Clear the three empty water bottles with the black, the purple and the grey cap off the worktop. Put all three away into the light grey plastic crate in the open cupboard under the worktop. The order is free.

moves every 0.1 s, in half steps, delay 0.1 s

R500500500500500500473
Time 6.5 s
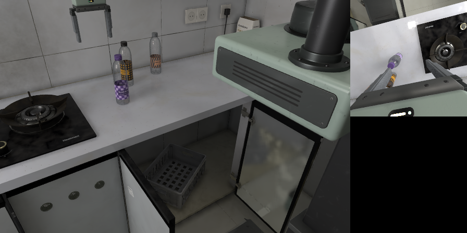C533 R422581504500600500416500446110e442514488

R510500509
R528500521
R547500537
R560500549
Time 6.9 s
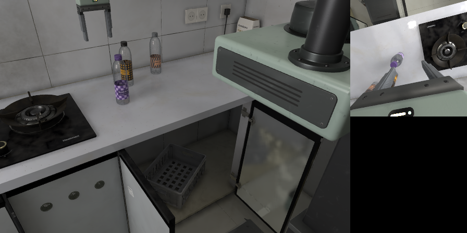C533 R426581507500600499416500446083e444514490

R557500546
R547500537
R531500524502500499500
R518500514
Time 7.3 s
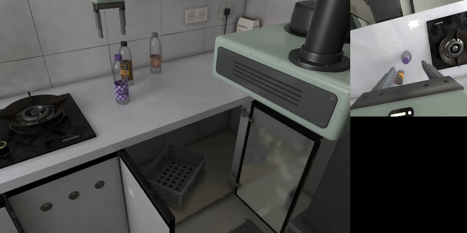C533 R437581516500600499416499446083e455514498

R509500507
hold
hold
hold
R500504500
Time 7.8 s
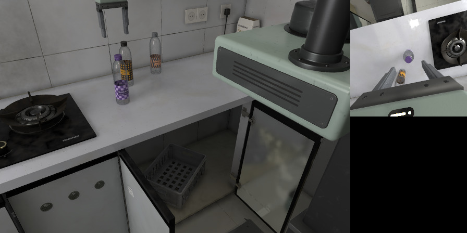C533 R439581518500600500416500446083e457514500

R500516500e498516501
R500532500e498532501
R500546500e498542501
R500556500e498544501
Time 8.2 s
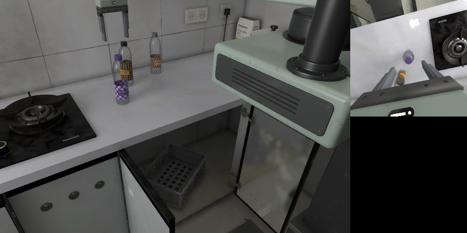C533 R439587518500600500416500446083e457520500

R500556500e498544501
R500556500e498544501
R500556500e500542500
R500556500e500542500
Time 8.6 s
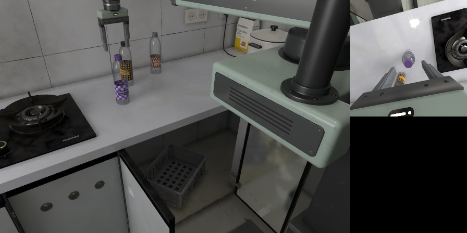C533 R439598518500600500416500446083e457530500

R500552500e500542500
R500544500e500542500
R500526500e500526500
hold
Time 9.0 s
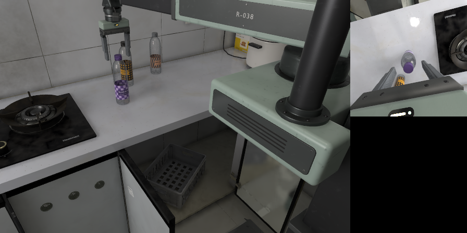C533 R439606518500600500416500446083e457538500

hold
R502498499500500500460
R500500500500500500460
R500500500500500500460
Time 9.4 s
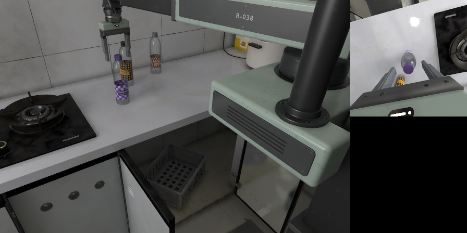C533 R439606518500600500416500446083e457539500

hold
R500500500500500500463
hold
hold
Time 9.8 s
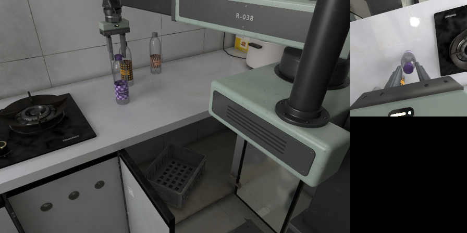C533 R439606518500600500416500446037e457539500

hold
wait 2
R500498500
R500488500e500488500
R500474500e500474500
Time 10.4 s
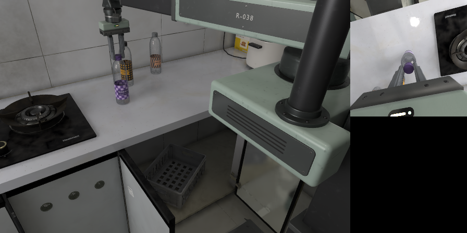C533 R439605518500600500416500446030e457539500

R502464499e500464500
R502464499e500466500
R500478500e498478501
hold
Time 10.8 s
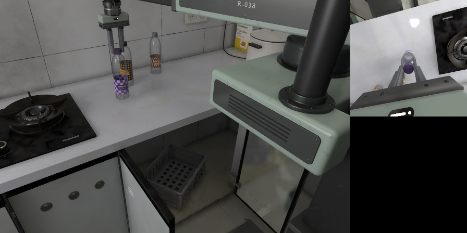C533 R439598518500600500416500446030e457531500

hold
hold
hold
R525500497498500501500
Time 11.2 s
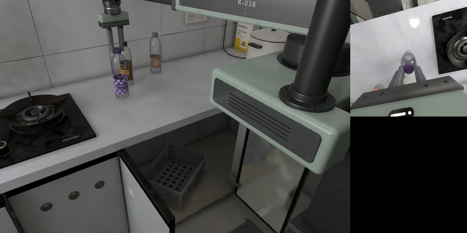C533 R439598518500600500416500446030e457531500

R554500494496500501500
R582498489495500504500
R598498487494500507500
R605498489493500505500
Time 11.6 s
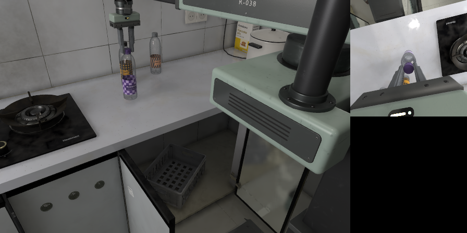C533 R452598516497600497416496446030e468531499

R608498490493500505500
R605498489493500505500
R607498488493500505500
R607498488493500505500
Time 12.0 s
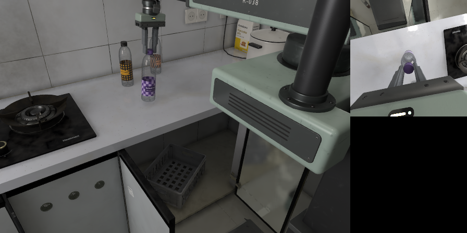C533 R479598513492599492416488447030e498531498

R607496488493500503500
R605496489493498503500
R606496491493498505500
R605498489493500505500
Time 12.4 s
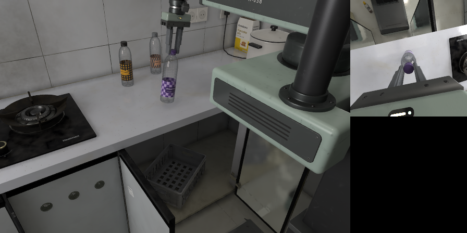C533 R502597511487598486417482447030e522531497

R605496489493500503500
R605496489493500503500
R606496491491500504500
R608496490493500503500
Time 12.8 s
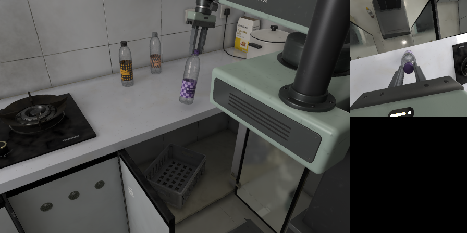C533 R523596508484597482418476448030e538531496

R605494489493500503500
R606494486493500503500
R607494488493500505500
R607494488493500505500
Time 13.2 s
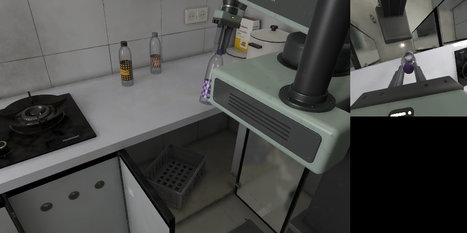C533 R546595506479595477419470450030e560531496

R604494487493500503500
R600494486494500502500
R594496487494500502500
R579496488496500501500
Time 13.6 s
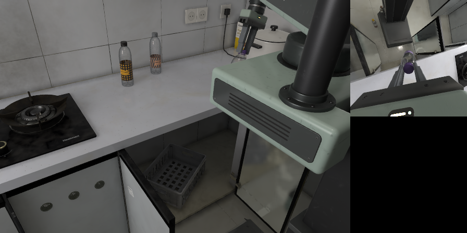C533 R569594502475593473420464451030e581531496

R559498492498500501500
R536500494
R518500497
R508500499
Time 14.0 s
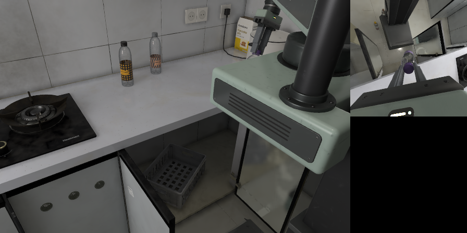C533 R580593500474592472421463452030e593531495

hold
hold
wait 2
R500506500e501506502
R500512500e501514502
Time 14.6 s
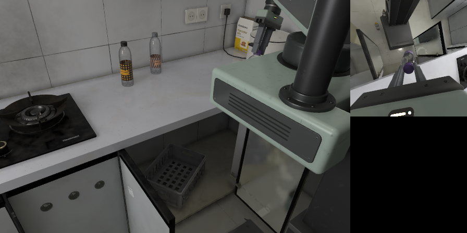C533 R581593500474592472421463452030e593531495

R498520501e501522502
R498526501e501528502
R500532500e501534502
R500538500e500538500
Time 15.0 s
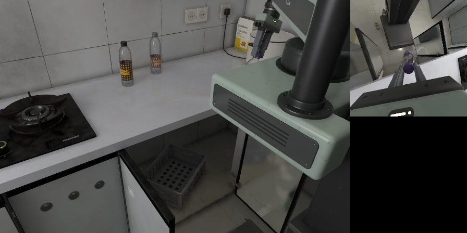C533 R581597500474592472421463452030e593535495

R500546500e500542500
R500552500e498544501
R500554500e498544501
R500556500499500503500e498544501
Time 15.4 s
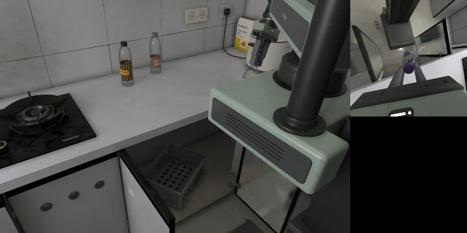C533 R581607501475593472420464452030e593545495

R501554497e500542500
R501552497e500542500
R499554498e498542501
R499554498e498542501
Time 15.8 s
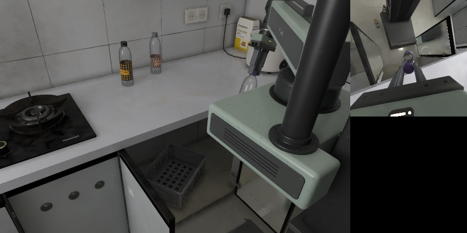C533 R581618501475593472421464451030e593557495

R499554498e500542500
R499552498e500542500
R500554500e500542500
R502554499e500542500
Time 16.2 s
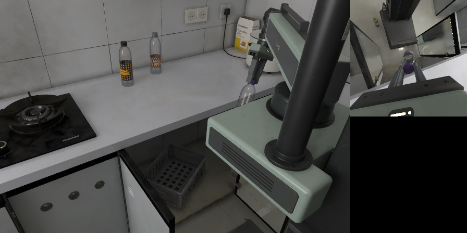C533 R581627501475593472421464451030e593565495

R501554497e498542501
R499554498e498542501
R499556498e498542501
R499552498e500542500
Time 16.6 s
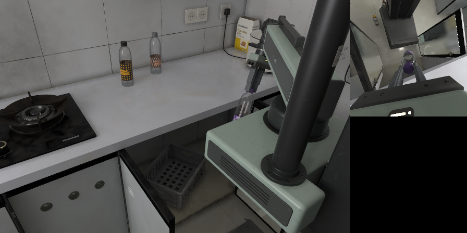C533 R581637501475593472421464451030e593575495

R499552498e500542500
R500554500e498542501
R500554500e498542501
R499554498e498542501
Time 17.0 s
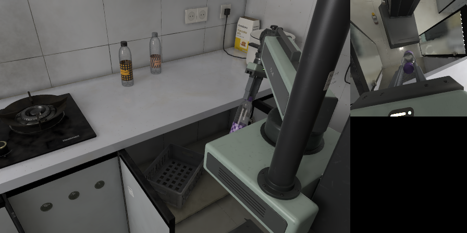C533 R581647501475593472421464451030e593585495

R501554497e498542501
R501554497e500542500
R499552498e500542500
R499554498e498542501
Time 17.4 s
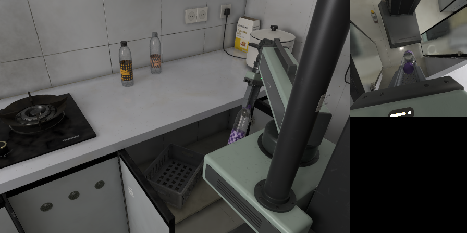C533 R581658501475593472421464451030e593597495

R500552500e498542501
R500552500e498542501
R499554498e498542501
R499554498e498542501
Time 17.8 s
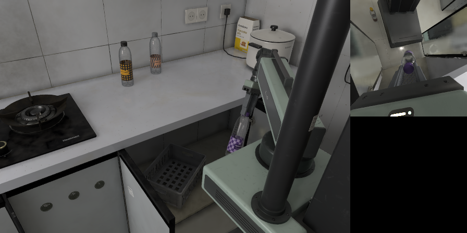C533 R581668501475593472421464451030e593607495

R499554498e500542500
R501554497e500542500
R501554497e500542500
R500552500e500542500
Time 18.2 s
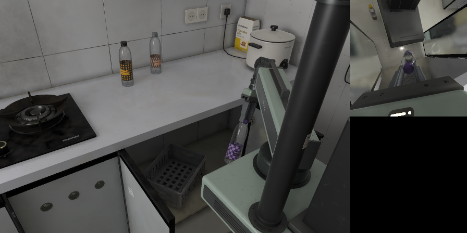C533 R581677501475593472421464451030e593615495

R500548500e500542500
R499540498e503542503
R499530498e503532501
R500518500e501520502
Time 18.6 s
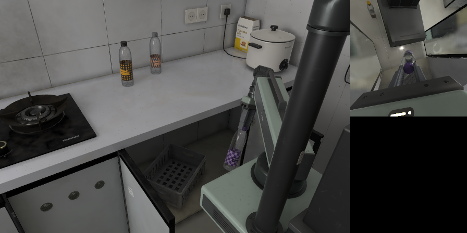C533 R581687500474592471421463452030e593626495

R500510500e498510501
hold
hold
hold
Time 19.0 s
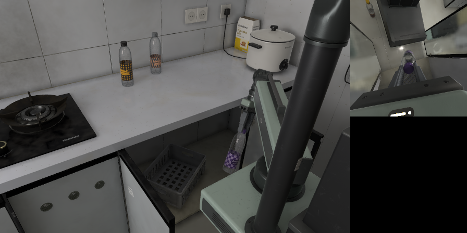C533 R581689500474592471421463452030e593627495

R500502500
R500506500
R500514500e500514500
R500524500e500524500
R500532500e500532500
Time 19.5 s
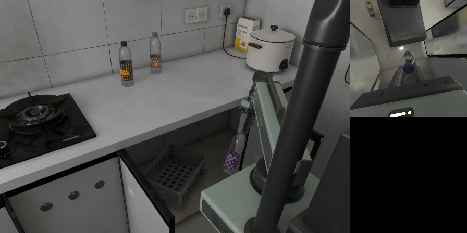C533 R581691500474592471421462452030e593629495

R500538500e498538501
R500546500e497540499
R500552500e496544500
R500556500e496544500
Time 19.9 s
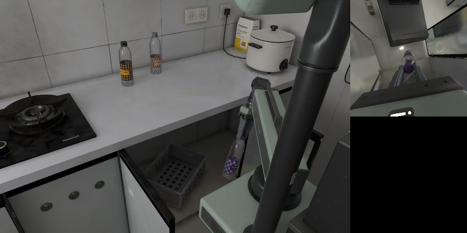C533 R581700500474592472421463452030e593637495

R500556500e496544501
R500556500e498542501
R501554497e500542500
R501552497e500542500
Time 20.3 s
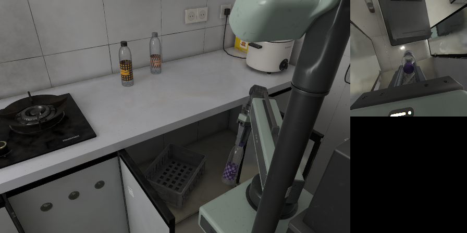C533 R581711501475593472421464451030e593647495

R499552498e500542500
R499552498e498542501
R500552500e498542501
R500552500e498542501
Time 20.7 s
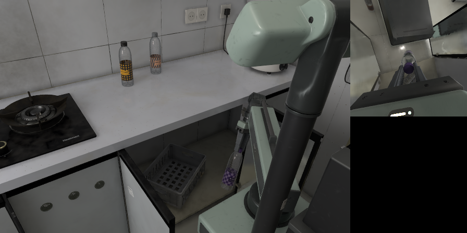C533 R581720501475593472421464451030e593657495

R499552498e498542501
R499552498e498542501
R500554500e498542501
R502552499e500542500
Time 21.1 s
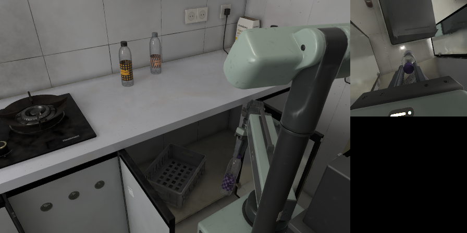C533 R581730501475593472421464451030e593667495

R501556497e498542501
R499554498e498542501
R499552498e498542501
R499552498e500542500
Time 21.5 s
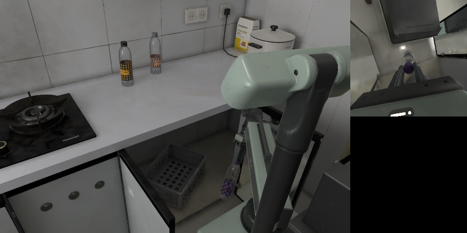C533 R581740501475593472421464451030e593677495

R500552500e498542501
R500554500e498542501
R499554498e498542501
R499554498e498542501
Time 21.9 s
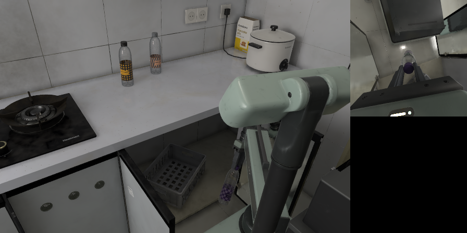C533 R581752501475593472421464451030e593690495

R501554497e500542500
R501550497e502542499
R499542498e503542501
R500532500e503534503
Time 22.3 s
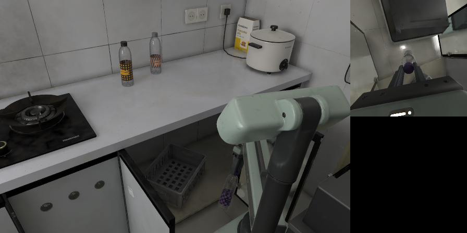C533 R581760500475592471421463452030e593697495

R500520500e501520502
R500508500
hold
hold
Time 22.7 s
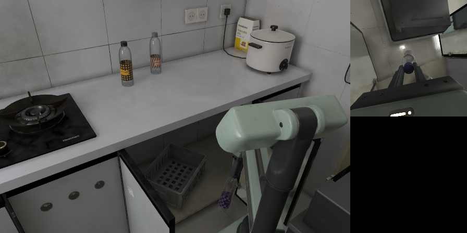C533 R581764500474592471421462452030e593702495

hold
R481500518501500502500
R461498537500500506500
R440494554501502513500
R425488566502504516500
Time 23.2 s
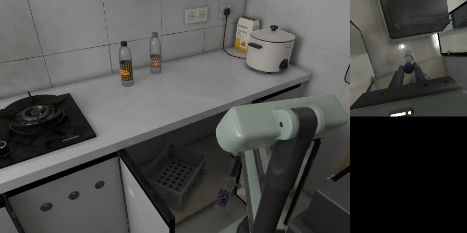C533 R576764504472592471422461452030e591702499

R418484571503504518500
R416484572502504521500
R419484573503504518500
R422486576504502516500
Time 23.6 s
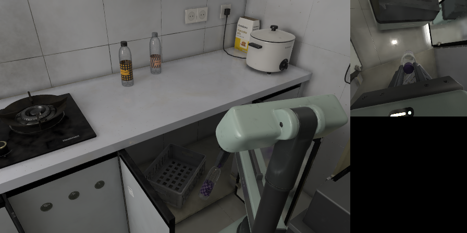C533 R557761521458587473427450453030e582702516

R426488579505502513500
R426494581506504510500
R432502585508504503500
R440510588509502496500
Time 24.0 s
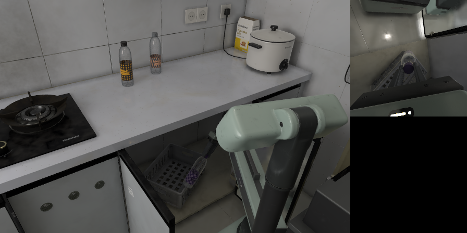C533 R542759536452584476430447453030e574702527

R448520591513502489500
R457526592514502482500
R469530590515502473500
R480530585515502468500
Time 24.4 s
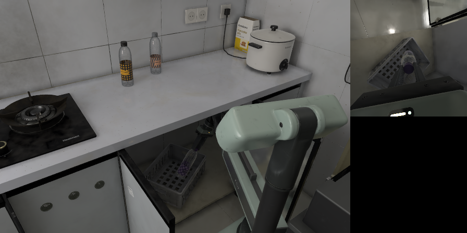C533 R530764558462591484424459449030e555702545

R487526582515500466500
R492520578515500466500
R496512571514500469500
R496506562511500472500
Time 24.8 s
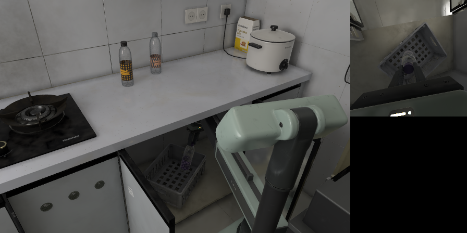C533 R527768574483598493418482446030e543702554

R493504548509500479500
R495502536508500486500
R497500519
hold
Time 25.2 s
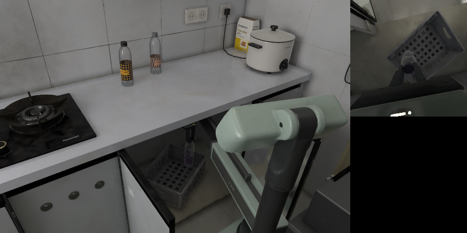C533 R526769585499600499416499446030e532702561

R500498500502500499500
hold
hold
R500502500
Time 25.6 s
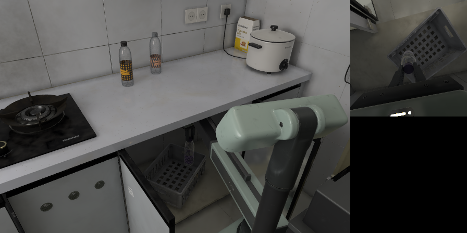C533 R526769586500600500416500446030e531702561

R500508500e501510502
R500522500e501522502
R500536500e501536502
R500548500e501542502
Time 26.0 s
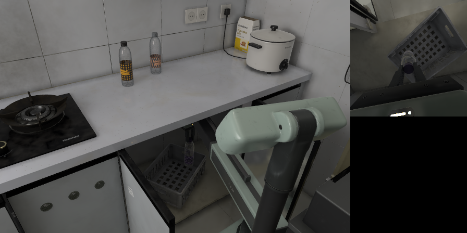C533 R526773586500600500416500446030e531707561

R500558500e501544502
R500556500e501544502
R500556500e501544502
R500556500e501542502
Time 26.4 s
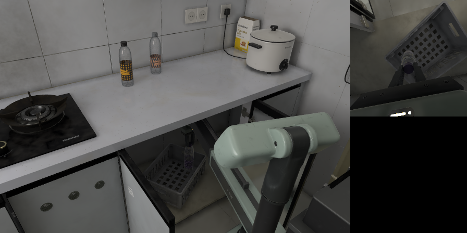C533 R526783586500600500416500446030e531717561

R500556500e501542502
R500554500e500542500
R500548500e500542500
R500534500e500536500
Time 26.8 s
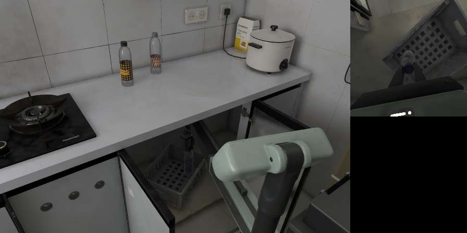C533 R526793586500600500416500446030e531727561

hold
R500502500500500500497
hold
hold
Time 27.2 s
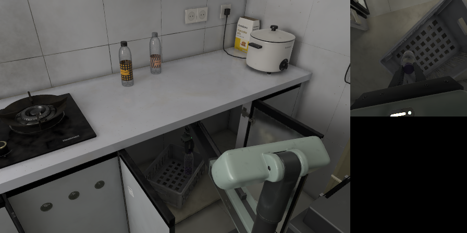C533 R526796586500600500416500446030e531729561

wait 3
R500502500500500500540
R500502500500500500540
R500502500498500501540
R500500500500500500538
hold
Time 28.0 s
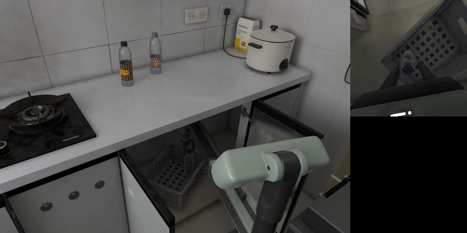C533 R526796586500600500416500446070e531729561

hold
hold
hold
hold
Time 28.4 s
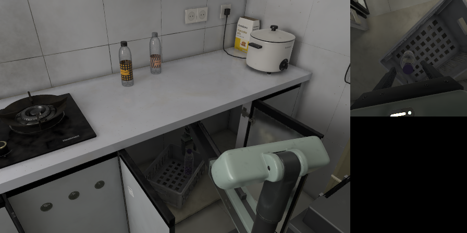C533 R526796586500600500416500446082e531729561

hold
R500498500
R500490500e501490502
R500476500e501476502
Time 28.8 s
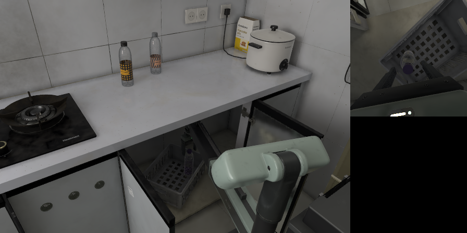C533 R526796586500600500416500446082e531728561

R500460500e501464502
R500448500e501456502
R500442500e500456500
R500444500e500456500
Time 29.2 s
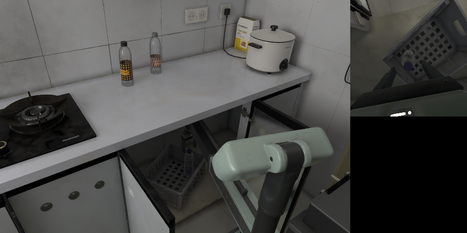C533 R526787586500600500416500446082e531719561

R500444500e501458502
R500444500e501458502
R500442500e501458502
R500444500e501458502
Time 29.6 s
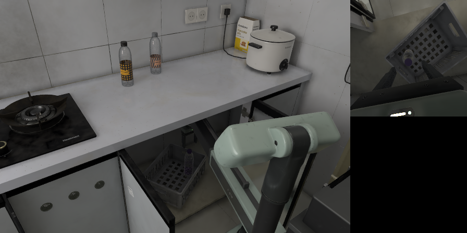C533 R526779586500600500416500446082e531712561

R500452500e501458502
R500466500e501466502
hold
hold
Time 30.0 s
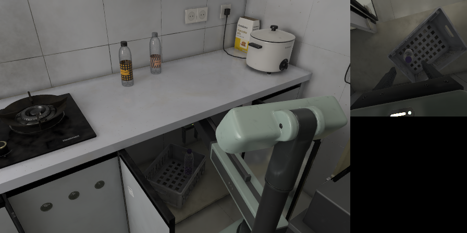C533 R526769586500600500416500446082e531702561

hold
hold
R515500479498500501500
R534500456496500501500
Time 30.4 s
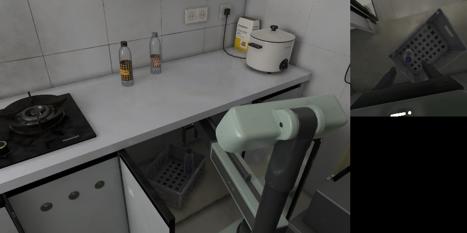C533 R526769585500600500416500446082e532702559

R552500436494500502500
R562500424495500504500
R568498417493500505500
R568498417493500503500
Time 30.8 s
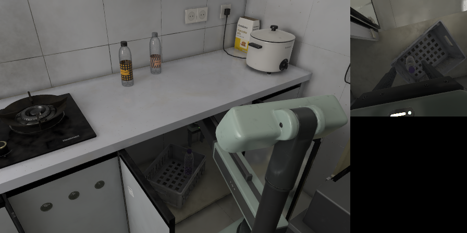C533 R536770573498600498416497446082e542702550

R568498417493500503500
R568498417493500503500
R570498416493500503500
R568498417493500503500
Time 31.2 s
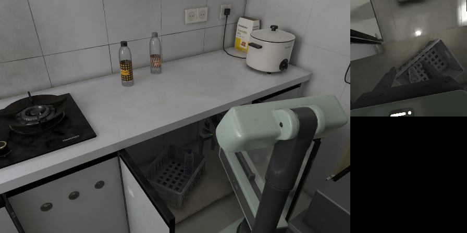C533 R551769554495600493416492446082e557702534

R568498417493500503500
R569498419492500501500
R569498419492500501500
R568498417493500503500
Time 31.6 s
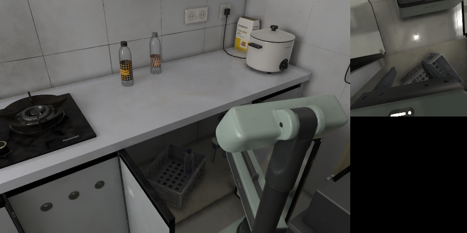C533 R567769536492599488417487447082e572702519

R570496416493500503500
R569496419493500503500
R561496426494500500500
R552498436494500500500
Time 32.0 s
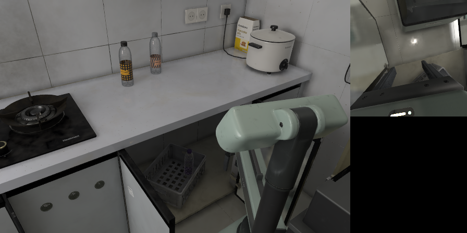C533 R582768518489598484417482447082e587702504

R539498452
R529498469496500501500
R516498485
R505500496
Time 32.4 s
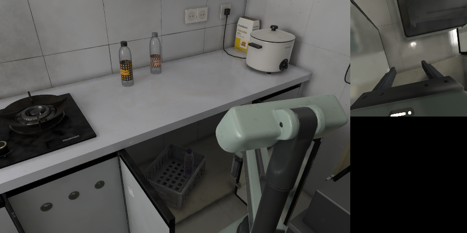C533 R591768507488597481417479448082e595702495

hold
hold
hold
R500496500
R500490500
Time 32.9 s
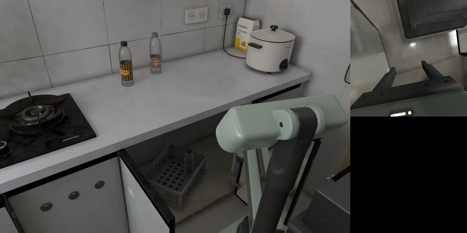C533 R592767506488597480417479448082e595702495

R500484500e498484501
R500478500e498478501
R500472500e498472501
R500464500e498464501
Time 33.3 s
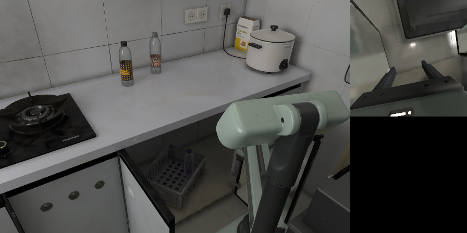C533 R592764506488597480417479448082e595699495

R500458500e498460501
R500452500e499458503
R500448500e500456506
R500444500e502456506
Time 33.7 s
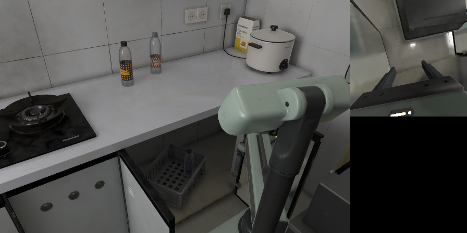C533 R592754506488597480417479448082e595688495

R500444500e502458506
R500444500e500458504
R500446500e499458503
R500444500e499458503
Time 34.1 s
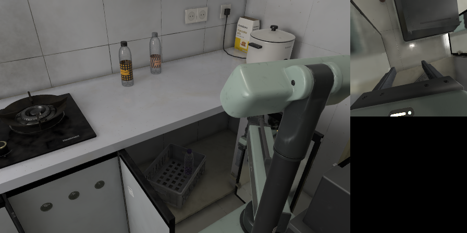C533 R592744506487597479417478448082e595678495

R500444500e499458503
R500446500e499458503
R500446500e498458501
R500446500e499458503
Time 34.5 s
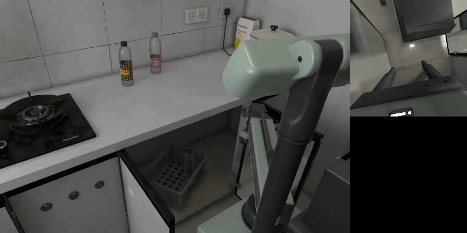C533 R592735506487597479417478448082e595670495

R500444500e499458503
R500444500e500458504
R500444500e499458503
R500446500e498458501
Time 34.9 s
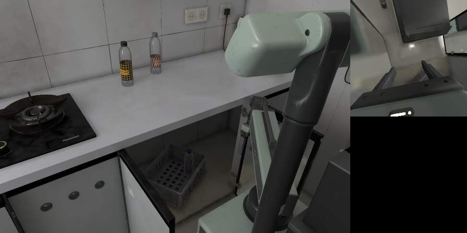C533 R592725506487597479417478448082e595660495

R500446500e499458503
R500444500e499458503
R500444500e500458504
R500444500e499458503
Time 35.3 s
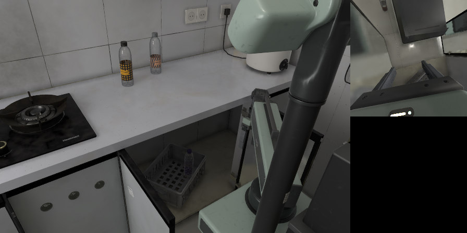C533 R592714506487597479417478448082e595648495

R500444500e499458503
R500444500e499458503
R500444500e499458503
R500444500e499458503
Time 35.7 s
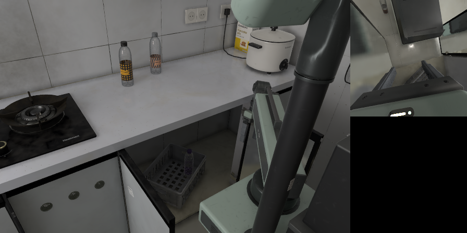C533 R592705506487597479417478448082e595640496

R500446500e499458503
R500444500e501458502
R500446500e499458503
R500446500e499458503
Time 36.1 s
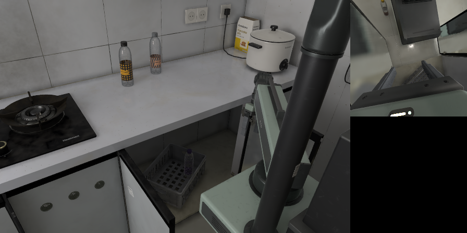C533 R592695506487597479417478448082e595630495

R500446500e499458503
R500446500e501458502
R500446500e501458502
R500446500e501458502
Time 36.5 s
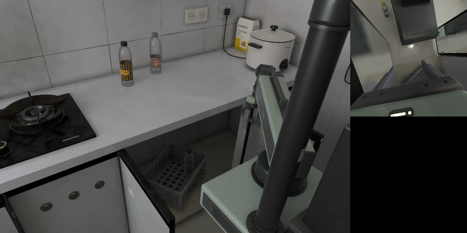C533 R592685506487597479417478448082e595620495

R500444500e499458503
R500446500e499458503
R500452500e497458499
R500458500e496458495
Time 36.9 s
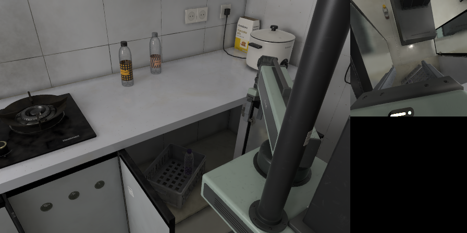C533 R592675506487597479417478448082e595610495

R500468500e497468497
R500480500e498480501
R500488500e500488500
hold
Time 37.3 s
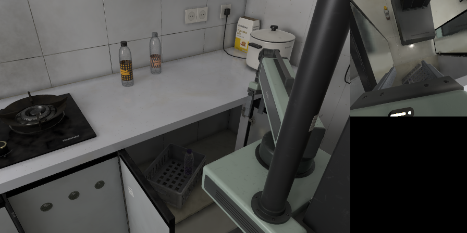C533 R592668506488597480417479448082e595602495

hold
hold
R500496500
R500490500
R500482500e498482501
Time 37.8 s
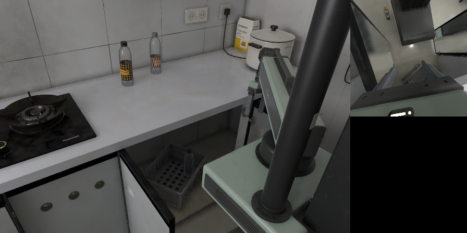C533 R592667506488597480417479448082e595601495

R500474500e498474501
R500464500e500466500
R500456500e501460502
R500450500e501456504
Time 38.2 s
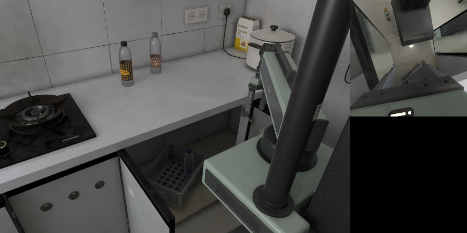C533 R592661506488597480417479448082e595594495

R500444500e503456507
R500442500e503456507
R500446500e501458502
R500444500e501458502
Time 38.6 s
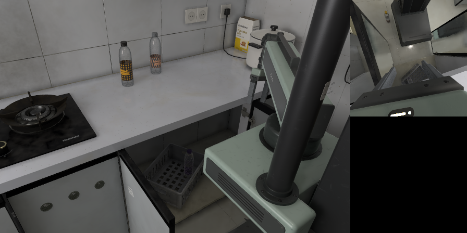C533 R592650506487597479417478448082e595584495

R500446500e501458502
R500444500e501458502
R500444500e501458502
R500444500e501458502
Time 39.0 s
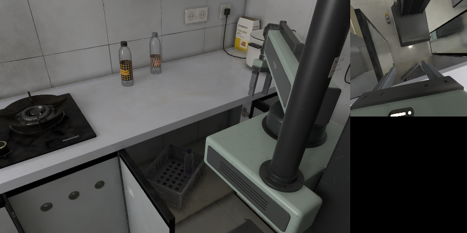C533 R592640506487597479417478448082e595574496

R500444500e501458502
R500444500e501458502
R500444500e499458503
R500444500e499458503
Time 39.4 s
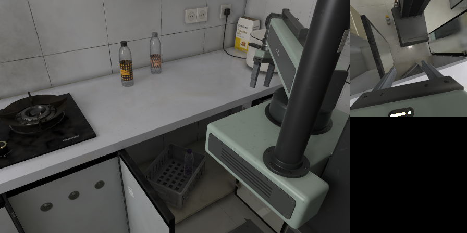C533 R592631506487597479417478448082e595567496

R500444500e501458502
R500444500e501458502
R500446500e500458500
R500446500e499458503
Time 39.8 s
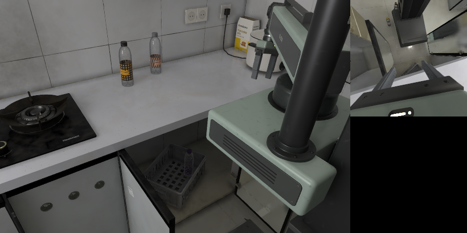C533 R592621506487597479417478448082e595557496

R500444500e499458503
R500446500e501458502
R500444500e501458502
R500446500e501458502
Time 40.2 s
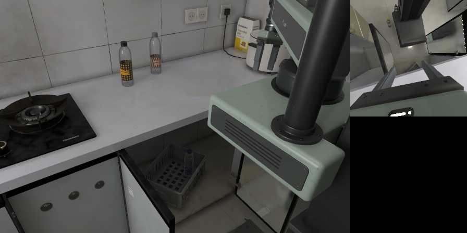C533 R592612506487597479417478448082e595547495

R500446500e501458502
R500448500e498458501
R500452500e497458499
R500462500e496460495
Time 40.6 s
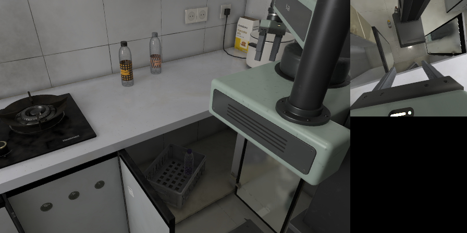C533 R592602506487597479417478448082e595537495

R500474500e497474499
R500488500e500488500
hold
hold
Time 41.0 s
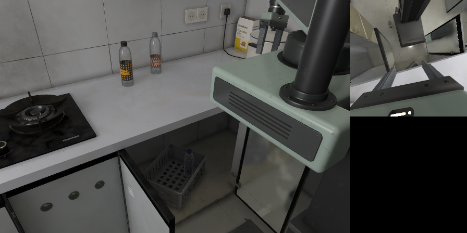C533 R592596506488597480417479448082e595530495

R478500509
R451500517501500497500
R425502527503500497500
R410500533504500499500
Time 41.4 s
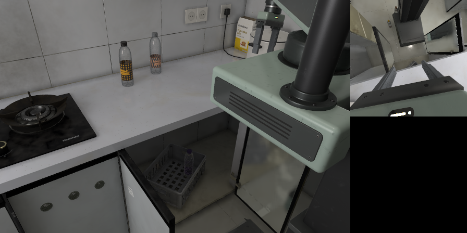C533 R586596508489597480417480448082e590530496

R402500536504500500500
R401502537504500500500
R401502537504500499500
R400502540504500499500
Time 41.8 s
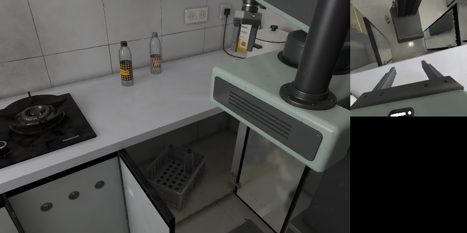C533 R566596516491598483417483447082e572530502

R400500540506500500500
R401500537
R401502537504500500500
R401502537504500500500
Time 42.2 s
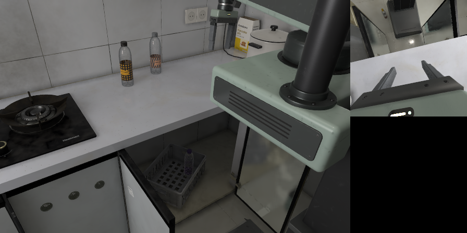C533 R541596525493599486417486447082e548530510

R401502537504500500500
R401500537504500500500
R401500537504500499500
R401500537504500499500
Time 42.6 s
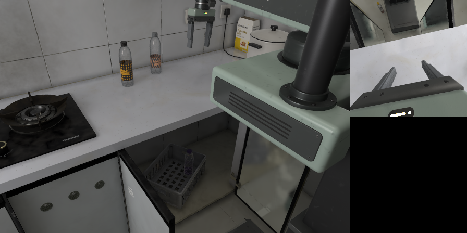C533 R519597533494599489416489446082e528530517

R403502538504500500500
R403502538506500500500
R402500536
R401500537504500499500
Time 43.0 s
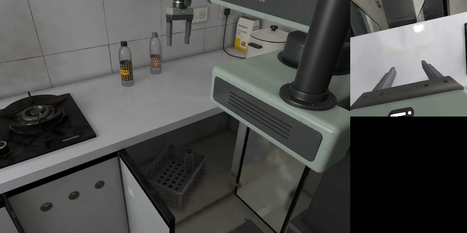C533 R497597541496600492416492446082e508530524

R401500537504500499500
R402500536504500500500
R403500538504500500500
R403500538504500500500
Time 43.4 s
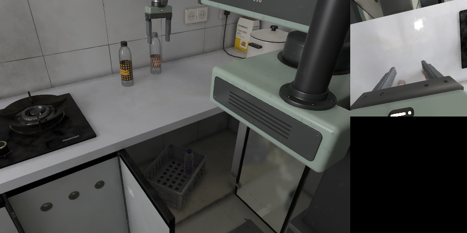C533 R478597548497600494416495446082e492530530

R402500536506500498500
R404500535
R405500533504500500500
R414500532504500500500
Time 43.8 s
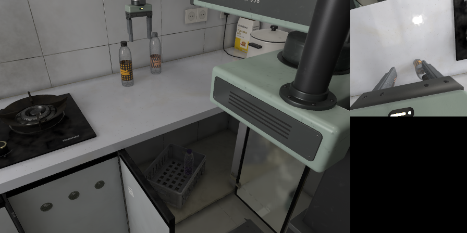C533 R454597558499600497416498446082e466530539

R429500526504500499500
R446500521
R467500513
R483500507
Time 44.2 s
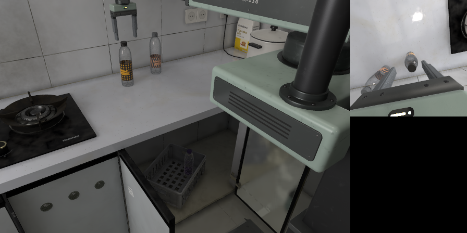C533 R440597562501600499416500446082e455530542

hold
hold
hold
R500504500
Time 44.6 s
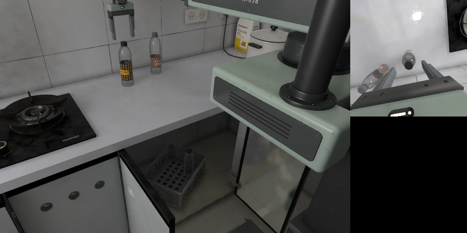C533 R438597563500600500416500446082e453530543

R500518500e501518497
R500532500e501532497
R500540500e501540497
R500534500e501534497
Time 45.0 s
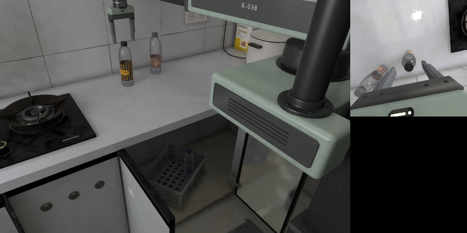C533 R438602563500600500416500446082e453534543

R500518500e501520497
hold
hold
hold
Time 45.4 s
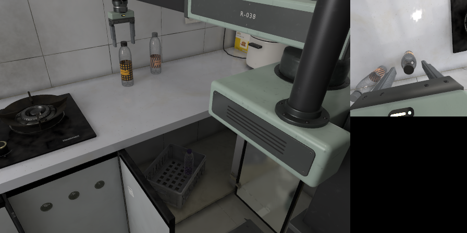C533 R438606563500600500416500446082e453539543

hold
R500500500502500499460
R500500500502500499460
R502500499500500500460
R502500499
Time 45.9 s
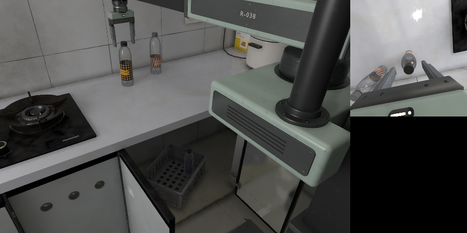C533 R438606563500600500416500446074e453539543

R500500500500500500469
hold
hold
hold
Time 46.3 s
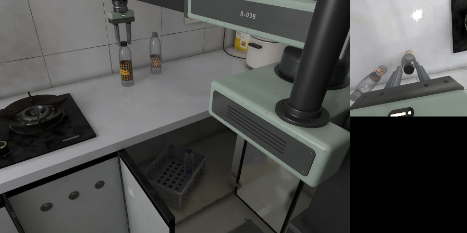C533 R438606563500600500416500446042e453539543

hold
hold
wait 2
R500498500
R500486500e502488499
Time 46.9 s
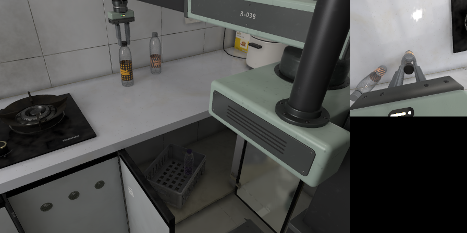C533 R438606563500600500416500446030e453539543

R500472500e502472499
R502462499e502464499
R502466499e502466499
R500480500e502480499
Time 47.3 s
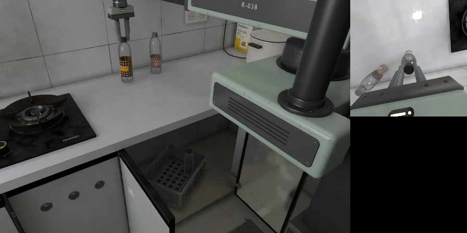C533 R438600563500600500416500446030e453534543

hold
hold
hold
hold
R522500489499500503500
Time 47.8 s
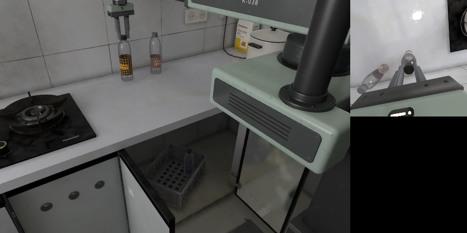C533 R438598563500600500416500446030e453531543

R547500477497500503500
R573498467495500504500
R590498460495500504500
R595500458493500505500
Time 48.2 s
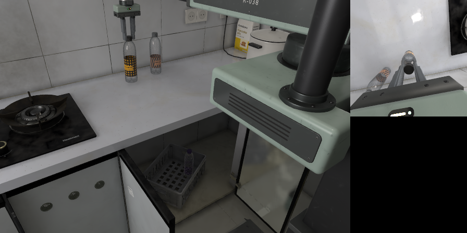C533 R448598559498600498416497446030e463531539

R595498458493500505500
R595498458493500505500
R595498456493500505500
R595498458494500502500
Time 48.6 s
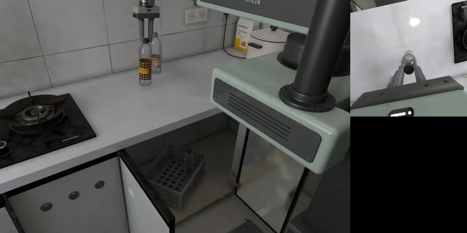C533 R469598550493600494416491446030e486531532

R595498458494500502500
R595498458493500505500
R595498458493500505500
R595498458493500503500
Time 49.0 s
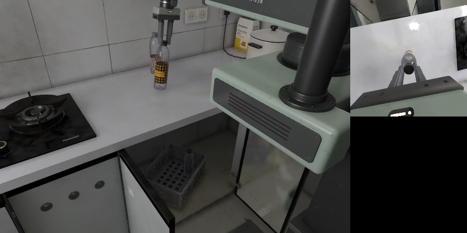C533 R493597539489599489417485447030e513531522

R595496458493500503500
R595496458493500505500
R595496458495500504500
R595496458494500502500
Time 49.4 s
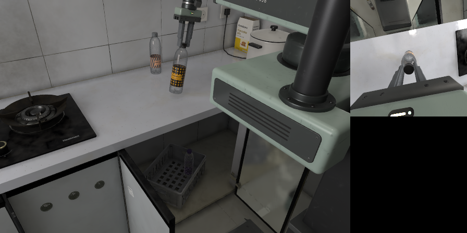C533 R511597531486598485417480447030e529531517

R595496458493500503500
R595496458493500505500
R595496458493500505500
R595496458493500503500
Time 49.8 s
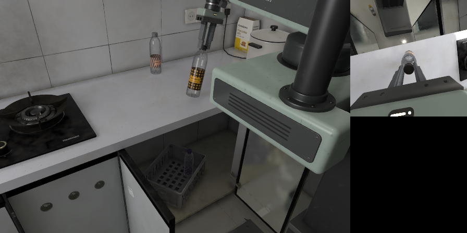C533 R532596522482597481418475448030e549531509

R595496458494500502500
R595494458494500502500
R595494458494498502500
R595494458493498503500
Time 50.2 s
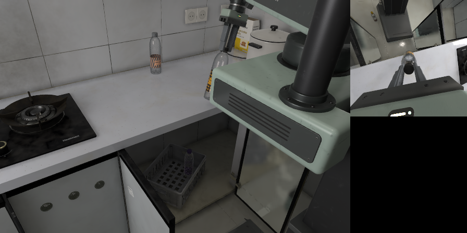C533 R553595512478595477419469450030e569531502

R594494461493500503500
R585496464494500502500
R574496469494500502500
R556496478
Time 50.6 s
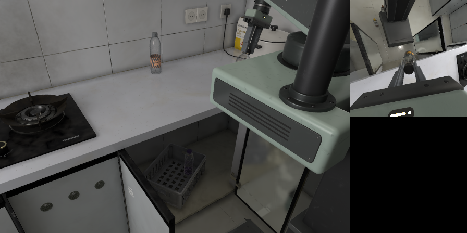C533 R575593503474593473421464451030e591531495

R540498486496498500500
R519498495
R506500500
hold
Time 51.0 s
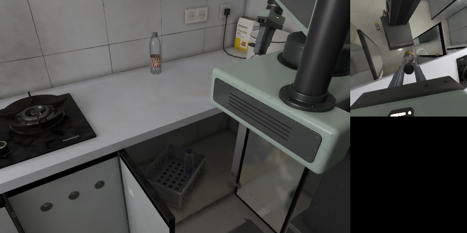C533 R582593500474592471421462451030e595531495

R500500500
hold
hold
R500502500
R500506500
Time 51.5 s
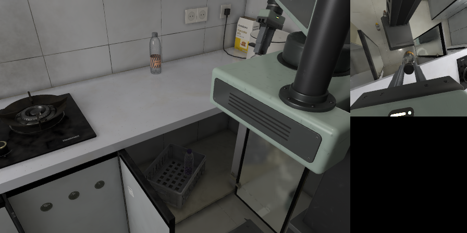C533 R583593500474592471421463451030e595531495

R500512500e502514499
R500520500e502520499
R500526500e502528499
R500532500e502534499
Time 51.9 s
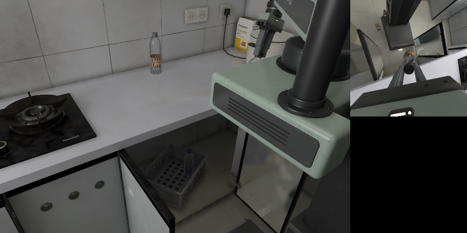C533 R583596500474592471421463451030e595534495

R500538500e501538497
R500546500e499542498
R500550500e497544497
R500556500e496544500
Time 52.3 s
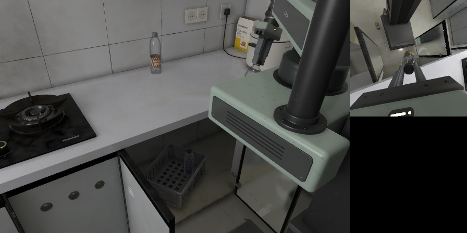C533 R583605500475592471421463451030e595542495

R500554500e498544501
R500554500e500542500
R499554498e500542500
R499552498e500542500
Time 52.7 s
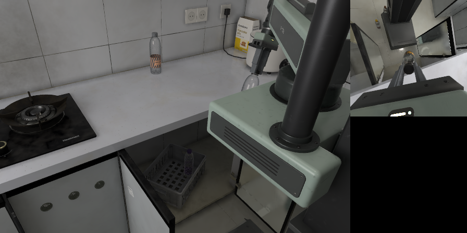C533 R583616500475593471421464451030e594552495

R499554498e500542500
R500554500e500542500
R500554500e500542500
R499554498e500542500
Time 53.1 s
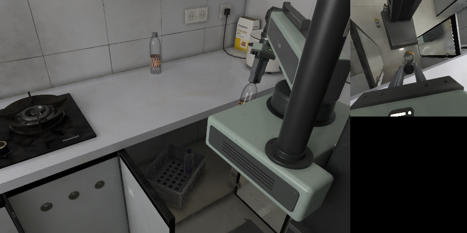C533 R583626500476593472421464451030e594562495

R499554498e500542500
R499554498e500542500
R499552498e502542499
R499552498e502542499
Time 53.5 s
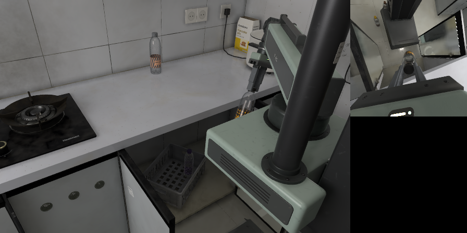C533 R583636500476593471421464451030e594572495

R500554500e502542499
R500554500e500542500
R499554498e500542500
R499554498e500542500
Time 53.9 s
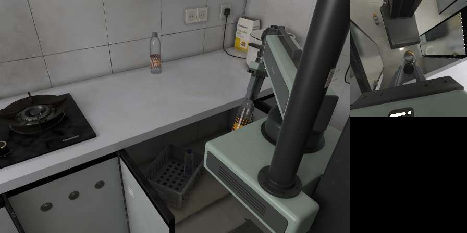C533 R583646500475593472421464451030e594582495

R499554498e500542500
R499554498e502542499
R501554497e502542499
R502554499e502542499
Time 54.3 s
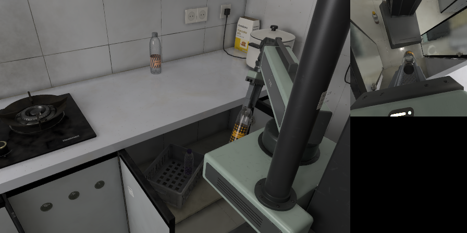C533 R582656500476593471421464451030e594592495

R500552500e502542499
R499552498e500542500
R499552498e500542500
R499552498e500542500
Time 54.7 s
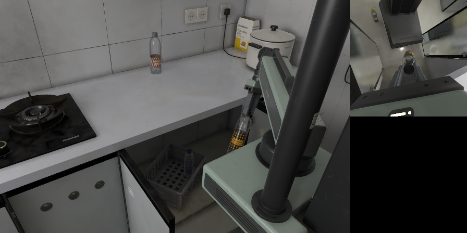C533 R583665500475593471421464451030e594602495

R500554500e500542500
R500554500e500542500
R499554498e500542500
R499552498e502542499
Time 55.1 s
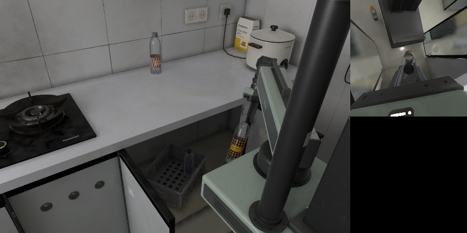C533 R583676500476593472421464451030e594612495

R499550498e502542499
R500546500e504542499
R500538500e507542502
R500530500e504532500
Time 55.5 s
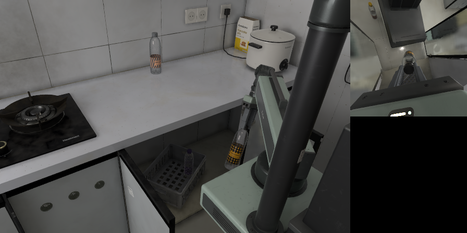C533 R583686500474592471421463451030e595624495

R500520500e502520499
R500510500e502512499
R500504500e502504499
hold
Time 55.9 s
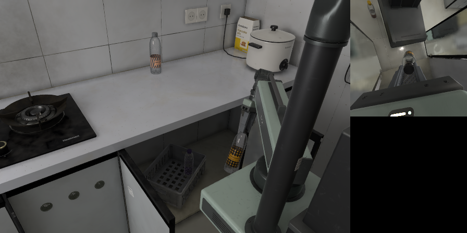C533 R583689500474592471421463451030e595627495

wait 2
R500502500
R500510500e502510499
R500518500e502520499
R500526500e502528499
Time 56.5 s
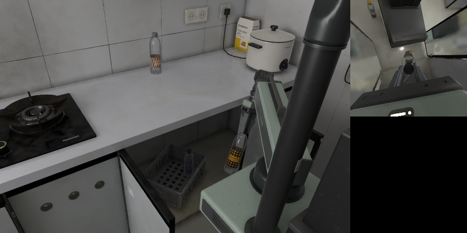C533 R583691500474592471421463451030e595630495

R500534500e502534499
R500542500e501540497
R500548500e499544496
R500554500e497544497
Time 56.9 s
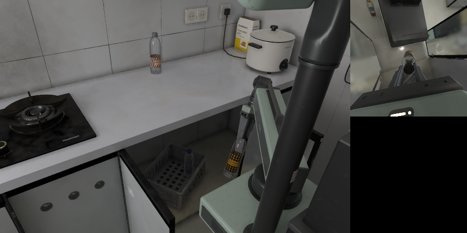C533 R583700500475592471421463451030e595638495

R500556500e497544499
R500556500e498542501
R499552498e500542500
R499554498e500542500
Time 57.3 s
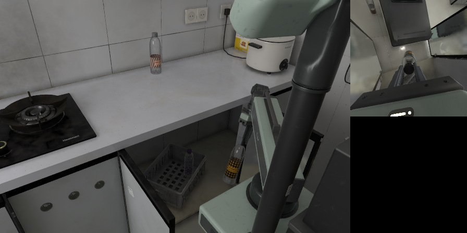C533 R583709500476593472421464451030e594646495

R499554498e502542499
R499554498e502542499
R499554498e502542499
R500554500e502542499
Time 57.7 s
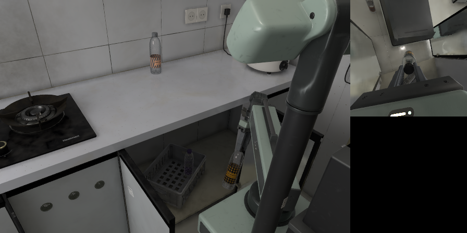C533 R582720500476593471421464451030e594658495

R500554500e502542499
R501554497e502542499
R501554497e502542499
R499554498e500542500
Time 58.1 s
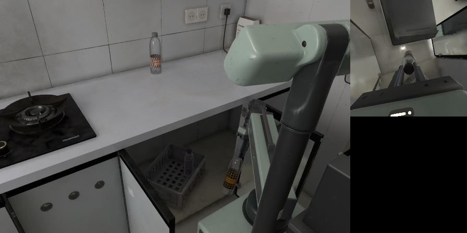C533 R583729500476593471421464451030e594666495

R499554498e500542500
R499552498e502542499
R499554498e500542500
R500552500e500542500
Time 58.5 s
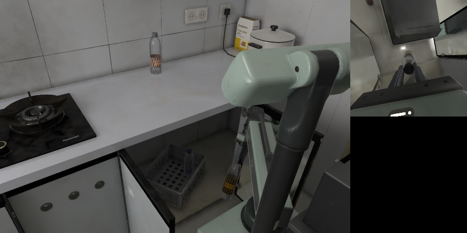C533 R583740500475593471421464451030e594678495

R500552500e502542499
R499552498e502542499
R499552498e500542500
R500554500e500542500
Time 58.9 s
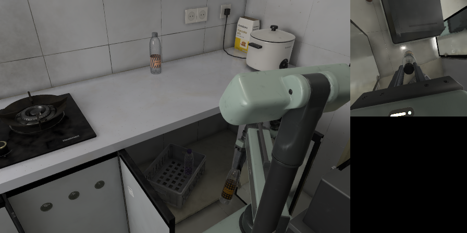C533 R583749500475593471421464451030e594686495

R500554500e500542500
R499550498e502542499
R499546498e504542499
R500538500e507540502
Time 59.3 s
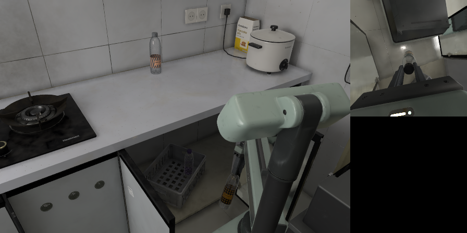C533 R582759500475593471421464451030e594696495

R500526500e505528502
R500514500e502516499
hold
hold
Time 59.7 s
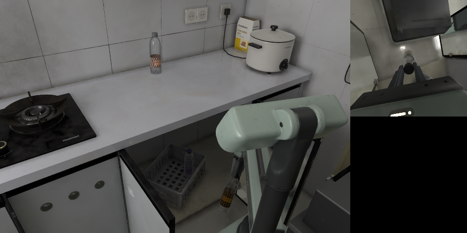C533 R582764500474592471421463451030e595702495

hold
hold
R479498513501502504500
R453498529501502508500
R431494544503502512500
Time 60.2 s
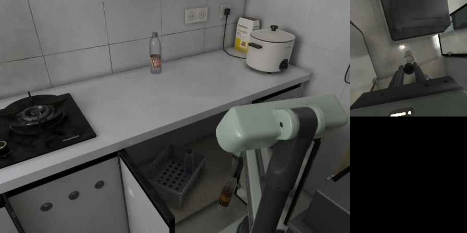C533 R579764502472592471421461452030e594702496

R415490553504502516500
R408486556503504518500
R407484558504504520500
R408484560504504520500
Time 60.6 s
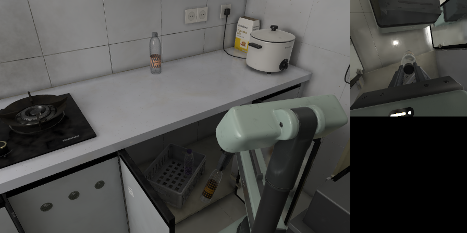C533 R561762513462589474425454452030e585702505

R408484560505504517500
R410488561505504513500
R414492566506502510500
R418500569509502505500
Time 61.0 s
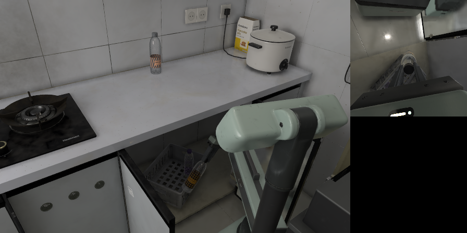C533 R539759529452584477430447452030e571702519

R423508571509504496500
R430518573512502487500
R441526573513500480500
R454530570515502473500
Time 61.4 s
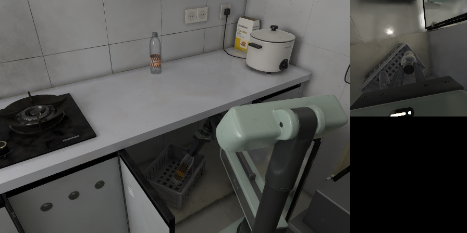C533 R525762542457589483426455450030e559702527

R465528565515502468500
R477524561513500467500
R481518557513500467500
R484512552512500470500
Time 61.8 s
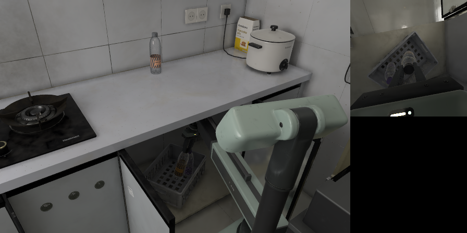C533 R518768556480598492418479447030e539702536

R483506545511500472500
R486504536507500480500
R489502526506500487500
R493500516504500494500
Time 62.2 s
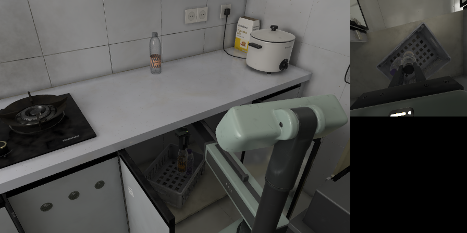C533 R515769565498600498416498446030e524702542

hold
hold
hold
R500504500
R500514500e500514500
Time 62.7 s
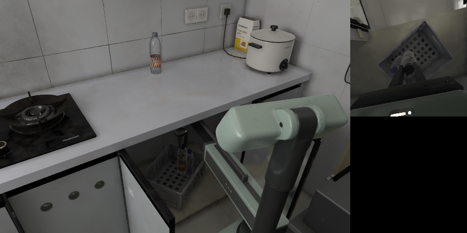C533 R514769567500600500416500446030e522703543

R500530500e500530500
R500544500e500540500
R500554500e500544500
R500558500e500544500
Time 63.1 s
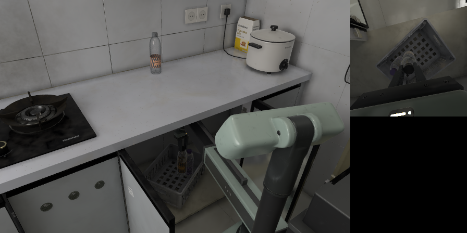C533 R514777567500600500416500446030e522711543

R500556500e500544500
R500556500e500542500
R500556500e500542500
R500556500e500542500
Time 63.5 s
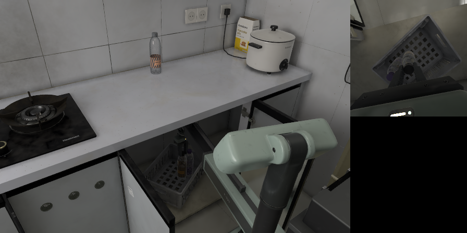C533 R514787567500600500416500446030e522721543

R500552500e499542498
R500542500e499542498
R500524500e499526498
hold
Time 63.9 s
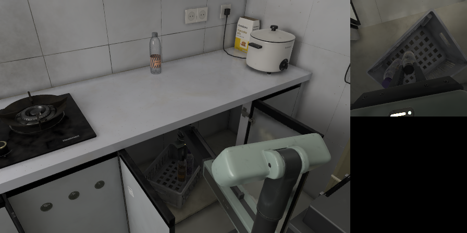C533 R514795567500600500416500446030e522728543

R500502500
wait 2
R500502500500500500540
R500502500500500500540
R500502500500500500540
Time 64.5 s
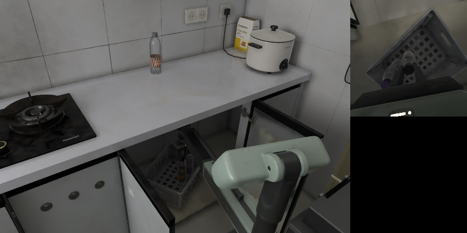C533 R514796567499600500416500446030e522729542

R500502500499500498540
R500502500499500498540
R500500500500500500535
hold
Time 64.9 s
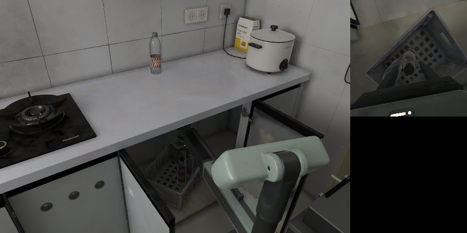C533 R514796566500600500416500446070e521729542

hold
hold
hold
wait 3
R500490500e500492500
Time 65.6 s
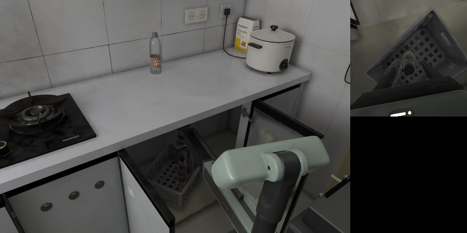C533 R514796567500600500416500446082e521729542

R500476500e501476502
R500460500e500464500
R500448500e500458500
R500442500e500456500
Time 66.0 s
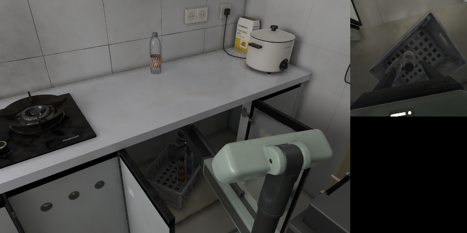C533 R514790567500600500416500446082e521724542

R500444500e500456500
R500442500e500458500
R500444500e500458500
R500444500e500458500
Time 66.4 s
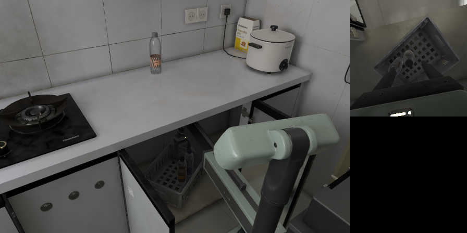C533 R514779567500600500416500446082e521712542

R500444500e500458500
R500452500e500458500
R500468500e502468499
hold
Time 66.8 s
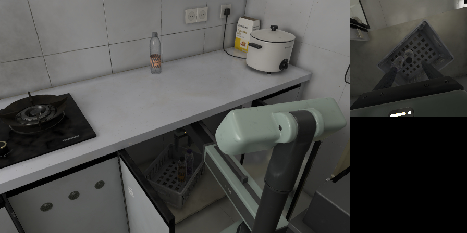C533 R514770567500600500416500446082e521704543

R500500500
hold
hold
R520498486498500501500
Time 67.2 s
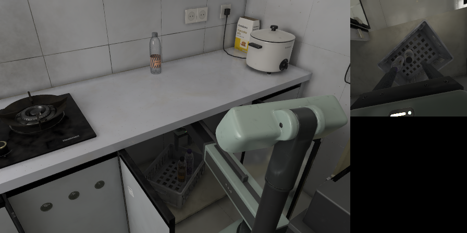C533 R514770567500600500416500446082e521703542

R541498469496500501500
R561498452495500504500
R575500440495500504500
R582500435494500502500
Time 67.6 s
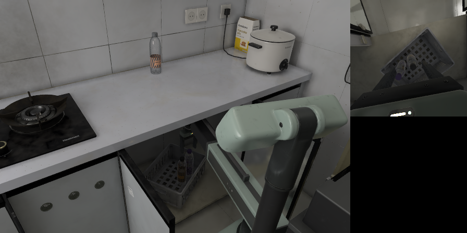C533 R526769557497600497416496446082e534702534

R582500435493500503500
R581498438493500503500
R581498438493500503500
R580498436493500503500
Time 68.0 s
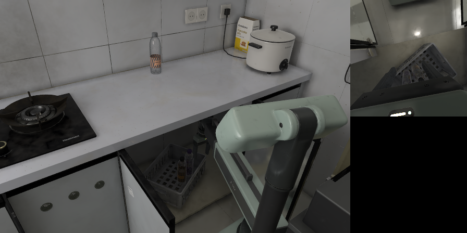C533 R542769545495600493416492446082e548703526

R580498436493500503500
R583498437494500500500
R583498437494500500500
R583496437493500503500
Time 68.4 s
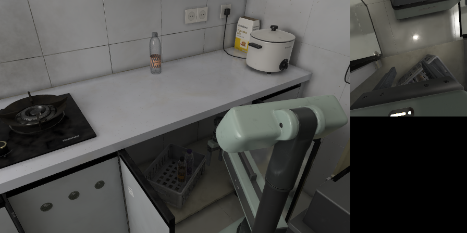C533 R560769530492599489416487446082e565703514

R581496438493500503500
R581496438492500501500
R581496438492500501500
R572496444494500502500
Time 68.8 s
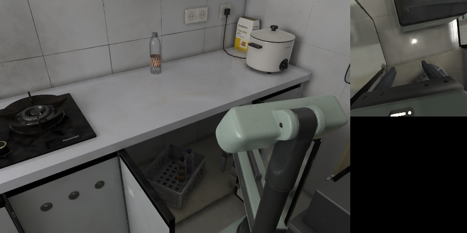C533 R581768515489598483417482448082e585703501

R563496452494500502500
R548498464
R532498477497500499500
R516498487
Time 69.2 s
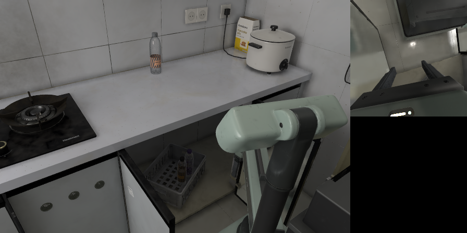C533 R591768506487597481417479448082e595703495

hold
hold
hold
hold
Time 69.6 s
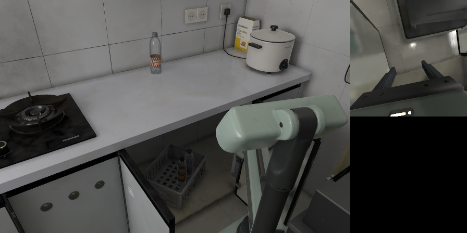C533 R592768506488597480417479448082e595702494

R500494500
R500486500e501488502
R500480500e501480502
R500474500e501474502
R500468500e501468502
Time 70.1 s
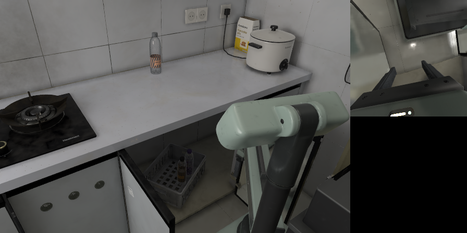C533 R592765506488597480417479448082e595700494

R500462500e501462502
R500456500e501460504
R500450500e502456506
R500444500e504456509
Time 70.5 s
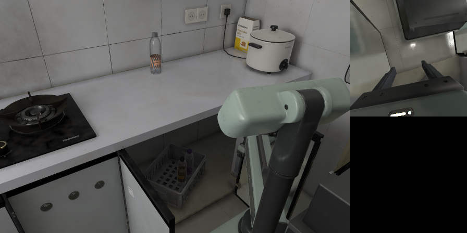C533 R592757506488597480417479448082e595692494

R500444500e504456509
R500444500e502458506
R500444500e501458504
R500446500e501458504
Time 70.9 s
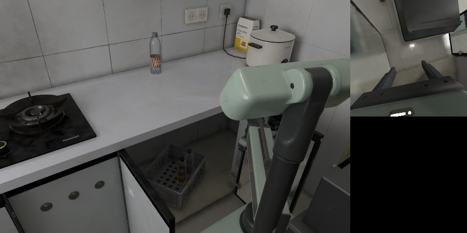C533 R592745506487597479417478448082e595679495

R500444500e501458504
R500444500e501458504
R500444500e501458504
R500444500e501458504
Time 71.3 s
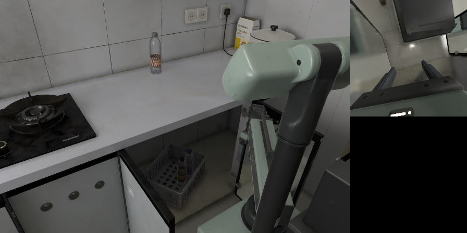C533 R592737506487597479417478448082e595672495

R500444500e501458504
R500444500e501458504
R500444500e501458504
R500446500e499458503
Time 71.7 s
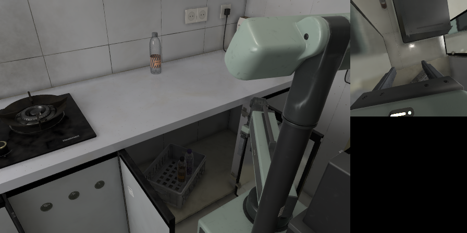C533 R592725506487597479417478448082e595659495

R500446500e500458504
R500444500e501458504
R500444500e502458506
R500442500e502458506
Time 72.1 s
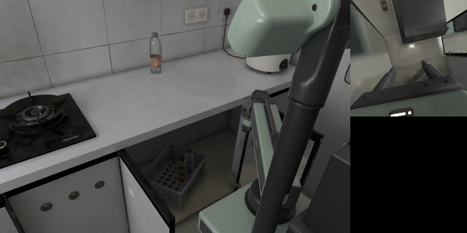C533 R592717506487597479417478448082e595652495

R500446500e499458503
R500446500e499458503
R500446500e501458502
R501442502e502458506
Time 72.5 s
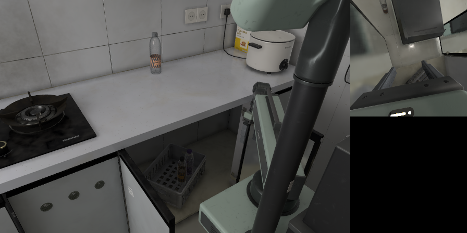C533 R592706506487597479417478448082e595639495

R500444500e502458506
R500446500e501458502
R500444500e499458503
R500444500e500458504
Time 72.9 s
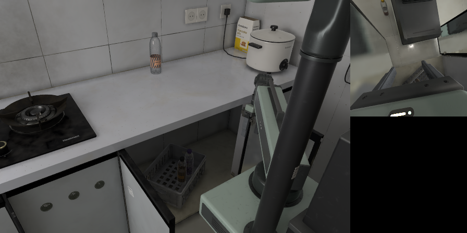C533 R592697506487597479417478448082e595632495

R500444500e501458504
R500444500e501458502
R500444500e501458502
R500446500e501458502
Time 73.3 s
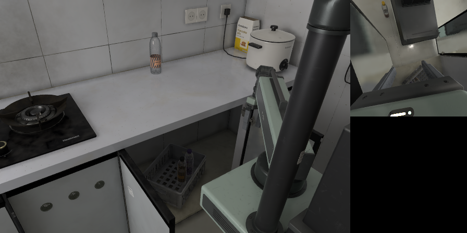C533 R592685506487597479417478448082e595619495

R500446500e499458503
R500446500e499458503
R500450500e498458501
R500456500e497458499
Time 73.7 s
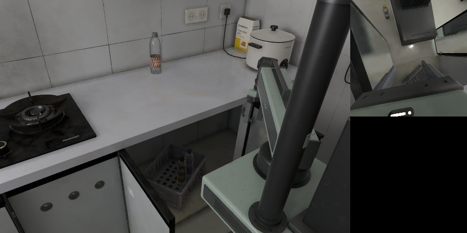C533 R592676506488597479417478448082e595609495

R500464500e497462499
R500474500e500474500
R500484500e501484502
R500490500e501490502
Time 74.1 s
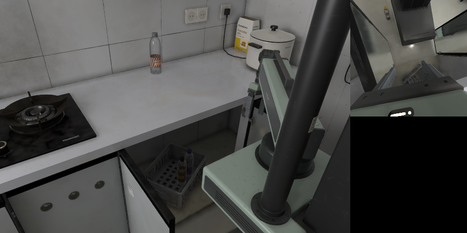C533 R592668506488597480417479448082e595603494

hold
hold
hold
R500498500
R500490500e501492502
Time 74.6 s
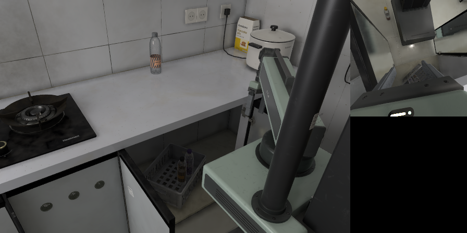C533 R592668506488597480417479448082e595602495

R500482500e501482502
R500474500e501474502
R500466500e501466502
R500456500e501460502
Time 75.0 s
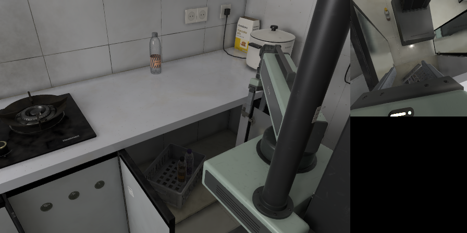C533 R592662506488597480417479448082e595597495

R500450500e502456506
R500444500e503456507
R500442500e503456507
R500446500e501458504
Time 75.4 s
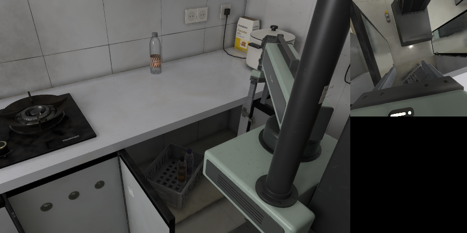C533 R592653506487597479417478448082e595589495

R500444500e501458502
R500446500e501458502
R500446500e501458502
R500446500e501458502
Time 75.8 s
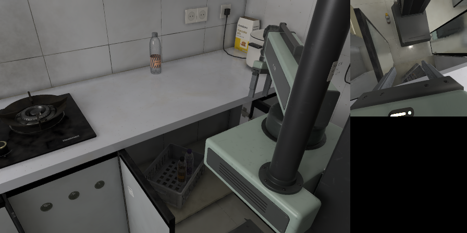C533 R592642506487597479417478448082e595577495

R500442500e501458504
R500442500e501458504
R500446500e501458502
R500446500e498458501
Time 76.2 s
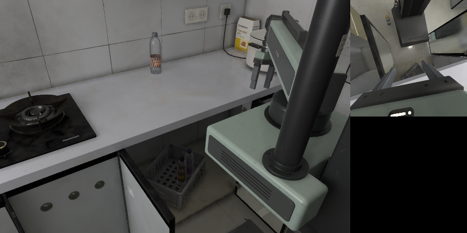C533 R592633506487597479417478448082e596569495

R500442500e501458504
R500444500e501458504
R500444500e501458502
R500446500e499458503
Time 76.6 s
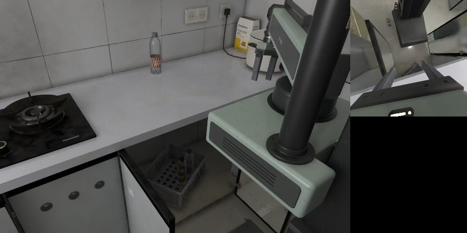C533 R592622506487597479417478448082e595557495

R500444500e501458502
R500444500e501458502
R500446500e501458502
R500446500e501458502
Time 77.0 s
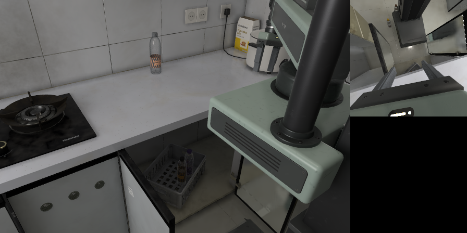C533 R592612506487597479417478448082e595547495

R500444500e501458504
R500444500e501458504
R500448500e498458501
R500454500e497458497
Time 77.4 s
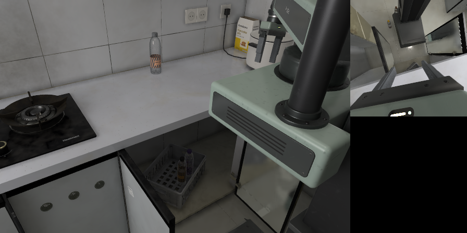C533 R592603506487597479417478448082e595539495

R500464500e497464497
R500478500e499478498
R500490500e501490502
hold
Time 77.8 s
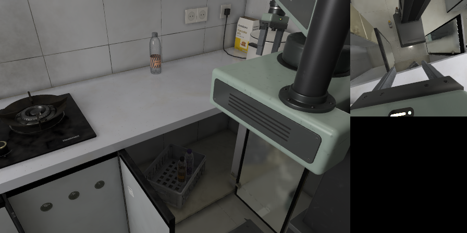C533 R592596506488597480417479448082e595531494

hold
hold
R480500514
R457502534503500501500
R436504551506500500500
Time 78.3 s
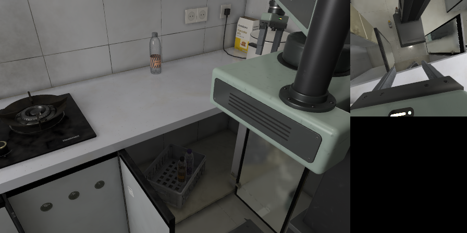C533 R589597508488597481417479448082e592531497

R423502560509500501500
R416502565509500501500
R415502568509500501500
R415502568509500501500
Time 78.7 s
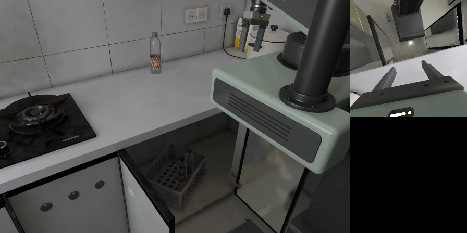C533 R572597522489598486417483447082e577531507

R415502568509502501500
R415500568509502501500
R415500568510500503500
R416500565510500503500
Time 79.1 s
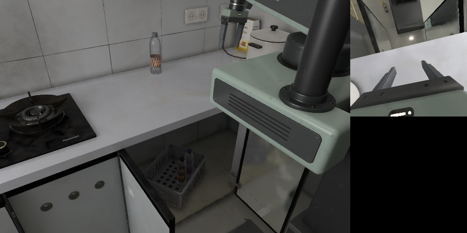C533 R556598535489599491417486447082e565531515

R417502567510500503500
R415500568509500501500
R415500568509502501500
R415500568510502503500
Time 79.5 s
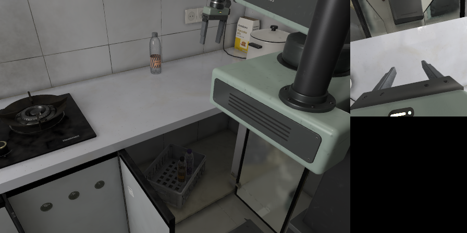C533 R537598549489599497417489446082e549531526

R417500567510500503500
R417498567509500501500
R417498567509500501500
R417498567509500501500
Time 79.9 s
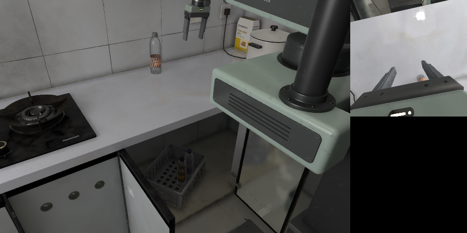C533 R519598564488599503416492446082e533531537

R417498567509500501500
R417498567509500501500
R416498565510502503500
R417496567510502503500
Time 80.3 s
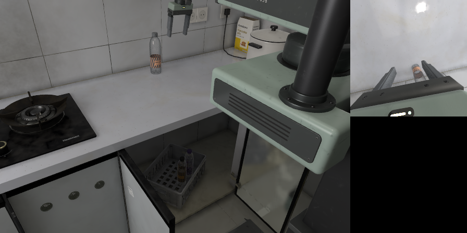C533 R500598579489599509416495445082e516531549

R416496565509500501500
R420496564507500502500
R427496559507500502500
R442496549507500502500
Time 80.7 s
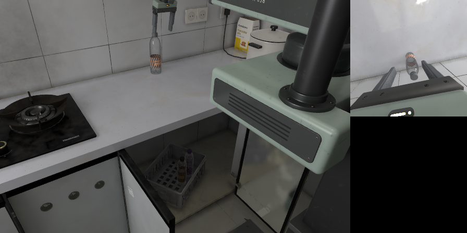C533 R480597595488598515416498446082e495531563

R454496535506500500500
R471498520504500500500
R485498510
R495498504
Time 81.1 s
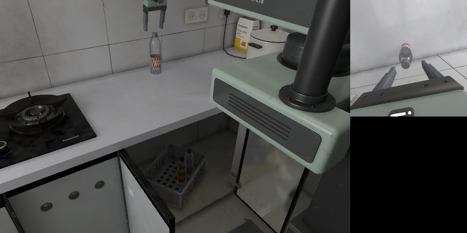C533 R471597602488598518416500446082e489531567

hold
hold
hold
R500500500
R500510500e500510500
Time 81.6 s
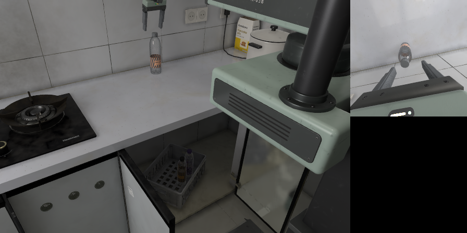C533 R470597602488597519416500446082e489531567

R500526500e502528499
R500540500e500538500
R500540500e502542499
R500530500e502532499
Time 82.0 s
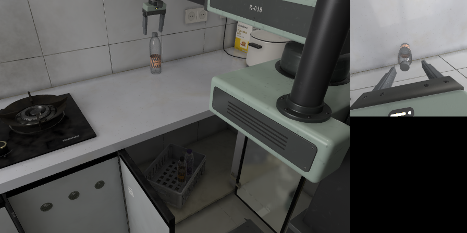C533 R470603602488597519416500446082e489536567

R500514500e500514500
hold
hold
R509498507
R517500515500500500460
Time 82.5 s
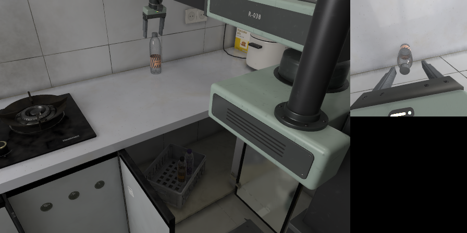C533 R470606602488597519416500446082e489540567

R513500512500500500460
R504500505500500500460
hold
hold
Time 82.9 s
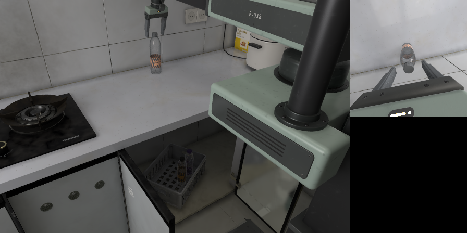C533 R473606605488597519416500446082e491540569

R500500500500500500466
hold
hold
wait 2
R502494499
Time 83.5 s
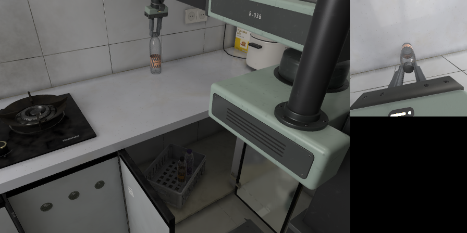C533 R473606605488598519416500446030e490540569

R502482499e501482497
R500468500e501468497
R500462500e499464498
R499468498e501470497
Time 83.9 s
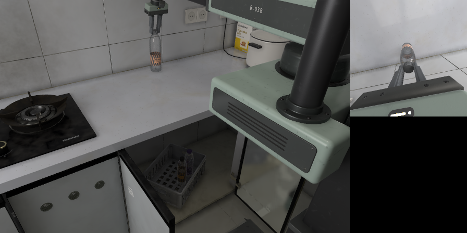C533 R473600605488598519416500446030e491535569

hold
R500498500
hold
hold
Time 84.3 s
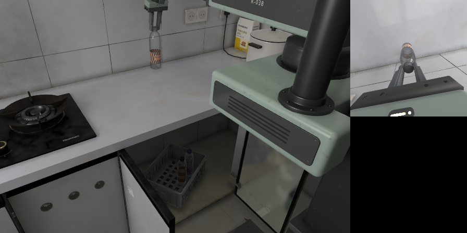C533 R473598604488598519416500446030e491533569

hold
R519500482498500501500
R539500463496500501500
R559500442493500503500
R572502431491498504500
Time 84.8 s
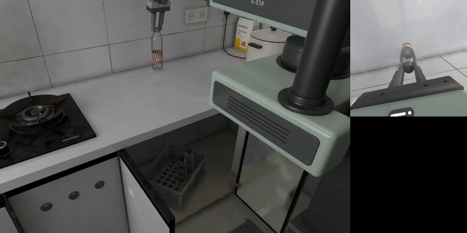C533 R477598601487598517416499446030e495533566

R578502426491498504500
R580502424488500503500
R578502424488500503500
R578500426488498503500
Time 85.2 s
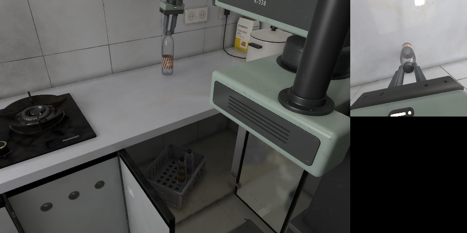C533 R496599582484598509416491446030e516533551

R578500426488498503500
R578500426490500502500
R578500424490500502500
R578498424488498503500
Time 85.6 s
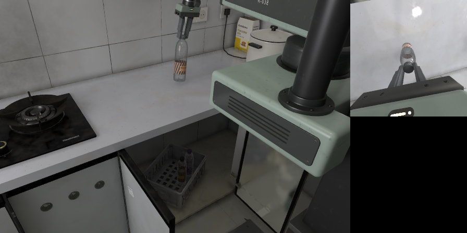C533 R511599568482598503417486446030e529533542

R578498426488498503500
R578498426488500503500
R578498426490500502500
R578496426490498502500
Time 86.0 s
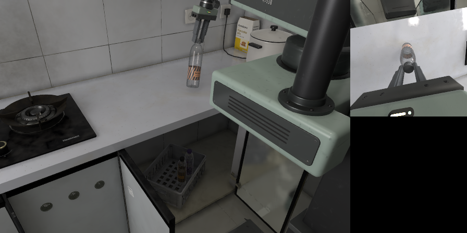C533 R530598549479598494418479447030e550533527

R578496426487498501500
R578496426487498501500
R578496426490500502500
R580494425490500502500
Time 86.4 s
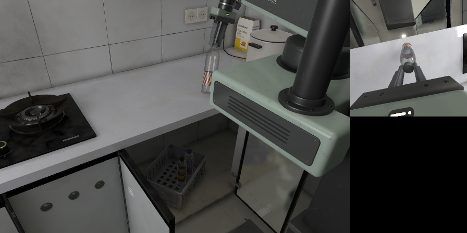C533 R545598535477597487419474447030e562533518

R580494425487498501500
R579494428487498501500
R579494428489498500500
R579494428489498500500
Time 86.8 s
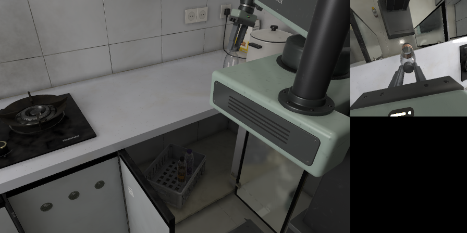C533 R563596518475595480420468449030e578533507

R571492434490498502500
R560494444490500502500
R546496458
R532496472495498498500
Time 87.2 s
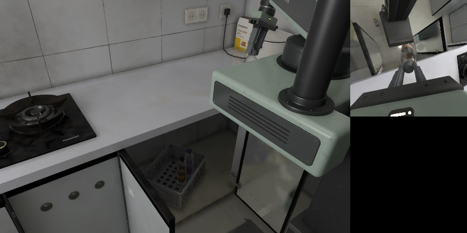C533 R578595504473593474421463451030e592533497

R518498486496498500500
hold
hold
R500498500499500498500
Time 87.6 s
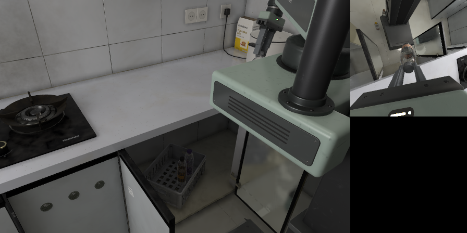C533 R583595500473592471421462451030e595533495

hold
R500500500
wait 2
R500506500e500506500
R500512500e500514500
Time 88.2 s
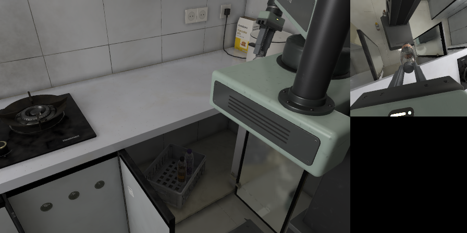C533 R583595500474592471421463452030e595533495

R500520500e500520500
R500526500e500526500
R500532500e500532500
R500538500e500538500
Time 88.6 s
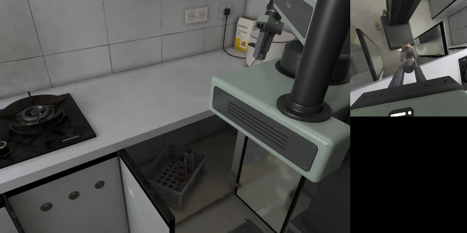C533 R583600500474592471421463452030e595539495

R500544500e499542498
R500550500e497544497
R500554500e495544498
R500556500e496544500
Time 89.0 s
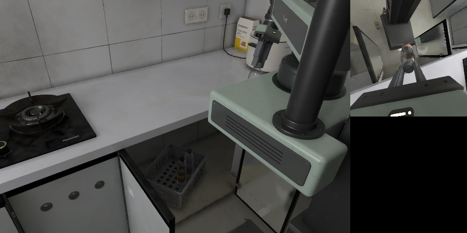C533 R583608500474592471421463451030e595546495

R500554500e498542501
R500552500e500542500
R499554498e500542500
R499552498e500542500
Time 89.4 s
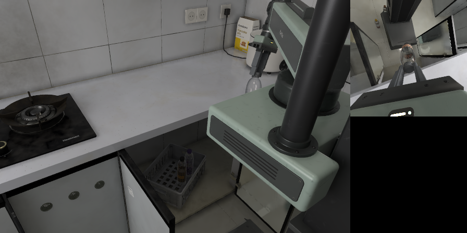C533 R583618500475593472421464451030e594556495

R499552498e500542500
R500552500e500542500
R500552500e500542500
R500552500e500542500
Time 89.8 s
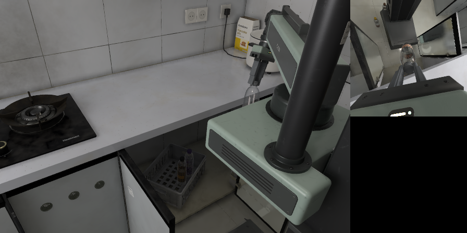C533 R583629500475593472421464451030e594569494

R499554498e500542500
R499554498e500542500
R499554498e500542500
R500554500e500542500
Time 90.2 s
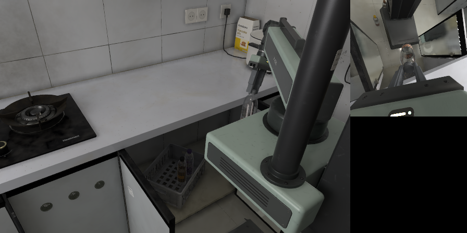C533 R582638500475593472421464451030e594576495

R500552500e502542499
R499552498e502542499
R501552497e500542500
R500552500e500542500
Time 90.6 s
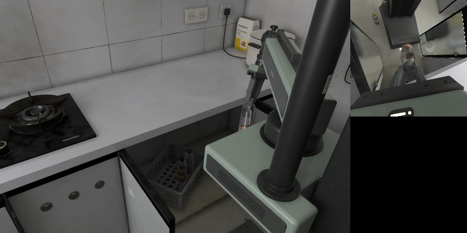C533 R582648500475593472421464451030e594586495

R500552500e500542500
R499554498e498542501
R499554498e500542500
R499554498e500542500
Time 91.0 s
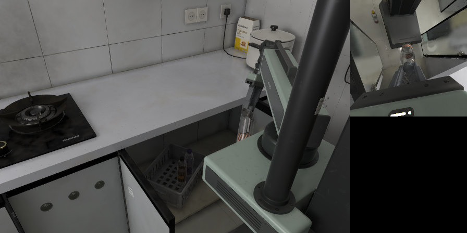C533 R583658500475593472421464451030e594596495

R500552500e502542499
R500552500e502542499
R501554497e500542500
R499554498e500542500
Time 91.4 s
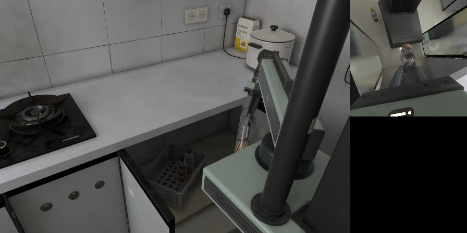C533 R583669500475593472421464451030e594609494

R499554498e500542500
R500552500e500542500
R500552500e502542499
R499548498e502542499
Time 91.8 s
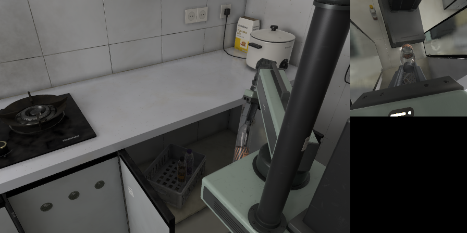C533 R583678500475593472421464451030e594616495

R499542498e504542500
R500534500e505536502
R500522500e503524501
R500512500e502514499
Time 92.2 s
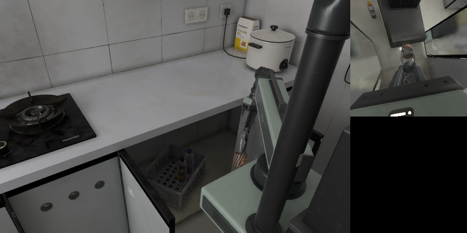C533 R582687500474592471421463452030e595625495

R500506500e502508499
hold
hold
R500500500
R500504500
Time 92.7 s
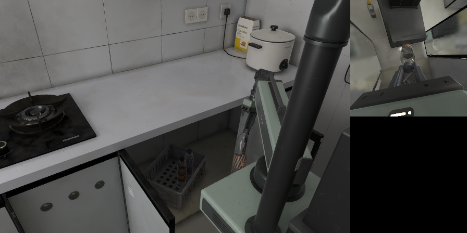C533 R582689500474592471421463452030e595627495

R500512500e502512499
R500520500e502520499
R500528500e502528499
R500536500e502536499
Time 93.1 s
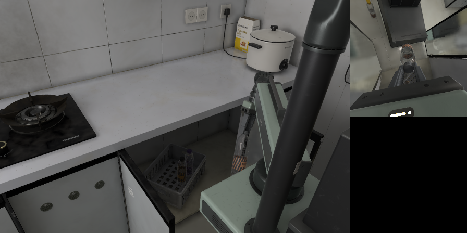C533 R582693500474592471421462452030e595631495

R500544500e499540498
R500550500e499544496
R500556500e497544497
R500554500e497544499
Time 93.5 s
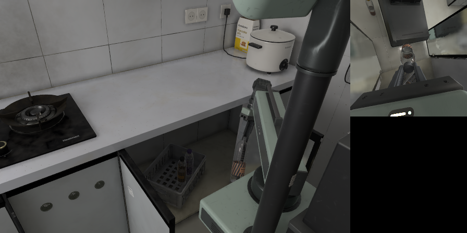C533 R583703500475593472421464451030e594641494

R500554500e500542500
R500554500e500542500
R499554498e500542500
R499552498e500542500
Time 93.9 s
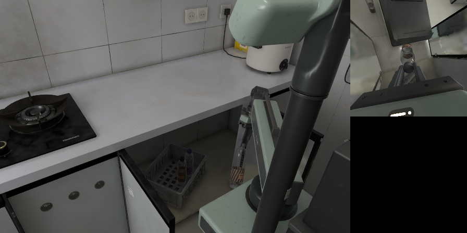C533 R583712500475593472421464451030e594649495

R499552498e500542500
R502552499e500542500
R502554499e500542500
R500554500e500542500
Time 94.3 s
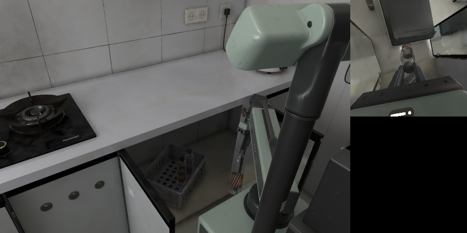C533 R583722500475593472421464451030e594659494

R499554498e500542500
R499554498e500542500
R499554498e500542500
R499552498e500542500
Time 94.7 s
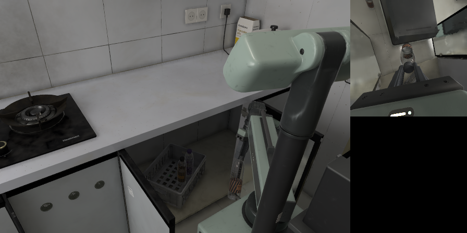C533 R583732500475593472421464451030e594669495

R499552498e500542500
R500554500e500542500
R500554500e500542500
R499552498e500542500
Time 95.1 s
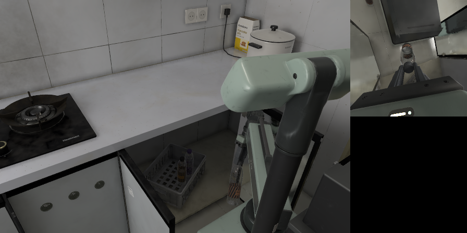C533 R583742500475593472421464451030e594679495

R499554498e500542500
R500554500e500542500
R500552500e500542500
R501554497e500542500
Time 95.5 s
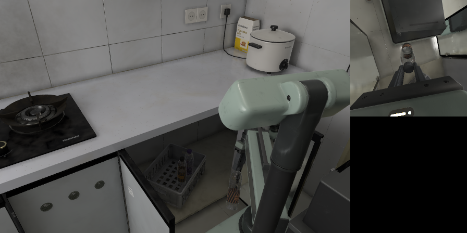C533 R582753500475593472421464451030e594691495

R501550497e502542499
R499546498e504542499
R500536500e505538502
R500524500e503526503
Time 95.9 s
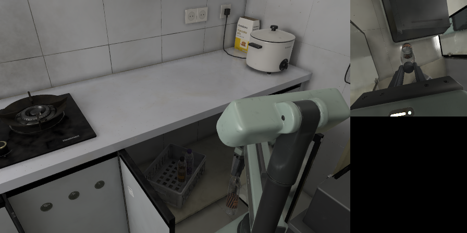C533 R583762500474592471421463452030e595701495

R500512500e502514499
hold
hold
hold
R477500513504502505500
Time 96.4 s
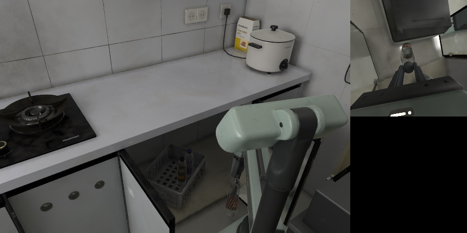C533 R583764500474592471421462452030e595702495

R453498527508502510500
R427496539510502515500
R411490548510504520500
R405486553511506523500
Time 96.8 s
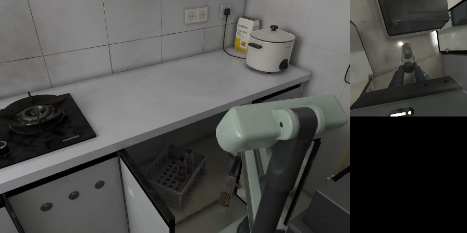C533 R573764505468591476423460451030e591702497

R403484553514506525500
R405482554516506524500
R407480558515506522500
R408482562518506519500
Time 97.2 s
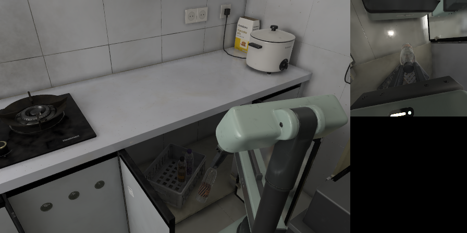C533 R552760517452587486428452449030e582702501

R411486563520506513500
R413492564520508507500
R417500567522508500500
R424510562522506491500
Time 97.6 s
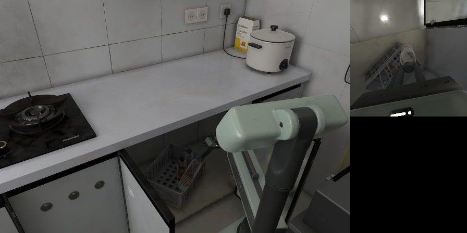C533 R532758531444583499430453446030e570702506

R429518556519506482500
R438524544514506475500
R446526532512506471500
R453524523509504468500
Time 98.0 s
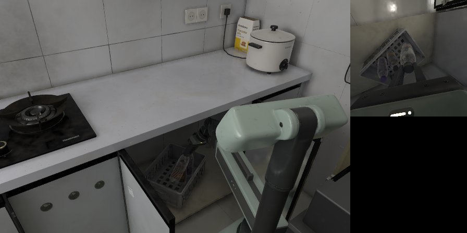C533 R517762542456589512423469444030e551702509

R457522517505502468500
R461516511504502471500
R467510509504504477500
R472506507502502484500
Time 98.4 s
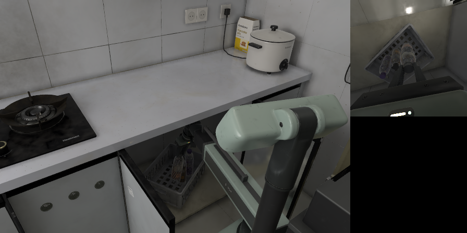C533 R507767546478596517417491445030e530702511

R481504505502502488500
R490502502
hold
hold
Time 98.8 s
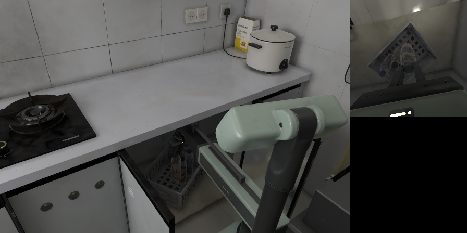C533 R503768548488597519416500446030e521702512

R500502500
R500514500e498514501
R500528500e498528501
R500542500e497538503
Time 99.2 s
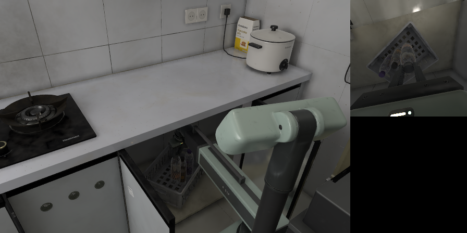C533 R503770547487597519416500446030e521704511

R500554500e496544506
R500556500e494544507
R498556501e497544503
R500554500e497542503
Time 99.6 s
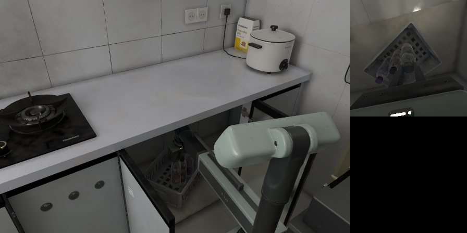C533 R503780547488598518416500446030e520713512

R500556500e499542503
R500554500e499542503
R500554500e498542501
R500548500e499542498
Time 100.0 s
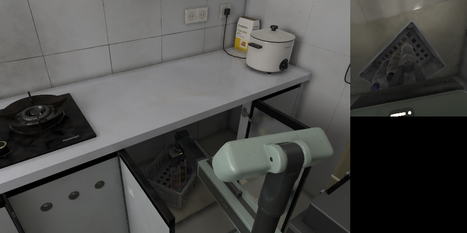C533 R503790547488598518416500446030e520723512

R500538500e502538495
hold
R500504500500500500497
hold
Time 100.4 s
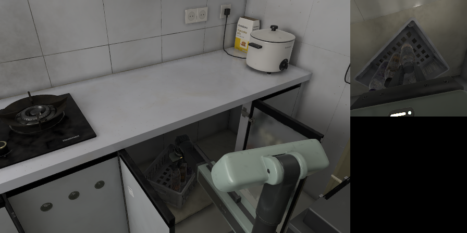C533 R503796547487597519416500446030e521731511

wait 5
R500502500499500498540
R500502500499500498540
R500502500499500498540
R500502500500500500540
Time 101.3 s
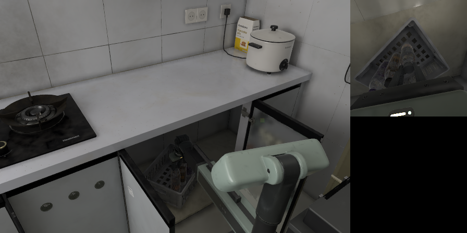C533 R502796548488597519416500446030e521731511

R500502500500500500540
R500498500500500500529
hold
hold
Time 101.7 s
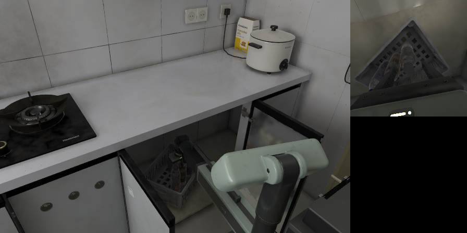C533 R502796548487597519416500446083e521731511

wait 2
R500496500
R500486500e499484503
R502468499e501470502
R502454499e502458499
R500448500e502456499
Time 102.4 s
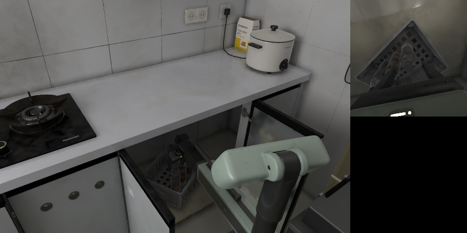C533 R503793547488597519416500446083e521727511

R498448501e500456500
R500456500e499456503
R500470500e498468505
R500488500e500488504
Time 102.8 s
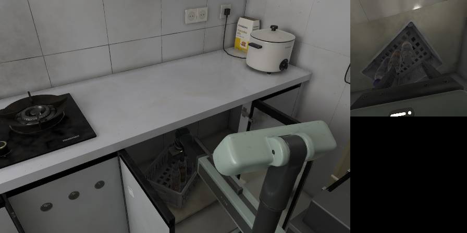C533 R503782547487597520416500446083e521717511

hold
hold
hold
R522500491496500500500
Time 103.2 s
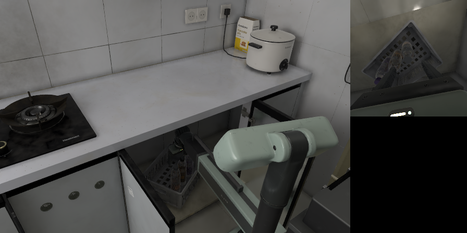C533 R503781547487597519416500446083e521716511

R548502479493498498500
R571504468491498499500
R585504460489500500500
R593504457489500500500
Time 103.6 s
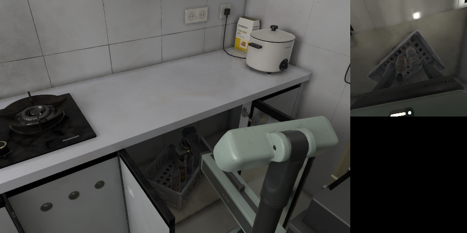C533 R514782542488598514416497446083e529716510

R595502456487500499500
R595502456487500499500
R593502457488500498500
R593502457488498498500
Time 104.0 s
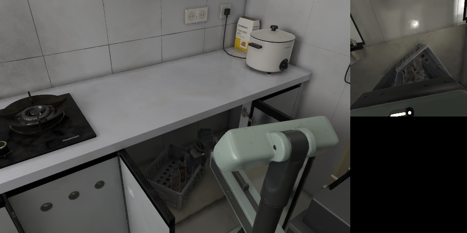C533 R538782531487599504416491446083e551716504

R595502456487498499500
R595500456487500499500
R593500457487500499500
R593498457488500498500
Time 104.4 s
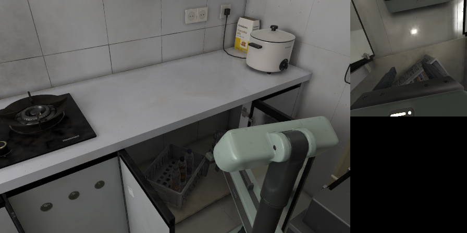C533 R556782523487599496417487446083e564716501

R595498456488500496500
R595498456486498497500
R593496459487498499500
R584496463488500498500
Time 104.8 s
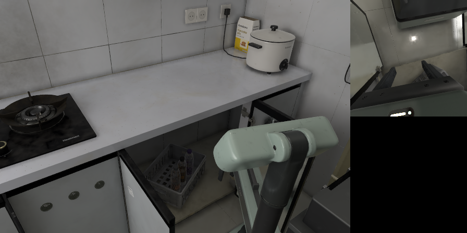C533 R579781512487598486417481447083e585716496

R571496468490500497500
R555498476492498497500
R539498485495498498500
R520498492
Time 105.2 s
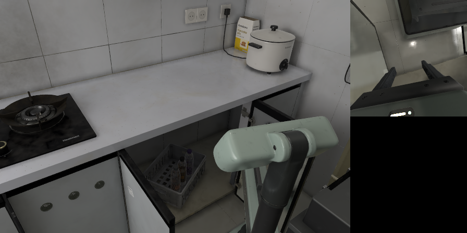C533 R590781507488597481417479448083e593716495

R506498498497500499500
hold
hold
hold
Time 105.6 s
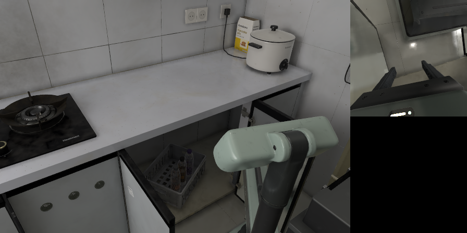C533 R592781506488597480417479448083e595716495

hold
hold
hold
R500500500
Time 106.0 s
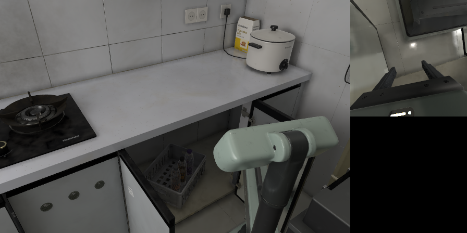C533 R592781506488597480417479448083e595716495

hold
hold
hold
hold
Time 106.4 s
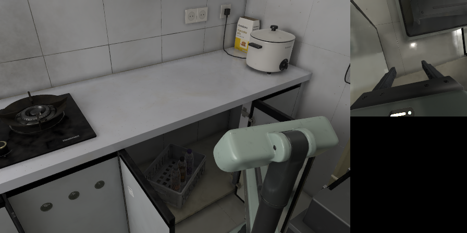C533 R592781506488597480417479448083e595716495

done
